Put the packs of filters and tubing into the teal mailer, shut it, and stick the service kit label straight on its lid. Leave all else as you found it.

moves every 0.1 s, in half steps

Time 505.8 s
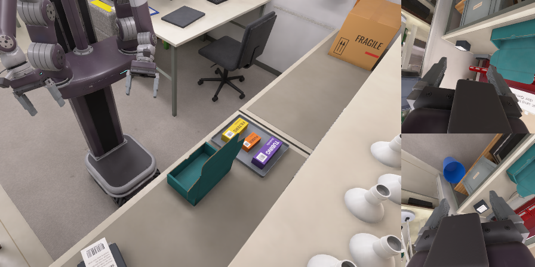C549 R381659409534591475594471520094e364566477 L456665439497558418600506500094e441572515

R500502500 L500502500
B503500500
B512500501
B524500502
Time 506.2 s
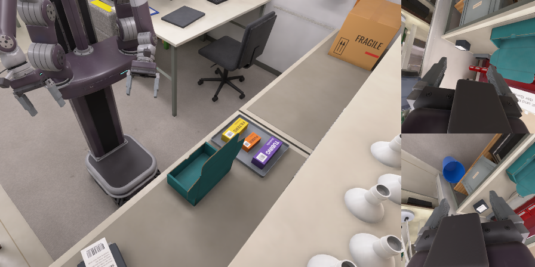C549 R382659407534591475593470520094e366566476 L457664438497557418600506500094e442572514

B536500503
B546500503
B556500503
B562500504
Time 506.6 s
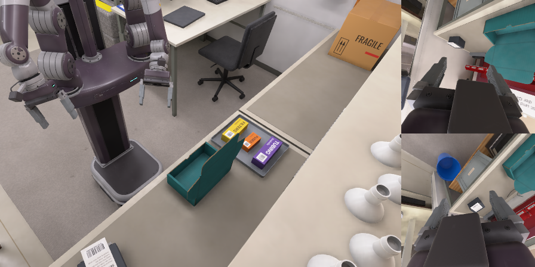C549 R398659393534591475593471521094e379566463 L473665424498558418600506501094e455572502

L500502502 B567500505
B568500505
B569501505
B566501504
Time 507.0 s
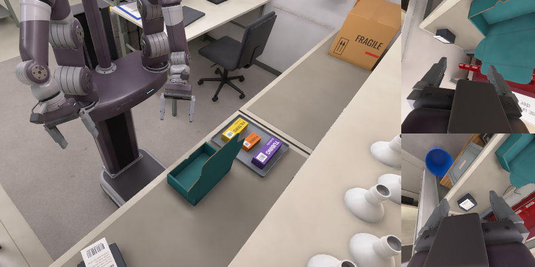C549 R421659373534591476593471522094e400566444 L495665405499558418600506503094e475572484

B562500504
B555500504
B546500503
B535500502
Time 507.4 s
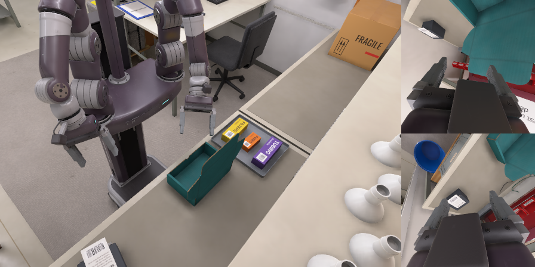C549 R438659358534591476593471523094e417566428 L512665391499558418600506503094e492572469

B524500502
B511500501
hold
hold
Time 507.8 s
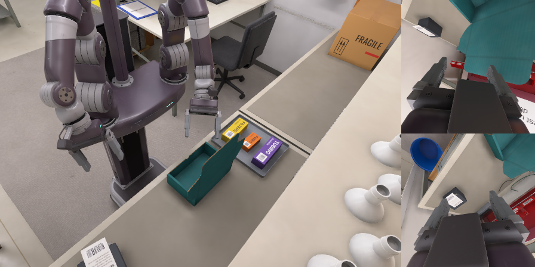C549 R441659356534591476593471523094e422566424 L515665389499558418600506504094e497572465

R497502503
hold
hold
hold
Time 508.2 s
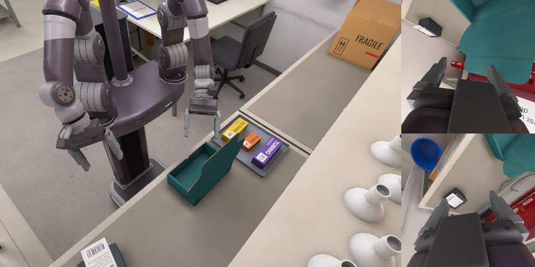C549 R441659356534591476593471523094e422566424 L515665389500558418600506504094e497572464

hold
hold
R500500502 L500498502
R500488500e499486504 L500488500e497484503
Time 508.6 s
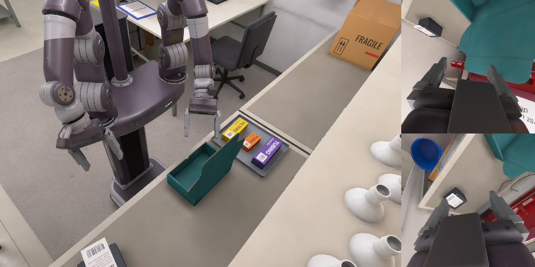C549 R441659356535591476593471523094e422566424 L515664389500558418600506504094e497572465

R500472500e500468502 L500472500e498468501
R500456500e501456504 L500456500e497454505
R500448502e500456510 L500448502e493448511
R500448502e500458510 L500450502e493450511
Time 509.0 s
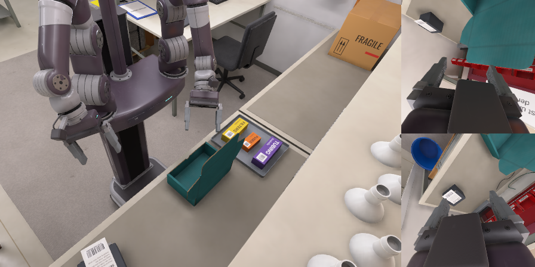C549 R441649356534591476593471523094e422559425 L515655389500558418600506504094e496564466

R500454502e501456506 L500456502e497452505
R500460500e500456500 L500460500e500456502
R500470500e499456494 L500470500e503458495
R500484500e499468494 L500484500e506472493
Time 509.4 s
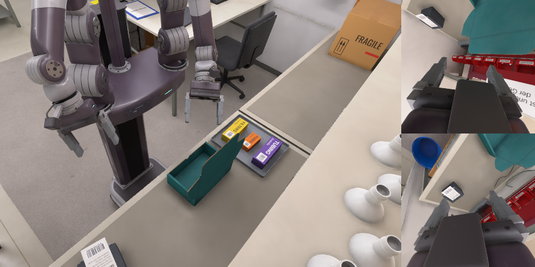C549 R441641356535591476593471523094e422550425 L515647389500558418600506504094e496555465

hold
hold
hold
hold
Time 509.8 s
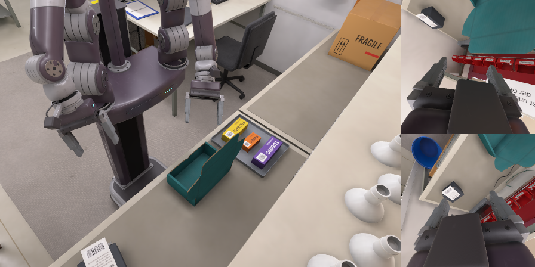C549 R441641356535591476593471523094e422548424 L515647389500558418600506504094e497554464

R497504503501498504500 L515502508500494502500
R493508504502496507500 L534502514499486506490
R488512505505492514500 L560502525499472512500
R482514508506488520500 L580502536498462518500
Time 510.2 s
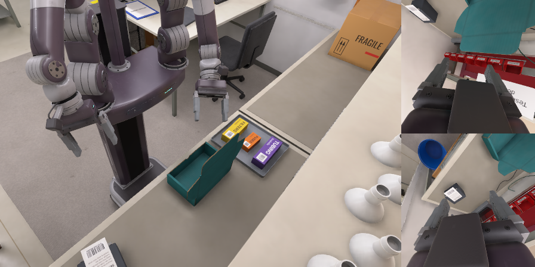C549 R439642357529594480594477526094e422548423 L524647393507557418598512517084e498554465

R476516507507484524500 L596502548497454520500
R472516506506482526500 L603502558497450522500
R473514502504482528500 L605502566495446521500
R474512496501482529500 L602502574493446521500
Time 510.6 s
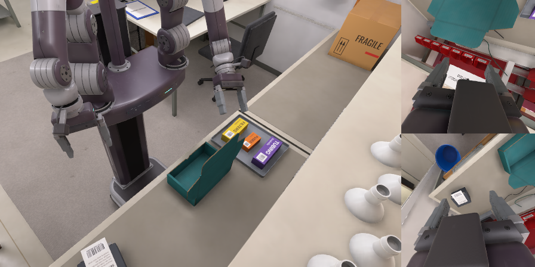C549 R434645357513598486592493538094e421547420 L544646405526557422583528549084e502554469

R484508490500484525500 L591502575493450521500
R493506488498484518500 L578504570493454519500
R498504489499488512500 L557502553495464513500
R502504492499492506500 L534502537496476507500
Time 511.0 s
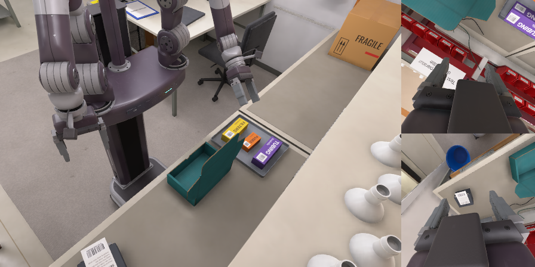C549 R432646355502599486588504546094e421547416 L558646417540557429563539567084e505554473

L518502519
R500502500
L500502502
hold
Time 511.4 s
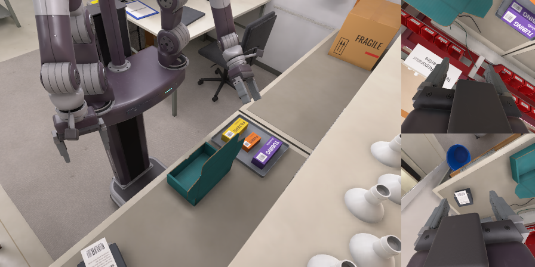C549 R432646355503599486588505547094e421547415 L560647419542557430560540569084e505554473

hold
hold
hold
R500504502 L500504500
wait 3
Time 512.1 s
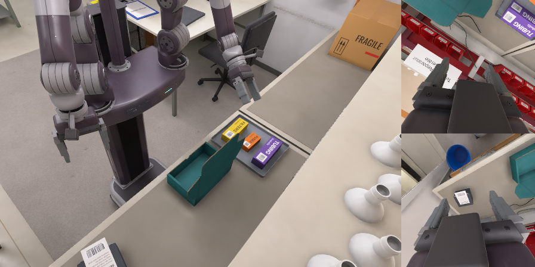C549 R432646355503599486588505547094e421547415 L560647419542557430560540569084e506554473

L500504500500498502500
L506512499502494507500
L519528496505488515500
L535548492508480525500
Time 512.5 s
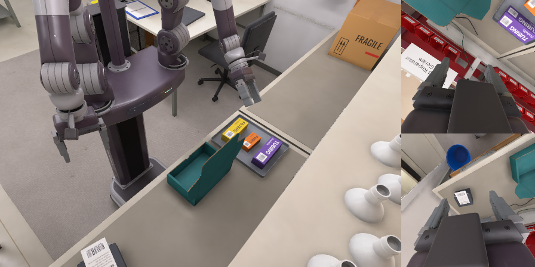C549 R432646355503599486588504547094e421547415 L562650418542562434553543573084e508554472

Re499498504 L548568489512472534500e543526467
L558582491515460541500e549536460
Re499500504 L561592494517448541500e550548452
Re500498502 L563600496522438538500e550558444
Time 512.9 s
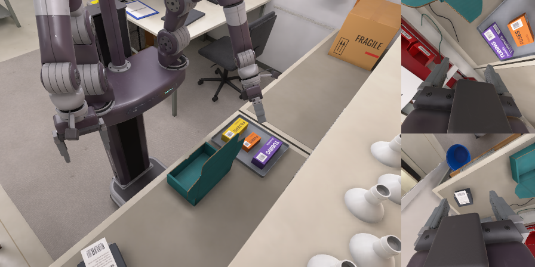C549 R432646355503599486588504547094e421547415 L574668416539580454515544589084e519562463

Re500496500 L562600500523430534500e547568439
R498502500e500496502 L557594503523424526500e542574438
Re500500502 L550584508521422515500e530576441
Re499498504 L535576508519426507500e521578445
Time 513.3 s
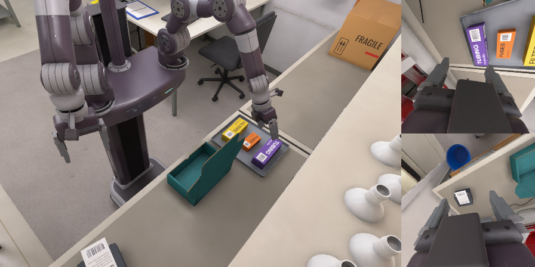C549 R432646355503599486588504547094e421547415 L586687417539591489460528588084e528578450

Re499498504 L528560511515432497500e511574453
L520548511512438493500
L512536511511450490500
L508524510508464492500
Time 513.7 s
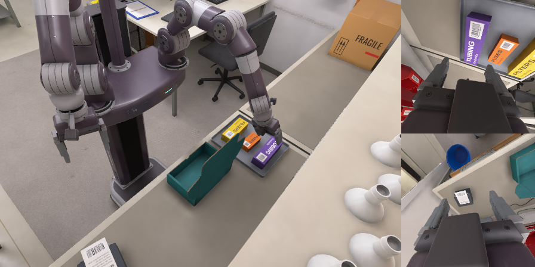C549 R432646355503599486588505547094e421546415 L590696419542590513430523568084e531591442

L502514507503480495500
hold
L500502502500498498500
hold
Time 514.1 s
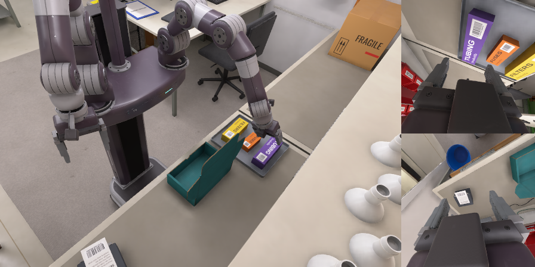C549 R432646355503599486588505547094e421546415 L590697420543589517426524563084e531594440

hold
L500514500503500505500
L502530499508500510500
L507552496515500516500
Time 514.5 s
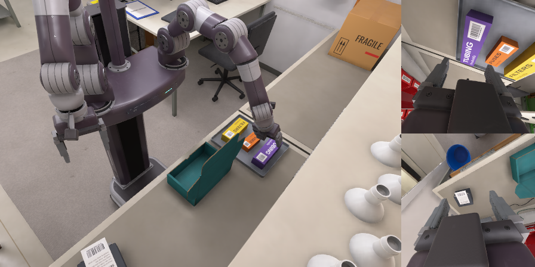C549 R432646355503599486588504547094e421546415 L590701419539590521425518564084e533597438

L510568494520500519496
L511574498518500519500
L511572505513500515496
L512560511506500508500
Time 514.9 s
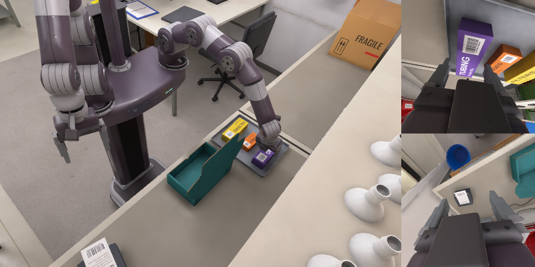C549 R433646354503599486588504547094e421546415 L593716419527591532424500565076e540613433

L513548515
L509534514
L506522510498500500478
hold
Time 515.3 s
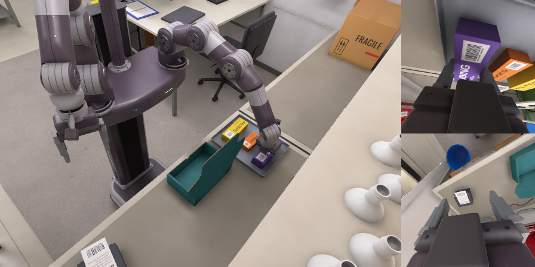C549 R432646355503599486588504547094e421546415 L595721421526591532424500565057e542620433

hold
hold
R502502500
R508500492498496500500 L500496502
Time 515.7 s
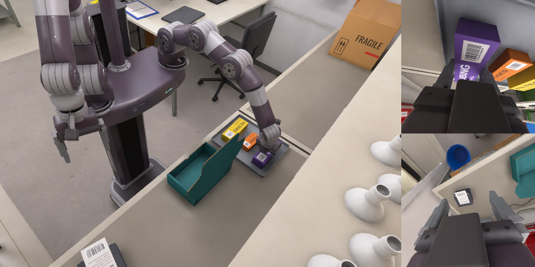C549 R433646354503599486588505548094e421546415 L595721421526591532424500565057e542620433

R519498482492492498500 L497482503
R534496463484486496500 L490454506
R544494447476482496500 L478432515
R550488436472480495500 L456424529
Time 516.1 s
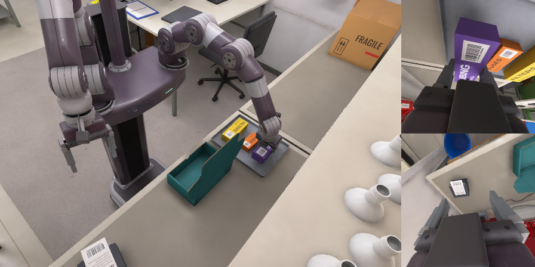C549 R440645345506597475582510556094e422546412 L592711423527591531424500565057e540611435

R553484434469480493500 L434434544502502500500
R553478434465480490500 L415450556
R552474436464480489500 L403468561
R552470438463482491500 L399484554
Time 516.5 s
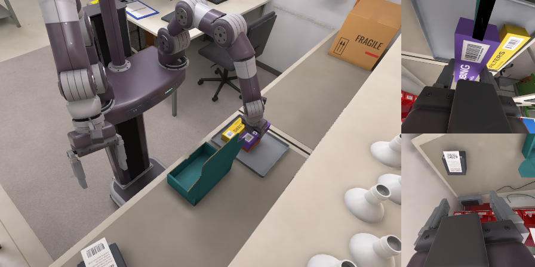C549 R451640331516588455575519564094e423547408 L575702434528591531425501566057e531593440

R551466440465484492500 L399492535
R552462445463484491500 L400498497
R551458449463484491500 L405500459
R550454452463484491500 L410500429
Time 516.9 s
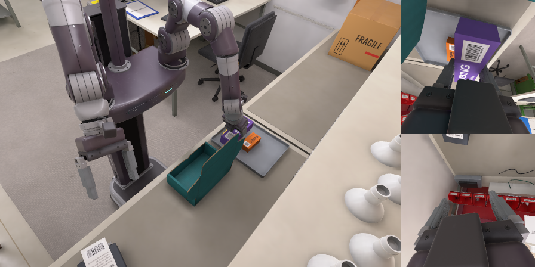C549 R462632320527573437569531566094e425547405 L555701430528591532425500566057e520588438

R550452456463484491500 L414500414500502502500
R546448462463486493500 L415502408
R545446468463486493500 L415502408
R541442473462486495500 L418502406
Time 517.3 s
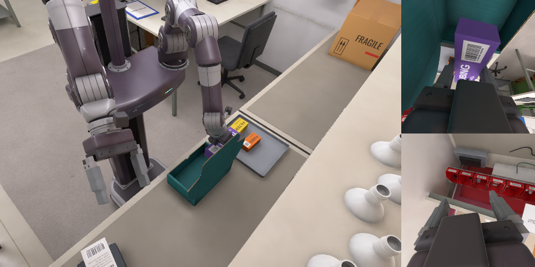C549 R471621311537554424564545563094e426547403 L539701411528591531425500566057e509590428

R539442476462486495500 L420502407
R532446479463488499500 L422502405
R527452484467490502500 L427502410
R516464492475492502500 L441502428
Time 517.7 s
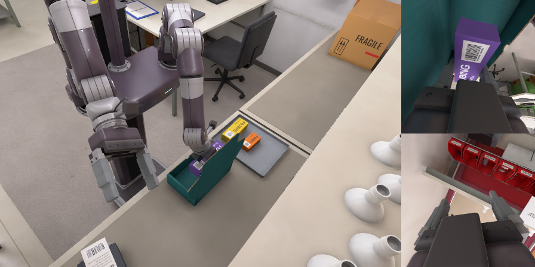C549 R477610307543535417558560555094e427548402 L524701392528591532425500566057e499595418

R511474496483494502500 L457502449
R504488501491496502500 L475502474
hold
hold
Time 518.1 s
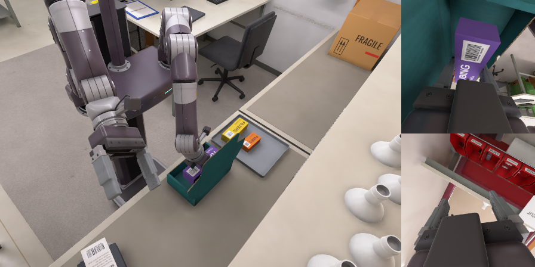C549 R478608306545530416556563553094e427548402 L520701387528591531425500566057e495599415

hold
L500500502
hold
R499500504
R501500506 L501500504
hold
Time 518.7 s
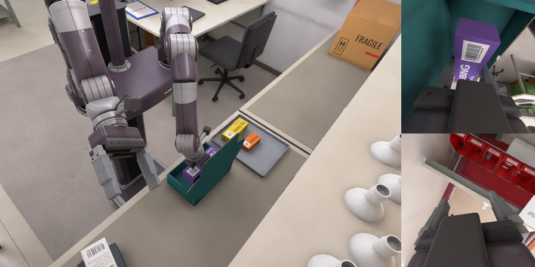C549 R478608306545531416556563553094e427548402 L520701387528591531425500566057e495598415

hold
L500500502
R499500504
L502504500
L504514501
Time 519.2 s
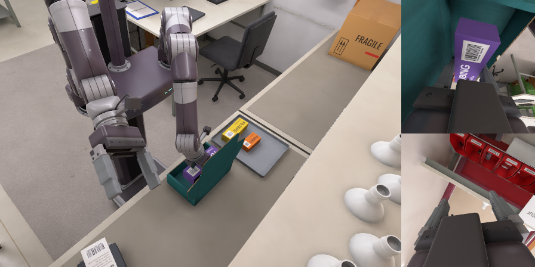C549 R478608306545531416556563553094e427548402 L520701387528591531425500566057e496599415

L506530499
L507548496
L507560496
L505568497
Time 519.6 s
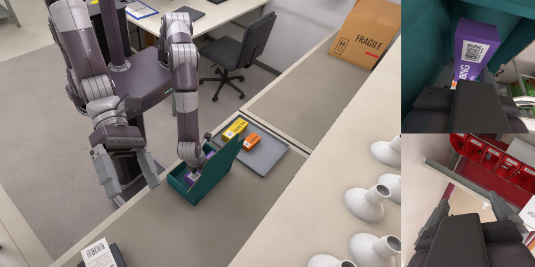C549 R478608307545531416556563553094e427548402 L521710386527591532425500566057e497606413

L502566500
L501556502
L500538502
L500522502
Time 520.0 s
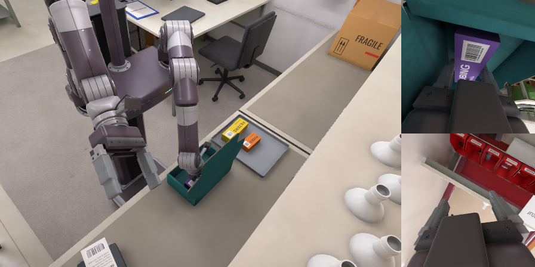C549 R478608306545531416556563553094e427548402 L522721386528591532425500566057e497616410

L500510502498502500510
hold
L500506502500500500500
hold
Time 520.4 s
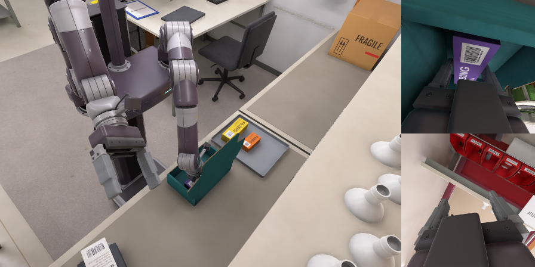C549 R478608306545531416556563553094e427548402 L522723386528591531426500567067e497617410

R499498504498500501500 L501498504496500499500
R499496504495498503500 L501496504493500494500
R501494504490494508500 L502492507488500489500
R503492503487492513500 L502486509481500483500
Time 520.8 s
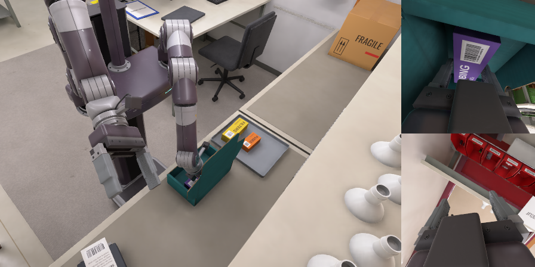C549 R478607306546529416554567552094e427548402 L522722386531591527426506567067e496614411

R503492503483488519500 L502482509476500478500
R505494505482486522500 L502482511475500476500
R504496507482486524500 L501486513475500476495
R504496507482484524500 L499490512475500476500
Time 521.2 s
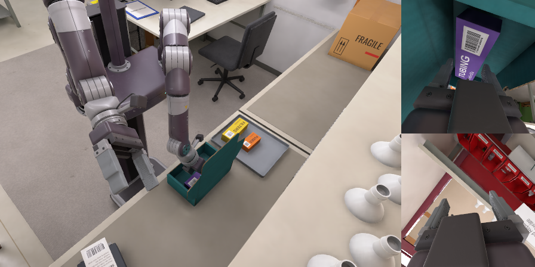C549 R479606307549526417538580547094e427548402 L523718388546588512429529564065e491608416

R506498508484484525500 L501494506478500478480
R506500508484484525500 L507498498485500484500
R506500508484484525500 L514500491492500490500
R504502507487486521500 L520502486
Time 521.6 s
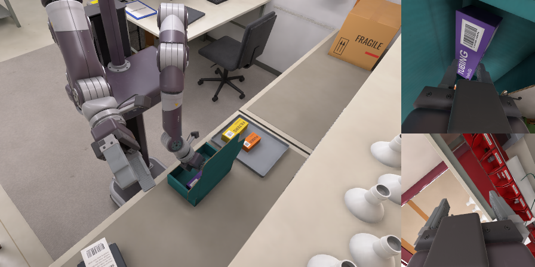C549 R480605308554526420517590540094e427548402 L524717388557582502433544560045e488609419

R505502505490490516500 L520502484
R503502505493494511500 L515502487498500500500
R501502504495496505500 L510502494
R501500506
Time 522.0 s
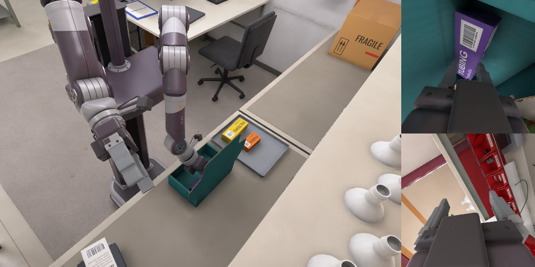C549 R481606308556526421507593536094e427548402 L527717385557582501434545559045e490610418

hold
R501500504500500500500
hold
R501500504500498502500 L497492505501500502500
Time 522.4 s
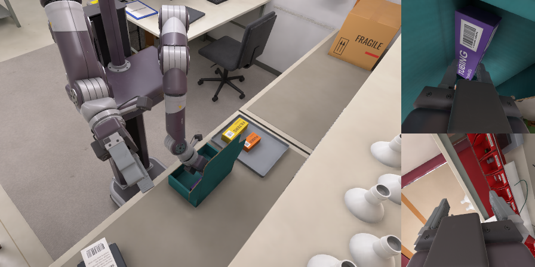C549 R481606308556526421507593536094e427548402 L527717385557582501434545559045e490610418

R501500504497496505500 L491478510503500505500
R502502507493492513500 L487458521506500508500
R504504511488488518500 L487440538511498513500
R503504513485486521500 L501434556515498516500
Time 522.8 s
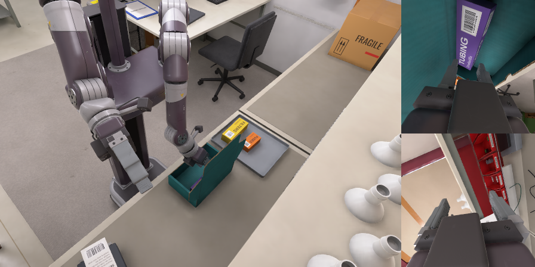C549 R481606309559527424495595530094e427548402 L525707390551586506430537561045e490601421

R505506514484484525500 L525440574516498518500
R507506514483482527500 L549456588516498518506
R507508514483480527500 L563474597518498521500
R507510514481480526500 L571484606518498521516
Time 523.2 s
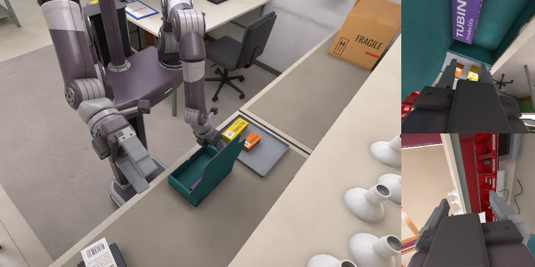C549 R483607311563529428474595516094e426548402 L534698408538591516426520564063e500587429

R507510514482480524500 L571490607518498519500
R506510516482480524500 L568494609517498516512
R504510517484482525500 L566496612515498514500
R503508515487484520500 L562498610512500511506
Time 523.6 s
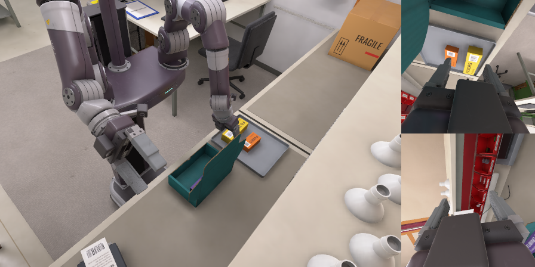C549 R484609314567533433456590500094e426548402 L548697430527593526424504565081e513582438

R501506513490488514500 L559498605508500508500
R500506508494492509500 L549500588
R501504504 L534500564
L520500538502500499500
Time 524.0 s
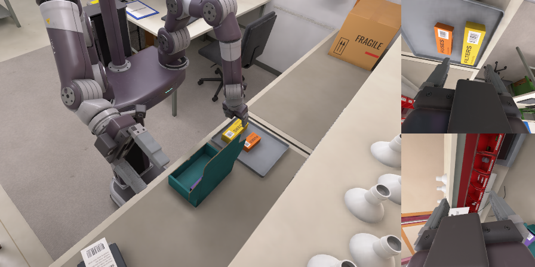C549 R484610315569534435451587494094e426548401 L557697445524593528424500565081e522580447

L508500516
hold
hold
hold
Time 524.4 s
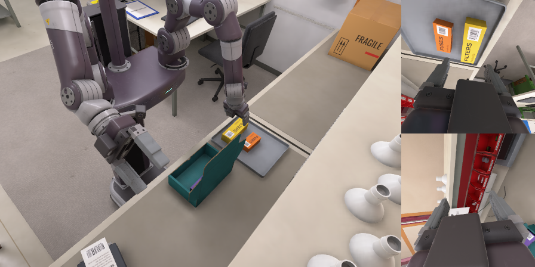C549 R484610314569534435452587494094e426548401 L557696446524593529424500565081e523580448

hold
L499516504
L501532506
L502554511500498500500
L503570513500498500496
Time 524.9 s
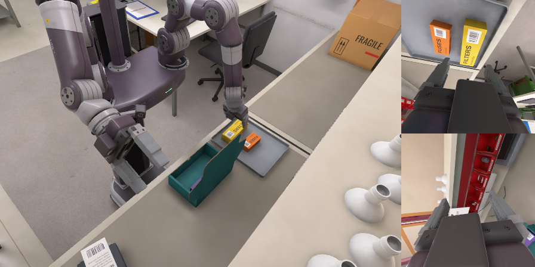C549 R484610315569534435452587494094e426548401 L558702447524593529423500564081e525585447

L505576515
L506572516499500498497
L508562516
L509550514500500500497
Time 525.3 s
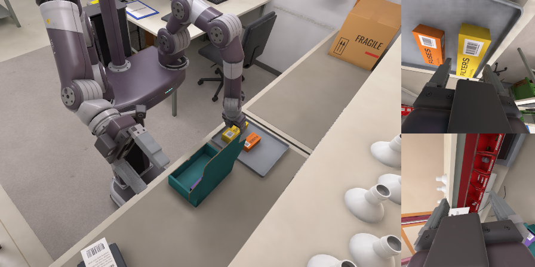C549 R485610315569534435452587494094e426548401 L559717450524593529423500564074e529598446

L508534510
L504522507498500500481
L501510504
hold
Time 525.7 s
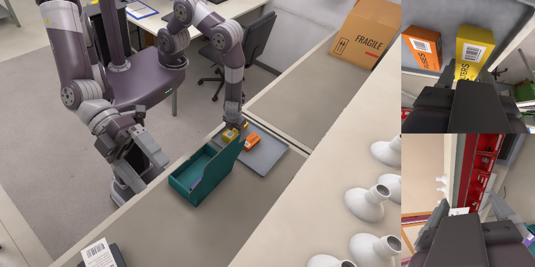C549 R484610314569534435452587494094e426548401 L560721451524593529423500564054e531602446

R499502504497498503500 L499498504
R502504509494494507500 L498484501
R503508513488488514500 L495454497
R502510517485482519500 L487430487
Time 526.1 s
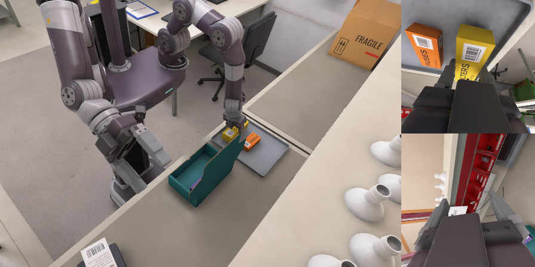C549 R485610316569535437447584489094e426548402 L560717451524593528423500564054e530598447

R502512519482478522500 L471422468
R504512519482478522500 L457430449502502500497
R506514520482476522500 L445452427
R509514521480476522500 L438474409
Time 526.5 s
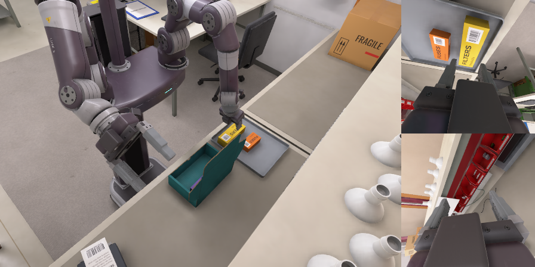C549 R486612319573539444438572469094e426548402 L553703441525592529424500565052e521586443

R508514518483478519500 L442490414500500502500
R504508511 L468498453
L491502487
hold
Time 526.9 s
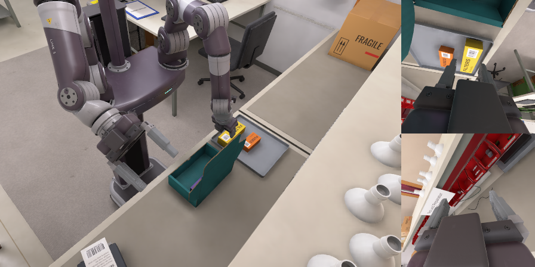C549 R487614321575541448436564458094e426548401 L546701430525592529424500565052e516585436

L499502504500500500500
L502504507
L505510512500502500520
L512520526
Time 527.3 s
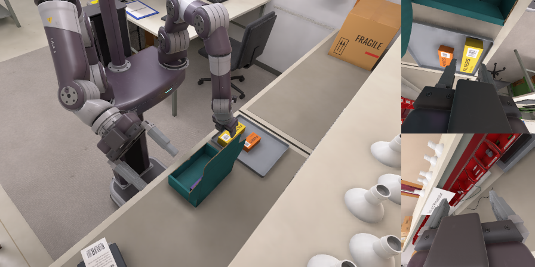C549 R487614321575541448436564458094e426548401 L547702431525592529424500565060e516586436

L521530540498504500518
L529540550
L531546553
L528550548
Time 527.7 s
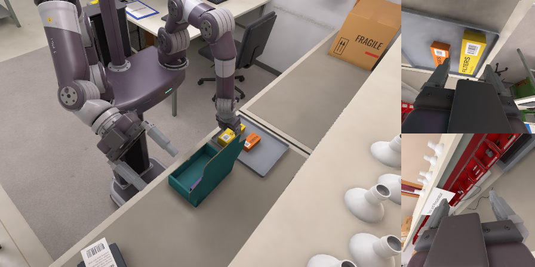C549 R487614322575541448436564458094e426548401 L552709440525593528425500566078e522591440

L522550536500500500495
L516548527
L512544517
L508534510
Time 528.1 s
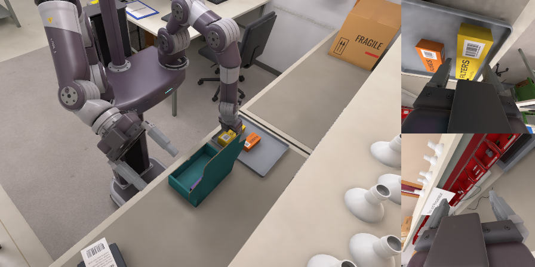C549 R487614321575541448436564458094e426548401 L556719446524593528425500566073e527600442

L504522507
hold
L500504502500502500497
L500502502500502500497
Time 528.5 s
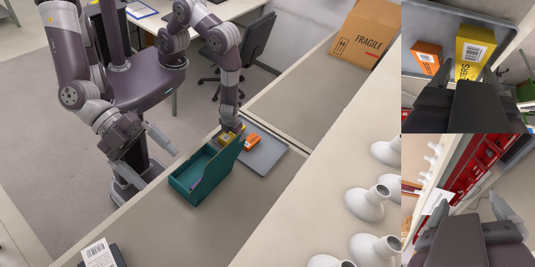C549 R487614322575541448436564458094e426548401 L556722446524593528425500566070e528602442

L500502502500500500481
hold
hold
R499502504498498501500 L498496501
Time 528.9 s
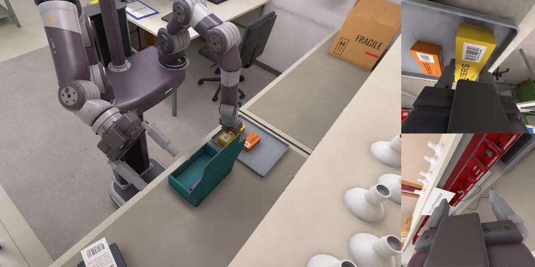C549 R487614321575541448436564458094e426548401 L556722446524593528425500566054e528602442

R501504504495494503500 L498488501
R502506507492490506500 L496470499
R506510510487484511500 L493446494
R507512512484478515500 L482430481
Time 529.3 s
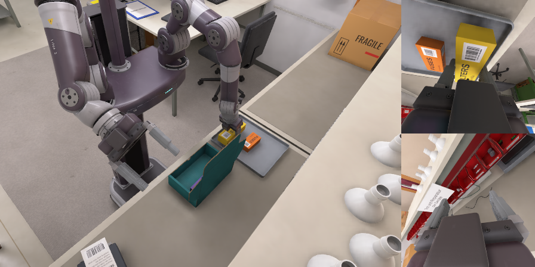C549 R488615322576542451436558450094e426548400 L556715446525593528425500566054e526596443

R509512513482476516500 L469426466
R509514513482474516500 L456438444
R509514514482474516500 L448458426
R509514514482474516500 L443480412
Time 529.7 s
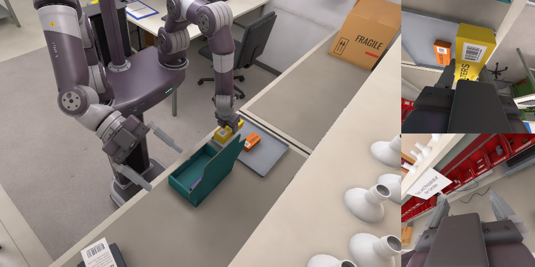C549 R490617325579545459440544432094e427549398 L548702435525593528425500566054e518585439

R509514513481474518500 L441492404
R509516513482474516500 L439498403
R509516513480474516500 L434500406
R508514510480474514500 L427502409498500501500
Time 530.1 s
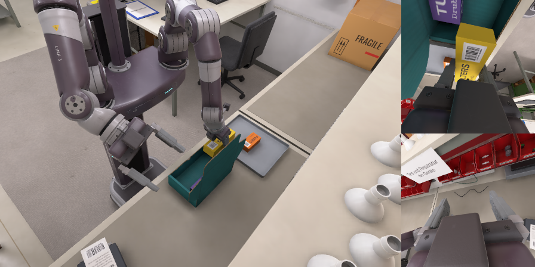C549 R492620327580550468450526417094e428549395 L536701415525592529425500566054e508587428

R506516508482474514500 L424502412
R507516506485478513500 L425502418
R505512505487482509500 L428502423
R503508505492488506500 L441502438
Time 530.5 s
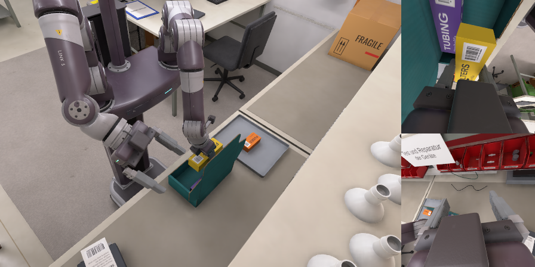C549 R494623327580554475463512408094e429550392 L522701398525592528425500566054e498591420

R501504504495494503500 L457502457
R503502505498498501500 L475502477
L489502493
hold
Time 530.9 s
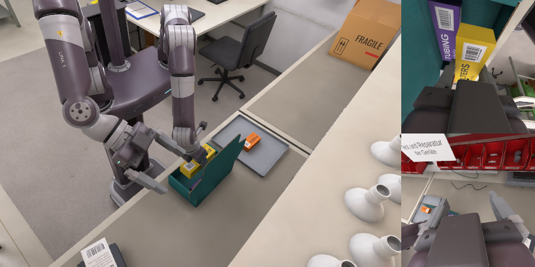C549 R494624327580555476465510407094e430550392 L516701392525593528425500566054e494593417

R499500504
hold
hold
L497512505501500502500
L496528507503500505500
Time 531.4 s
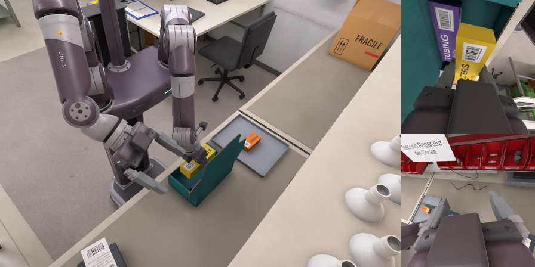C549 R494623327580555476465510407094e429550392 L515701392524593528425500566054e494594417

L494546509503500505500
L494560509503500505500
L494566507501500502500
L497564503499500498500
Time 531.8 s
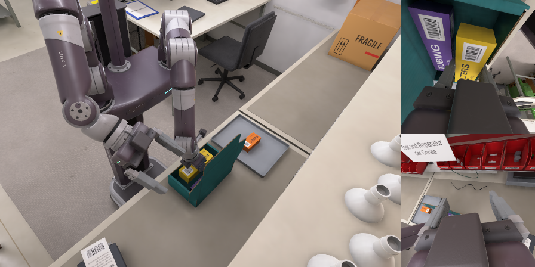C549 R494623327580555476465510407094e429550392 L514713393522593531425495566054e495603413

L500552502495500495500
L500542502495500495500
L500526500
L502518500496500499505
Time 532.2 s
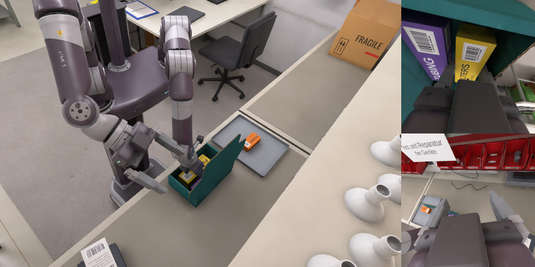C549 R494623327580555476465510407094e429550392 L514721393524593529425499566054e494610411

hold
hold
hold
hold
R501504504498496501500 L500492502
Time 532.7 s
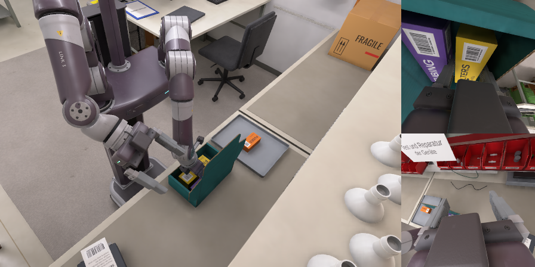C549 R494623327580555476465510407094e429550392 L515722393524593528425500566059e495610411

R501508502493490502500 L499480504
R503512503488484507500 L499458504
R506518501485478511500 L501438504
R506520501483474512500 L507418512
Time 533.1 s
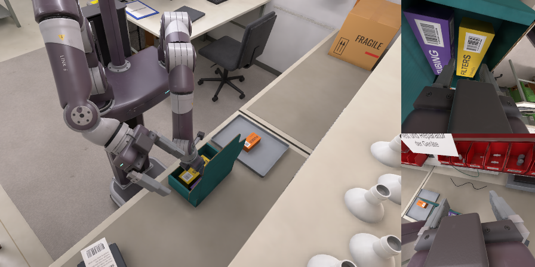C549 R495626327580557481475502403094e431551389 L514714393524593527425500566059e494603413

R504524501483470512500 L515408522500500500486
R504526501481468512500 L529412540
R502526499481470512500 L542428555502500499475
R502526499483470512500 L542452557
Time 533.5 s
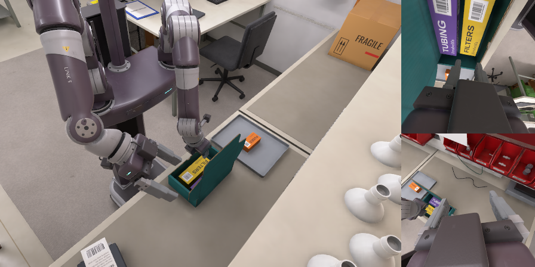C549 R496631326578562490498488401094e433554383 L520697400525593527425501566034e497587422

R500528498483470512500 L534470547
R499530498483468510500 L520486529
R497532497483468510500 L509496514
R499536498487470509500
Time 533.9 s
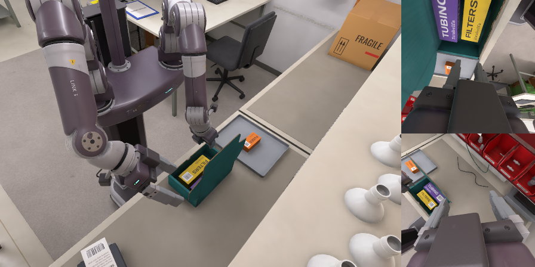C549 R496636325573568500522477405094e435557376 L524692406525593528425500566034e499582427

R502540500492472508500
R507546506498474508500
R510552509502476507500
R509556513507478506500
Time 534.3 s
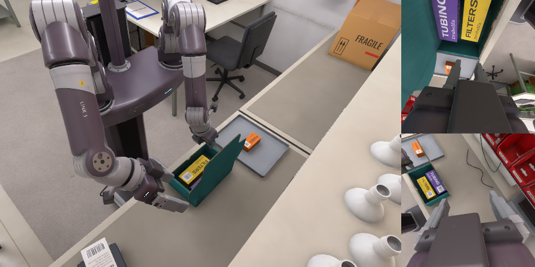C549 R497646325568572512541477412094e439563368 L524692406525593528425500566034e499582427

R508558516507478506473
R506558518507480506500
R504560519509480506460
R501562521509480506467
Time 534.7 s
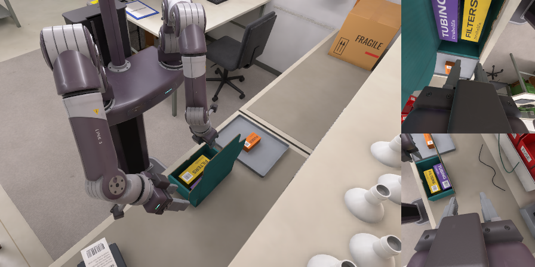C549 R498658328562574527555484418039e443571360 L524692406525593528425500566034e499582427

R499562522508480508500
R496562526508480508500
R493562527510480509500
R491560529511480507500
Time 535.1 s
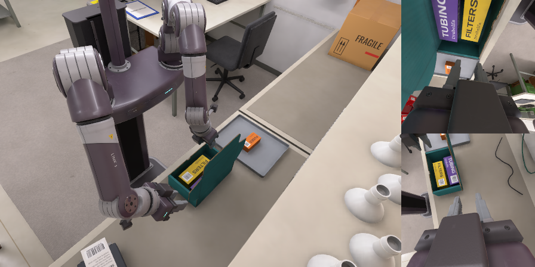C549 R498670332552575541567493427034e448581353 L524692406525593528425500566034e499582427

R490556526509482506500
R491542522505486505500
R494528517503490505500
hold
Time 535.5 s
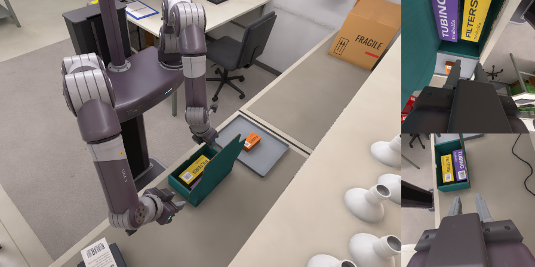C549 R496679336545574550575499434034e451588350 L524692406525593528425500566034e499582427

R499504506
hold
hold
B499500500
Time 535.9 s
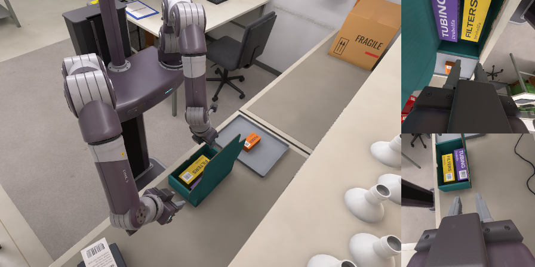C549 R496680336544574550575500434034e451588350 L524692406525593528425500566034e499582427

B491500500
B475500501
B460499501
B451499501
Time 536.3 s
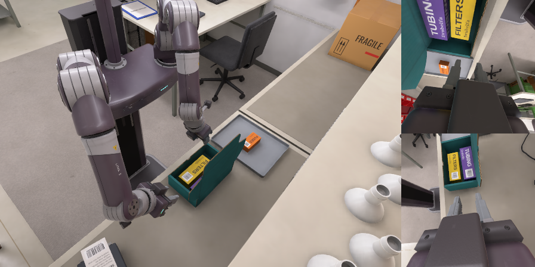C549 R488680344544574551576500435034e444587356 L516693413525593528425500566034e492581433

B450499501
B456500501
B471500501
hold
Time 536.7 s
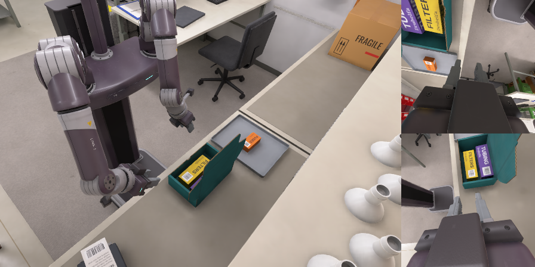C549 R475679356544574550576499435034e432588367 L503692425525593528425501566034e480582444

R512508493
hold
hold
hold
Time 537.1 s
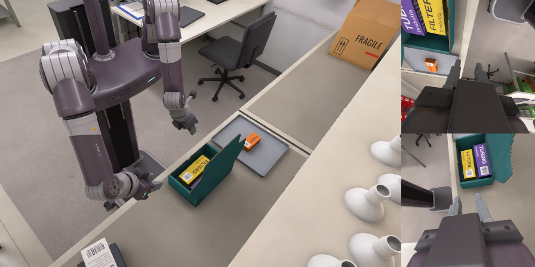C549 R477680353544574551576500435034e432588367 L505693423524593528425500566034e480582444

hold
hold
hold
hold
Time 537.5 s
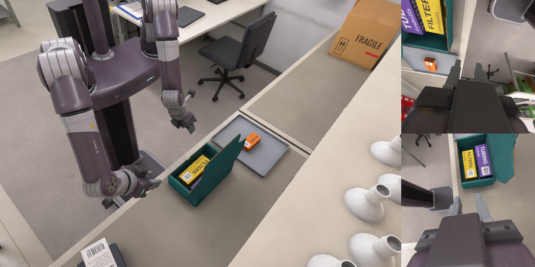C549 R476680354544574550576500435034e432588367 L505692424525593528425500566034e479582445

hold
hold
L503500503498500500500
L522502495493500496500
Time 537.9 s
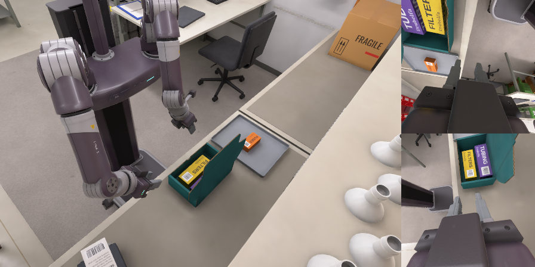C549 R476680354544574550576500435034e432588367 L505692424525593527425501566034e480582445

L550502481481500491500
L579500470470500489500
Re500498502 L603494463460502486500e546484523
L618488461454504487500e555484530
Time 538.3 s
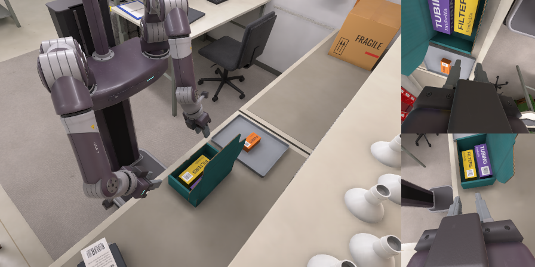C549 R476680354544574550576500435034e432588367 L523692417532594506426521564034e486581448

L620480463447508491500e562482542
Re500498502 L610472471443510499500e564480550
L585466488444514509500
L557466510448518520500e561482570
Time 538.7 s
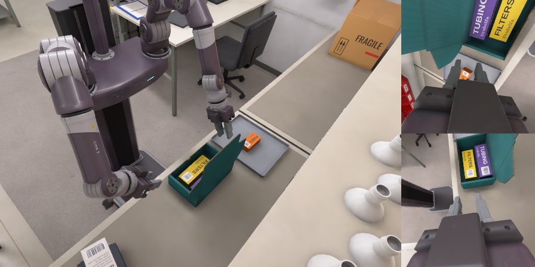C549 R476680354544574550576500435034e431588367 L543686412529590468429543557034e499577457

Re500498502 L529464534454520530500e556480575
L491468562465520543500e549482580
Re499500504 L463470586476520550500e541480576
L442474603487520554500e532484571
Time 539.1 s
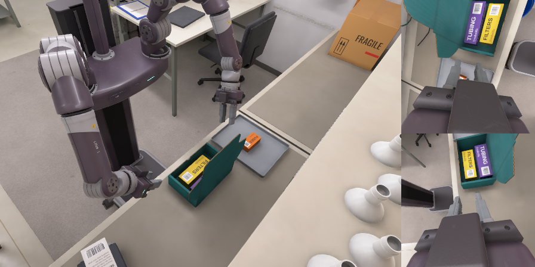C549 R476680354544574550576500435034e431588368 L540679425496584445425534557034e509573473

L432474611495518554500
L430474611502514552500
L435474600505512547500
L445478582505510538500
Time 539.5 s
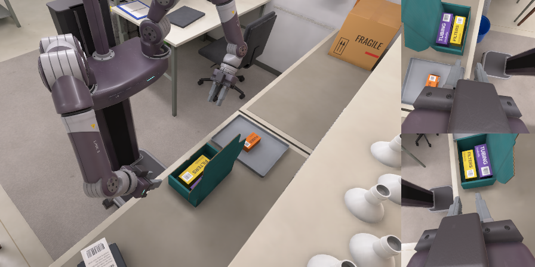C549 R476680354544574550576500435034e431589368 L527673445464577447423508564034e513571485

L462486555506506526500
L481494528505504514500
hold
L498502501
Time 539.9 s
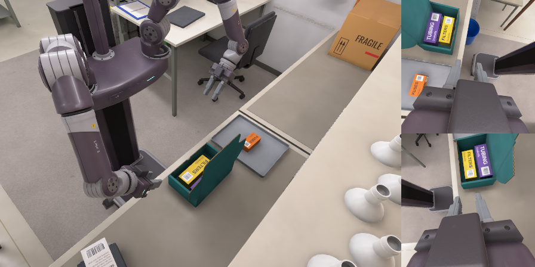C549 R476680354544574550576500435034e431589368 L523671451456575450424500565034e514570488

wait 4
L498502501
hold
hold
R505502497 L508502492
R513502491 L519502480
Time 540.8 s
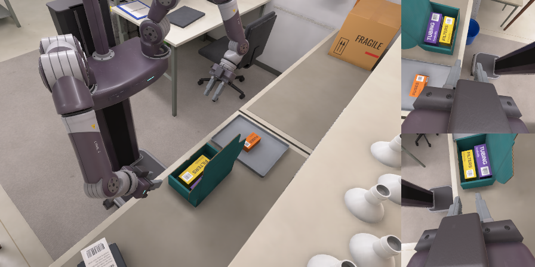C549 R477680354544574550576500435034e431589368 L524672449456575450425500566034e514570488

R524502479 L540502460
R534502471 L557502444
R541502467 L570502432
R545504466 L573502427500500500500
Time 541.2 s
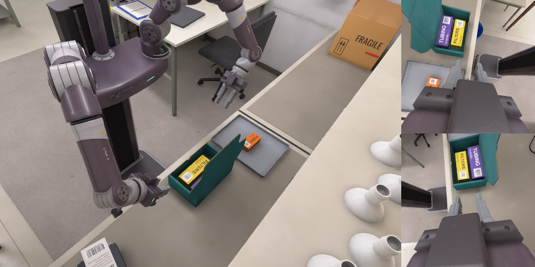C549 R485680347544574551576500435034e435594366 L537672437455575450425499566034e519576482

R547504468 L575502426
R548504470500500500497 L576504424498500500497
R551506477 L575506426
R552510482 L575510426498500500500
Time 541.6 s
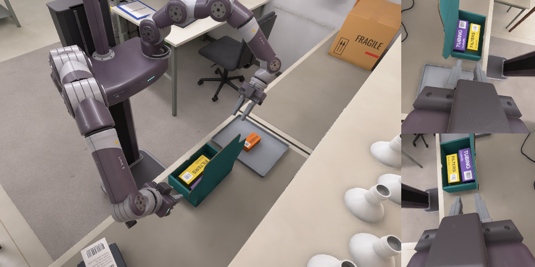C549 R495681341543575551576501435031e440604364 L553673422455574451425498567031e527588473

R549518493 L564520429
R544526504 L547530431
R537534517 L523540440
R529538523 L500544451
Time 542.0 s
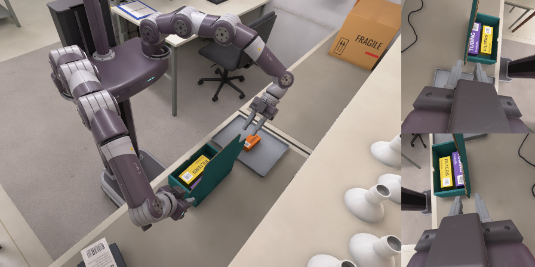C549 R504687342543575551576501435031e445613364 L562679408454574451426498567031e533605466

R523538526 L486542464
R519534525 L481538475
R512526517 L483528484
R507518512 L488518491500500500500
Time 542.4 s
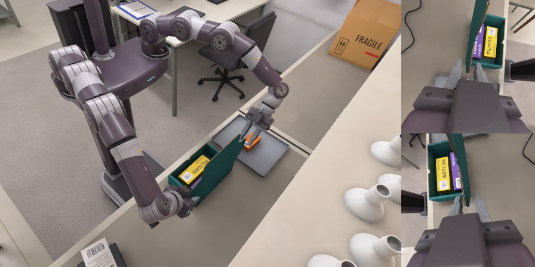C549 R508693346543575551576500435031e448617366 L559686403455574451425499567031e532610462

R502508507 L493508496
hold
R497500503
R497502503500500500469 L500500502500500500469
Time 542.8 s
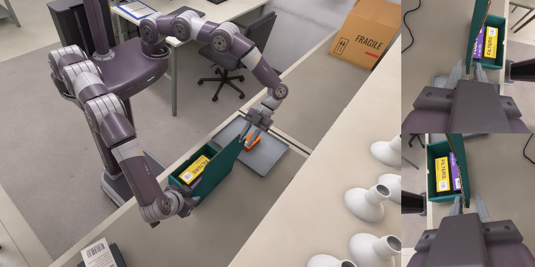C549 R509693346544575551576500435030e449618366 L558687403455574451426498567026e532611461

hold
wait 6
R498500501
hold
hold
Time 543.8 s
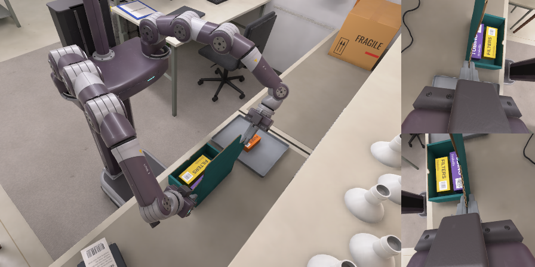C549 R509693346544574551576500435006e449618366 L558687403454574451426498567002e532611461

R495500503500508500500 L496502501498492500500
R495500505500518500500 L493502502499482498500
R491500510500530500500 L488502507498470500500
R490500514502540500500 L484500508498460500500
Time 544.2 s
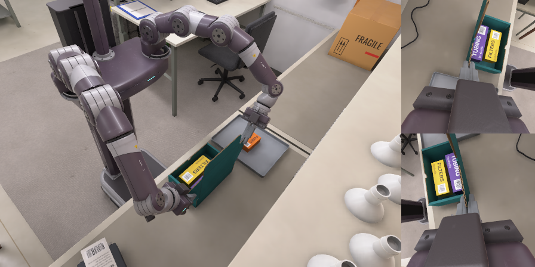C549 R508693347551574543565500424006e447611367 L557687403463574444416499554002e530605463

R490500518501548502500 L481500510500454500500
R490500518500552502500e493430521 L480500507500450500500e482466506
R491500520500552502500e498456516 L478500507500448500500e461446507
R492500523500554502500e501446531 L474498504500446500500e477468503
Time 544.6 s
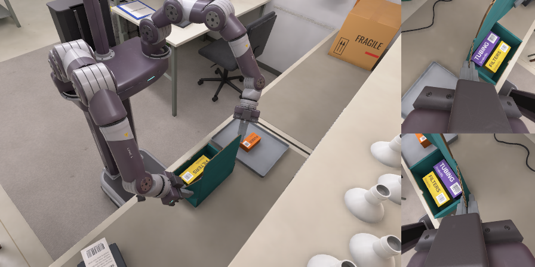C549 R506693350564574523533501406006e445598370 L554687405486574434402500521002e524593466

R494502523498554501500 L475500502500446500500
R496502524498552501500 L475500500500448500500
R498504526500552500500 L473502500498448500500
R498502526499552498500 L472500497496450499500
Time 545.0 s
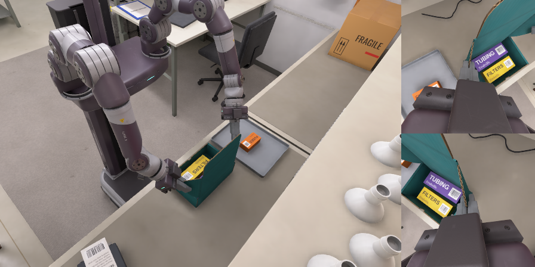C549 R505693355567574496494500400006e446591379 L549687405513574434402501481002e514586465

R497504528498552493500 L470502497493450496500
R499506529494550490500 L468504496489452495500
R499508529493548486500 L468506496485454492500
R500508527492548482500e535516552 L468508494481454491500
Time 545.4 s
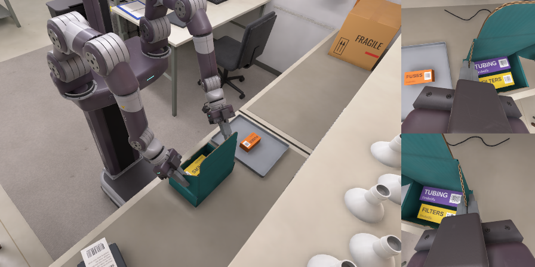C549 R504695360566569468458498409006e449591391 L544688406540568439415503447002e500587465

R500512527491548479500 L466510494478454491500
R500514525489544477500 L468514496476456488500
R500516525486540472500 L467516498472460487500
R498518524485536468500 L468520503469466482500
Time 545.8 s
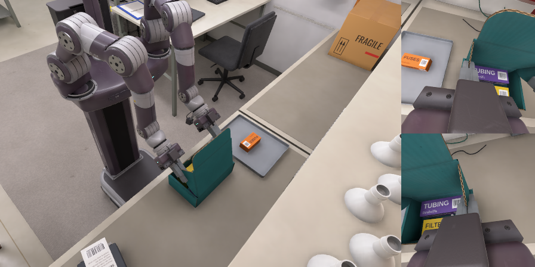C549 R504697365562554443432501427006e458598402 L538691406565554446437499423002e489594459

R492522523480526464500 L470524507466476478500
R489526520474514463500 L472530512466488471500
R486528515467500465500 L478532515471500466500
R485526511468490472500 L482530516478510464500
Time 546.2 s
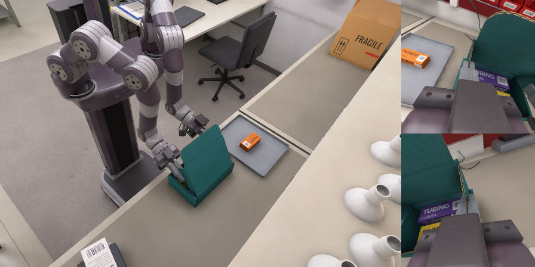C549 R502702368567527430427505432006e464617409 L533697409577526442441494419002e484612453

R488520507474488481500e499558496 L487524513487512470500e510574486
R490514506480490487500 L491514510493508480500
R495508505489492493500 L495506505496504489500
R497502503495496497500
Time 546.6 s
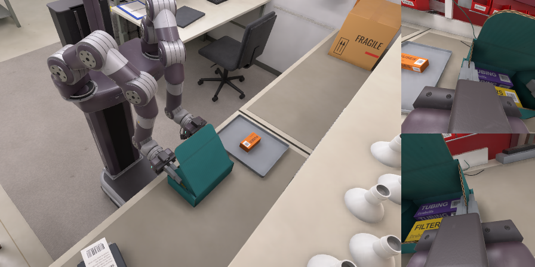C549 R500705368572515432431502427006e463630407 L532699411576514436436497423002e485624451

L498500500500500498500
hold
L500502498500500498514
hold
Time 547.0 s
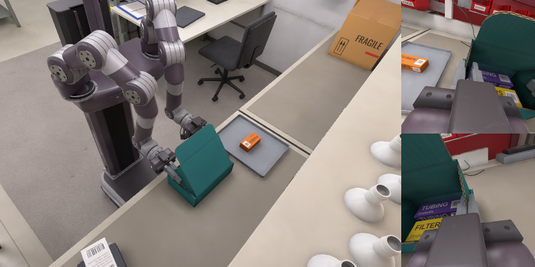C549 R500705368572515432431502427006e463630407 L532699411576514436436497423016e485624451

hold
hold
L498500501502500500500
L493498504505500505500
L487494511510502511500
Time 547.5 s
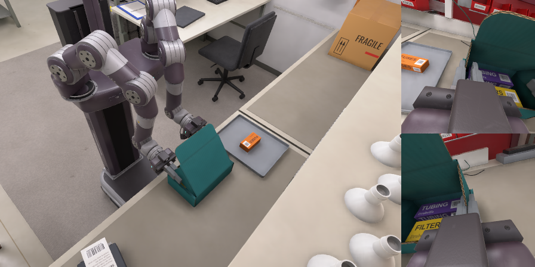C549 R501705368572515432432502427006e463630407 L531699411576516437436498423016e485623451

L484488525519506517500
L485480538526510521500
L497470549529520517500
L510460554528532511500
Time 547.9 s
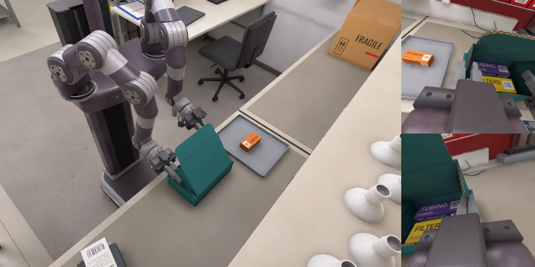C549 R501705368573514433432502427006e463630407 L529695418567535435430502428016e488607457

L521446548528540505500
R500502502 L524434537524544502500
L521424513525546500500
L518424492525548500500
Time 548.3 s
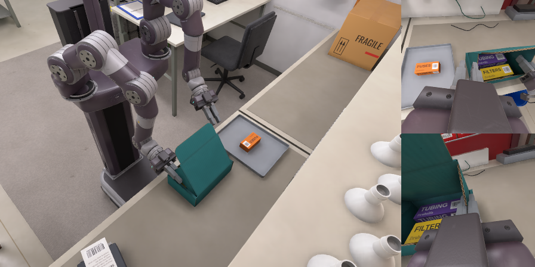C549 R501705368572514432432502427006e463630407 L533682425545550426412510453016e497586475

L516430469525548500500
L516440452525548500505
L510454434525548500500
L500466422525548500518
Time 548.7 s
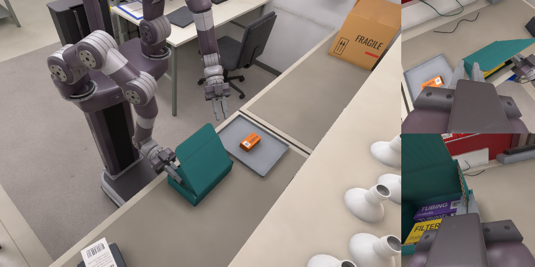C549 R501705368572514433432502427006e463630407 L536669415519563424402515488021e498573478

L487480419525546500500
L474486418524546502517
L462492419524546502500
L452498425522546501517
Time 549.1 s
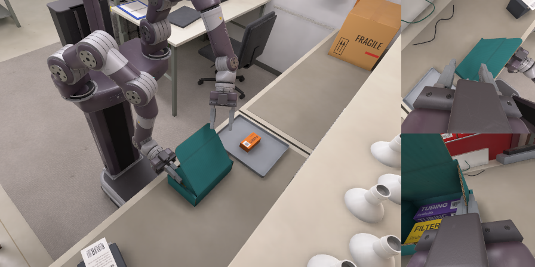C549 R501705368572514433432502427006e463630407 L532666398494576435403513523055e501570467

L445502431522548501500
L439506436522546501515
L440512440523544499500
L445516446521540499500
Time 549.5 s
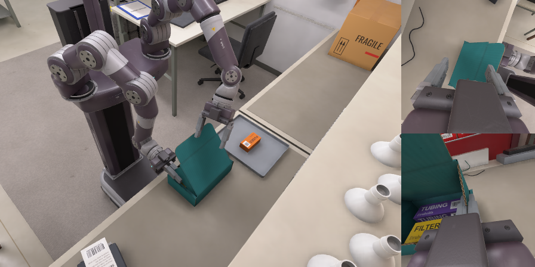C549 R501705368572514433432502427006e463630407 L520667384475585453416506555087e501576454

L458514461516530500500
L473510477510520500500
L486506490504510501500
hold
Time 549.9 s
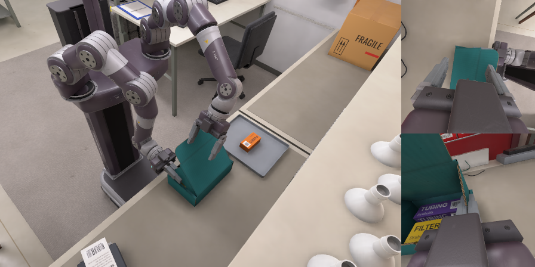C549 R501705368573514433432502427006e463630407 L514669378468589466427500568087e500582446

hold
hold
L496506507
L491512512
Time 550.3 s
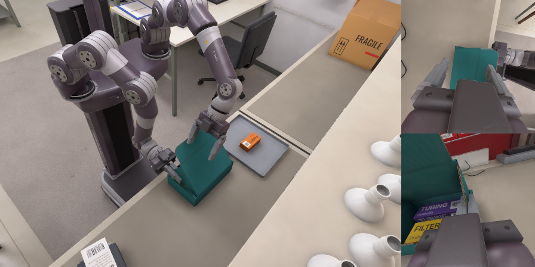C549 R501705368573514433432502427006e463630407 L514669378468588466426500568087e500582446

L485520521500498500500
L481530526500496500500
L477540529
L477546525
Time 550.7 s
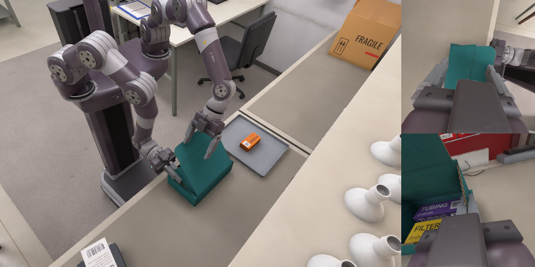C549 R501705368573514433432502427006e463630407 L511675383469588465425500566087e499580448

L483554521
L488558514502500500500
L494558507505500505500
L500554502507502506492
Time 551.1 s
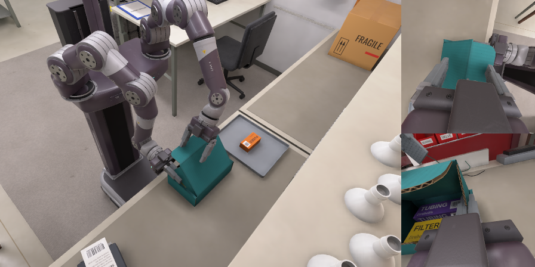C549 R500705368573513433432502427006e463631407 L508684385467588466425497566086e500585445

L502546500503502503500
L502534499497500495486
L500524498487500487500
L503514495480500479485
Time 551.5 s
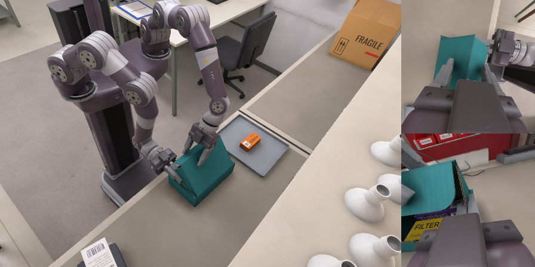C549 R501705368572514432432502427006e463630407 L509691385468588465425499567065e502589443

L505510495479500476500
L502512499481500477490
L503510497484500482500
L502508500491500487500
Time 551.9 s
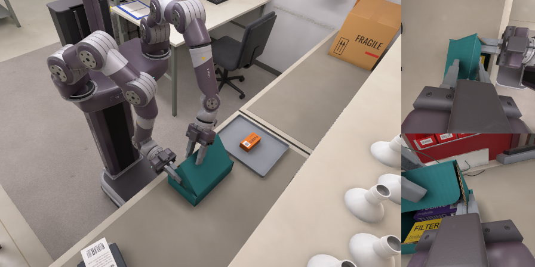C549 R501705368573514433432502427006e463630407 L510692384481586453427520565041e499587446

hold
hold
L500506500
hold
R498500501500500500510
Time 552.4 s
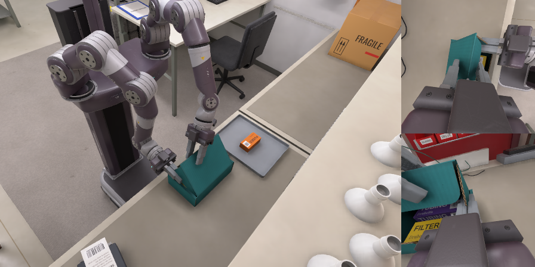C549 R501705368573514433432502427006e463630407 L510692384483586452427523565041e498587446

R500500502500500500505
hold
hold
R498502501
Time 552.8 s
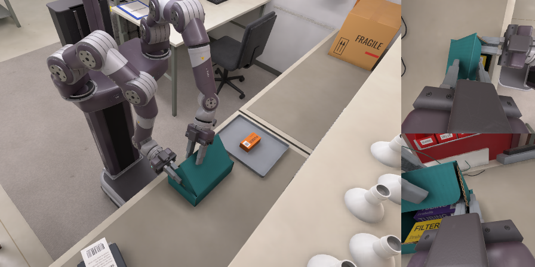C549 R501704368573514433432502427011e463630407 L510693384484586452427523565041e498587446

R489502510502500500500
R479502520506500501500
R465502533512500503500
R456504539516498504500
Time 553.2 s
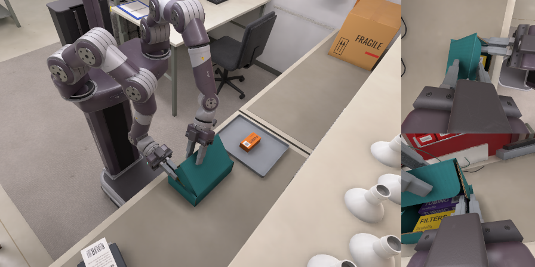C549 R495705373572519434432505427011e463628409 L510693384483586452427522565041e498587446

R456504529519498505500
R464508512523498506503
R479512495525498506500 L500506502499500498500
R490518483523498506492 L497508503495500495500
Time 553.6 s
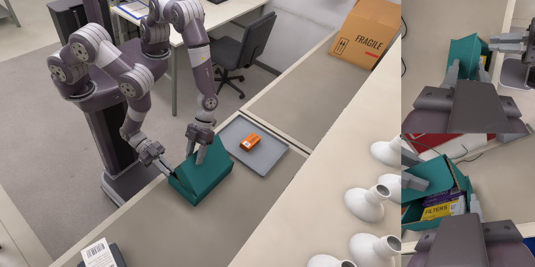C549 R489706375572533439433515428014e461623407 L510693384484586451427524565041e498588446

R500518482516498504500 L492518506487502487500
R507518487508498502495 L486528509478502478500
R507514496 L482540514471502468500
R504510499500500502500 L479546518467502465500
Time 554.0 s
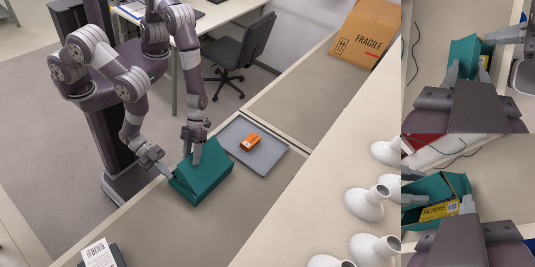C549 R490708373573536442433518428000e459622401 L507699386498578437434546560041e492594452

R504510499 L483544519476500472500e463554534
L488538516486500482503
L491528510503500503500
R501508496 L492514508520500521507
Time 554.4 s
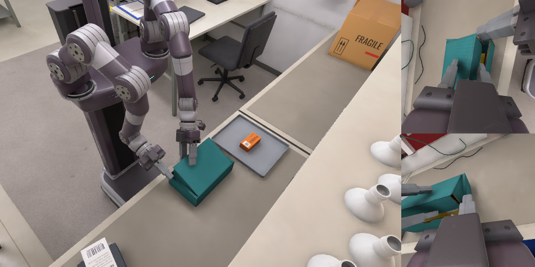C549 R490708372573536441433517428000e459622402 L505705389503574433438553557053e488602456

R493498488504502499500 L489506510529500532500
R481488477507506496500 L487506513529500532521
R463476458513512489500 L486516515525500524500
R449466445519518480500 L484524515517500516500
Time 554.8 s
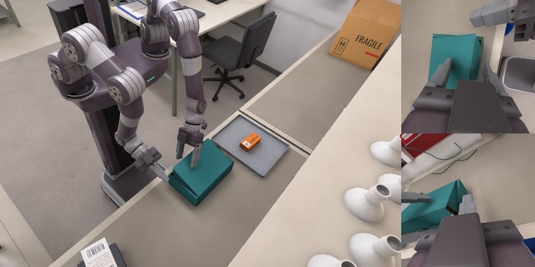C549 R485704366571536440430527433000e456619396 L503706391488584448430530565074e494596448

R437470438525522471500 L484536515
R431480434529526466510 L487542511
R428490431531528464507 L492538506
R428496429533528465500 L495528503
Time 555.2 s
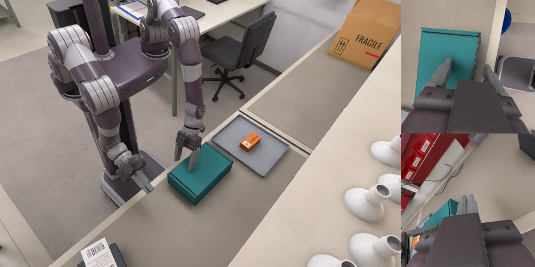C549 R471700352568533435430556455004e442616382 L501713392486585449429527565074e495601445

R426500431533528465507
R423500434531528466514 L498500501
R421500436531528466500 L508482502
R422500438531528466508 L523464499502500500495
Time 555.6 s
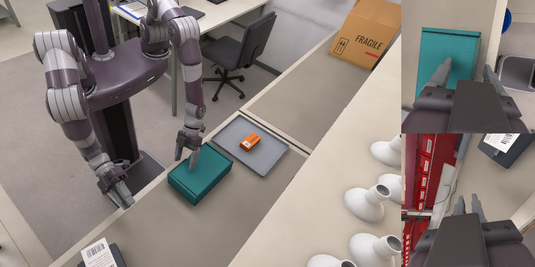C549 R455700338563532429441579484026e424616371 L502711392486585450429527565074e496600446

R420498440533530465500 L548454495503500497500
R419500442533530465504 L576452493504498493487
R421500444531528466500 L593454491502498490500
R420500446530528468500 L603456490502496490487
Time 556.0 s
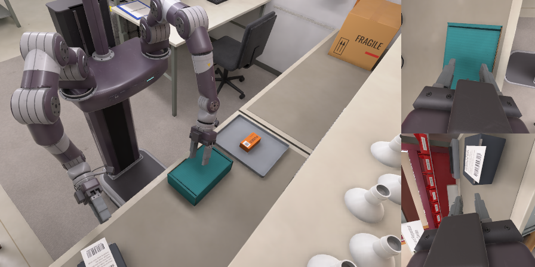C549 R438700326556535425462592514030e408614365 L518701390491587451430529565045e502593447

R427500454527524472500 L595462492502496490500
R442502466522520476500 L580468494502498492460
R464502479514512485500 L552478496501498494460
R481500491506506493500 L529490499501500496486
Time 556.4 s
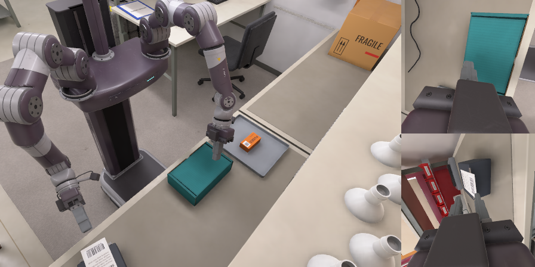C549 R428700319553537424479593530030e397612364 L532695389495588453430531564000e508590448

L510498502500500498500
R500500502 L501500502
hold
hold
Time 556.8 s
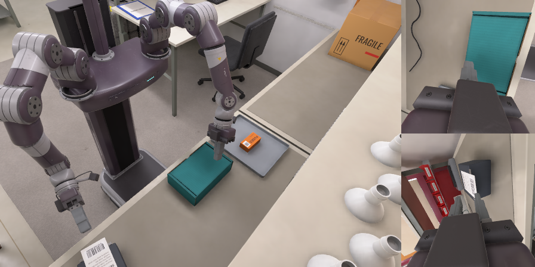C549 R427700319552537423479593531030e397612364 L533695389496588453430531564000e508590448

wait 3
R501500502
hold
R501500502
hold
hold
R501506502499500498500
R502514499495500497500
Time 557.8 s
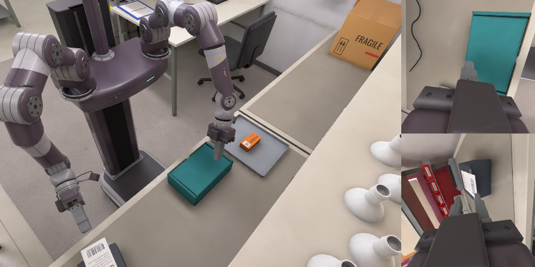C549 R428700319553537423479593530030e397612364 L533695389496588453430531564000e508590448

R506522493487500493500
R511528488484500490497
R515528481482500488500
R518524476482502488500
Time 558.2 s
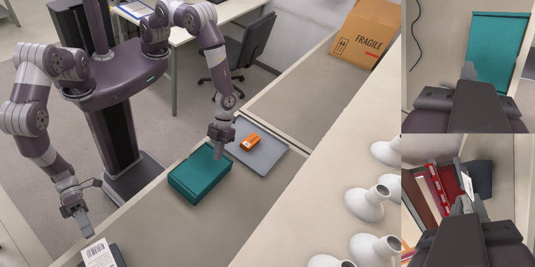C549 R430705315555525420486597521027e398624362 L533695389496588453430531564000e508590448

R521516474488502491500
R518508478493500494500
R512504484497500497500
R506502491
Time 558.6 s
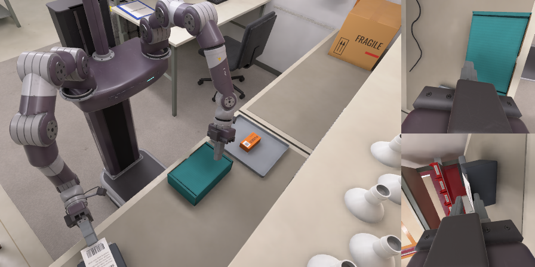C549 R433707310556517419491598514027e401631361 L533695389496588453430531564000e508589448

hold
hold
hold
R500500502500500500473
hold
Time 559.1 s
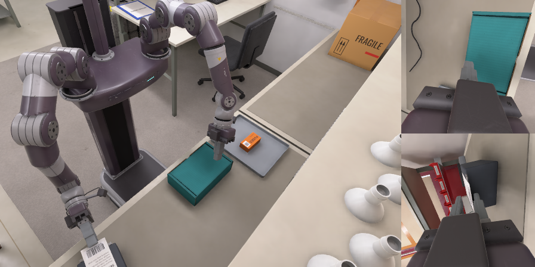C549 R434708309555517419490598515022e402631361 L533695389496588453430531564000e508590448

hold
hold
R499496504
R499488506
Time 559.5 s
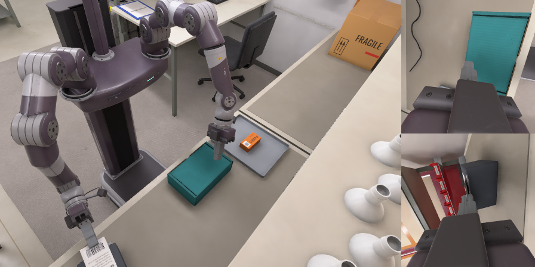C549 R434707309555517419490598515000e402630361 L533695389496588453430531564000e508590448

R505476515
R514458526
R531450542500498502500
R552452558501496502500
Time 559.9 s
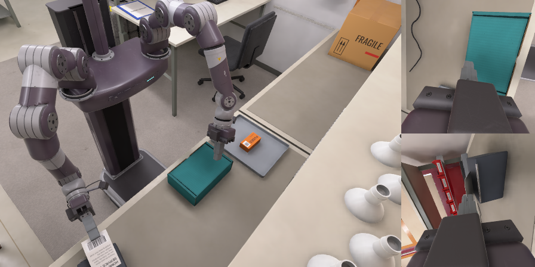C549 R437700314555518419490598515000e405623362 L533695389496588453430531564000e508590448

R570464570501494502500
R582476579501492502500
R585486582503492503500
R583492584503492503500
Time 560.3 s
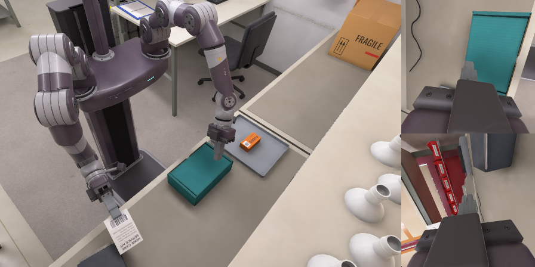C549 R453694329558521422487598517000e421615368 L533695389496588453430531564000e508590448

R582494586503492503500
R582496587503492503500
R582498587503492503500
R580498585501492502500
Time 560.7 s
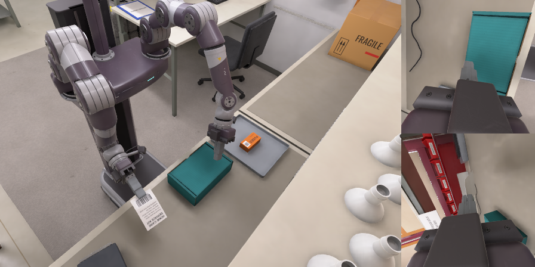C549 R470693347562525425484597519000e442613381 L533695389496588453430531564000e508589448

R582498586503492503500
R582500586503492503500
R582500587503492503500
R580502587503492503500
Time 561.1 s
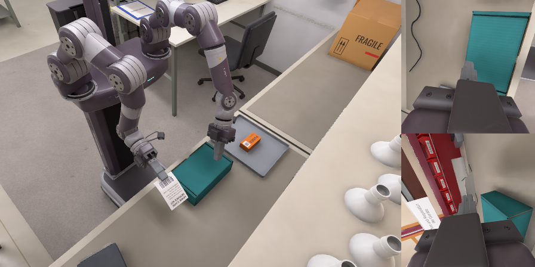C549 R487693364565528429481596520000e458611402 L533695389496588453430531564000e508589448

R579502589505492503500
R579504589505492505500
R576506586503492503500
R573508583503492503500
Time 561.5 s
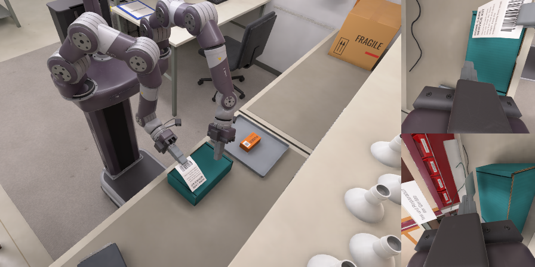C549 R503693382568532433477595522000e466608422 L533695389496588453430531564000e508589448

R559508570503494503500
R542506549503496503500
R522504528
hold
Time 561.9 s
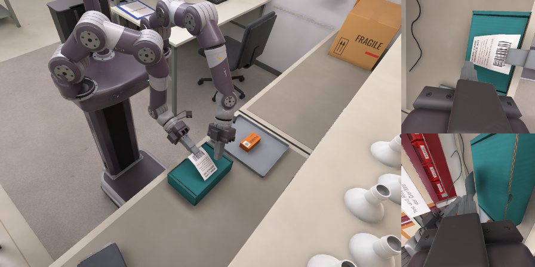C549 R514694393569534436475594523000e468608431 L533695389496588453430531564000e508590448

R500502502500498500500
hold
hold
R498504500 L493504496
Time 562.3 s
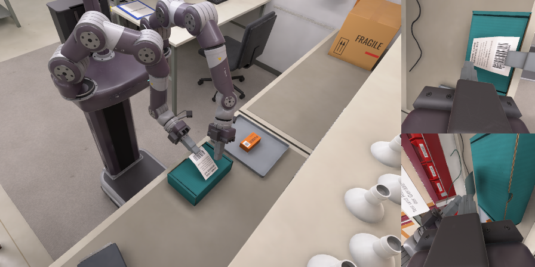C549 R514694393569534436475594523000e468608431 L533695389496588453430531564000e508590448

R498508500500502500500 L486508490
R496518499500504500500 L478516480
R496526501500504500500 L471524475500498500500
R493534504 L468534472
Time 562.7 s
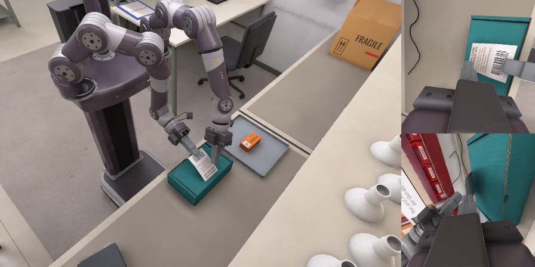C549 R514697393568534435475594523000e469611432 L529698385496588453430531564000e506592445

R490538508500502500500 L469540474
R488536507 L476544480
R490528508 L483544486498498500500
R492518506 L489540493
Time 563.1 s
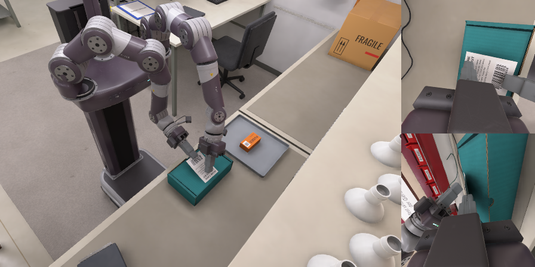C549 R512704394567534434475594523000e469618434 L525707380496588453429531564000e504599440

R497512503 L495534497
R498506501 L498526501
R498502501500500500510 L498516500
R498502501500500500509
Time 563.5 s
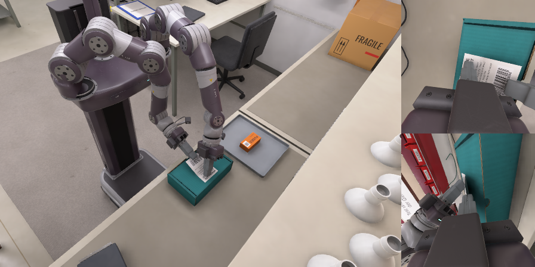C549 R512705395567534434476594523010e470619434 L524711380496588452429531563000e505603439

hold
hold
hold
hold
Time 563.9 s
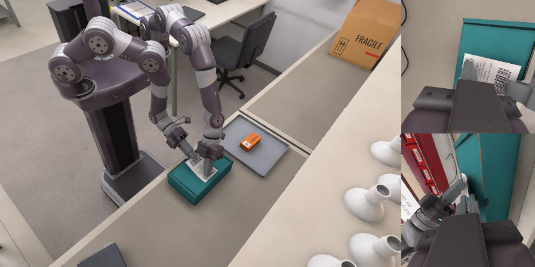C549 R512705395567534434475594523008e470619434 L524711380497588452429532563000e505603439

hold
hold
R499502496
hold
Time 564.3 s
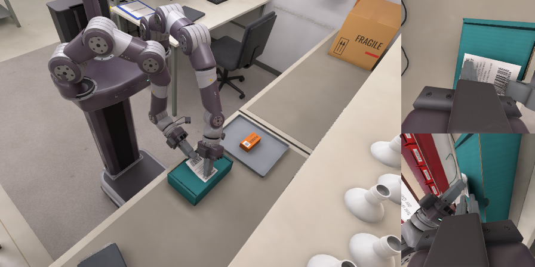C549 R512705395567534434475594523008e470619434 L524711380497588452429532563000e505603439

hold
R498502500
hold
hold
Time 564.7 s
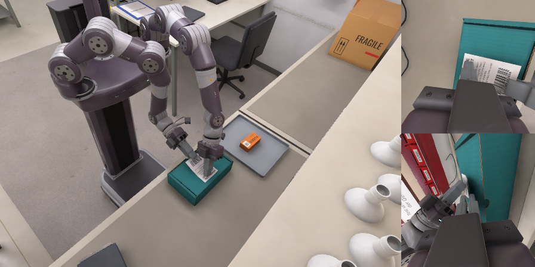C549 R511705394567534434475594523008e470619434 L524711380497588452429532563000e505603439

R495500505e503492505
R487496511e504488511
R479492520
R472488522500500500504 L498508501
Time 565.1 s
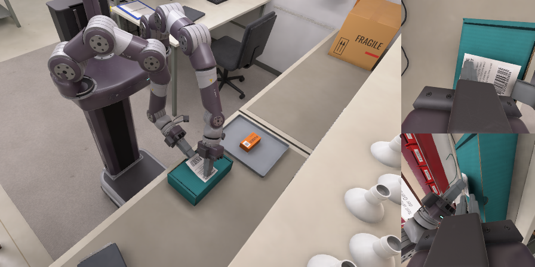C549 R509704397567534434475594523008e470618436 L524711380497588452429532563000e505603439

R462484512 L497494503
R451480490500500500522 L492478506
R444472466 L474478523
R439468446500500498525 L453492540
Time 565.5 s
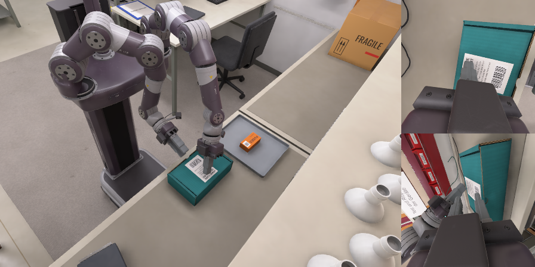C549 R500700395568535435475594524030e468613435 L523708382496588452429531563000e503599441

R437468438 L459516535
R437470436498500500518 L477534517
R445472437 L493530504
R452474441500502500506
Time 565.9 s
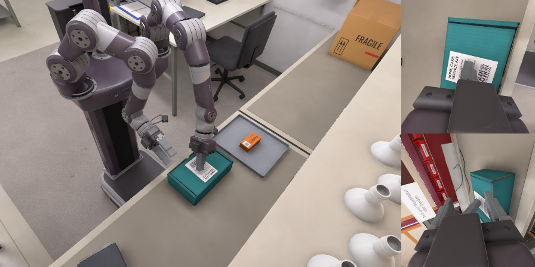C549 R488693383568534435475594524074e463608418 L517711386497588452429532563000e501601442

R458476451500502500500
R464480461
R472486471 L497494503
R480490479 L494478507
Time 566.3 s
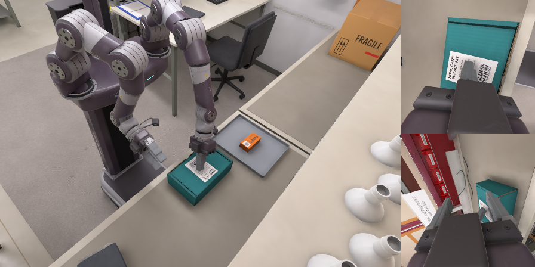C549 R480688374568534435475594524080e457604405 L517711386497588453429531563000e501600442

L476478523
R496498499 L455492541
R497500503 L460516540
L479532520
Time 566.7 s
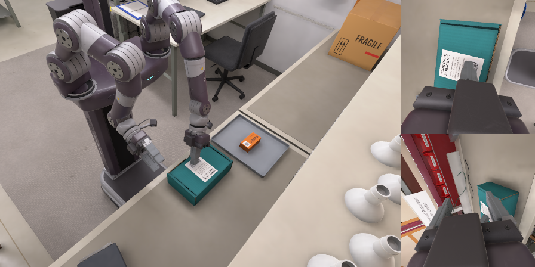C549 R479687373567534435475594524080e456603403 L511709392497588452429531563000e496597446

L492530506
hold
hold
L500510502
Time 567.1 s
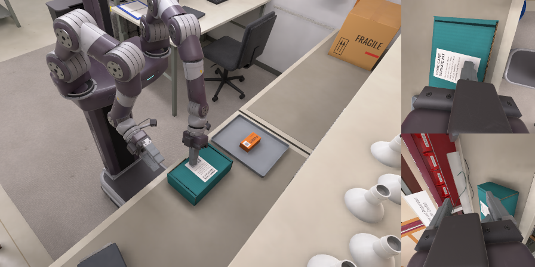C549 R479688373567534435475594524080e456604403 L510711392497588452429532563000e496599446

hold
hold
hold
R501502502
hold
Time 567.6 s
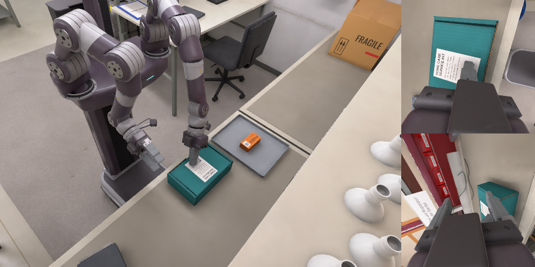C549 R479688373567534434475594524080e456604403 L510711392497588452429532563000e496599446

hold
hold
L500500502
L501488504e495486511
L507464512
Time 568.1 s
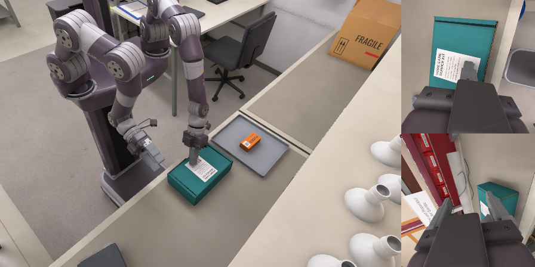C549 R479688372567534435475594524080e456604404 L510710393496588453429531563000e496598447

L517440523500500500538
L529426534
L535430541500500500540
L530446536500500500540
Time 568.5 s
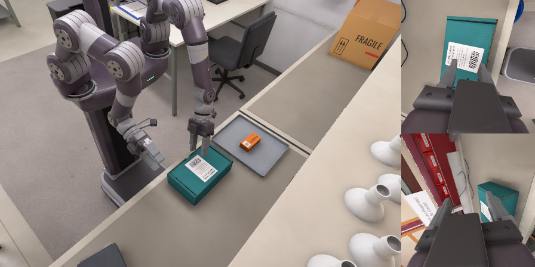C549 R479687373567534435475594524080e456604404 L516696399497588452429531563049e498586453

L521464526502500500531
L509482514
hold
hold
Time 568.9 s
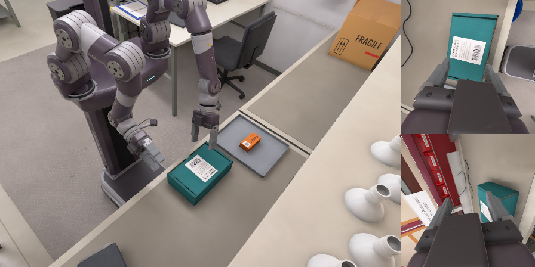C549 R479688373567534435475594524080e456604404 L518691402496588453429531563080e499581456

hold
hold
hold
hold
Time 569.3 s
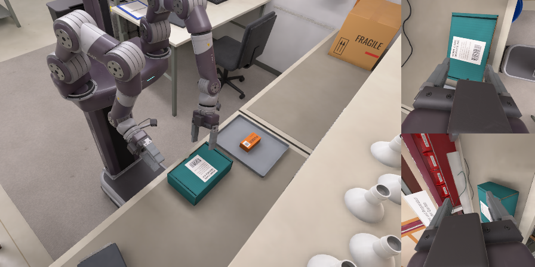C549 R479688373567534435475594524080e456604404 L518691402496588453429531563080e499581456

hold
hold
hold
hold
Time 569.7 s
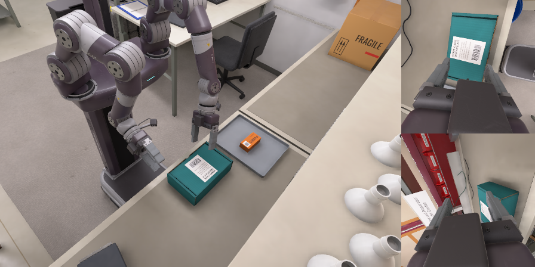C549 R479688373567534435475594524080e456604404 L518691402496588453429531563080e499581456

done
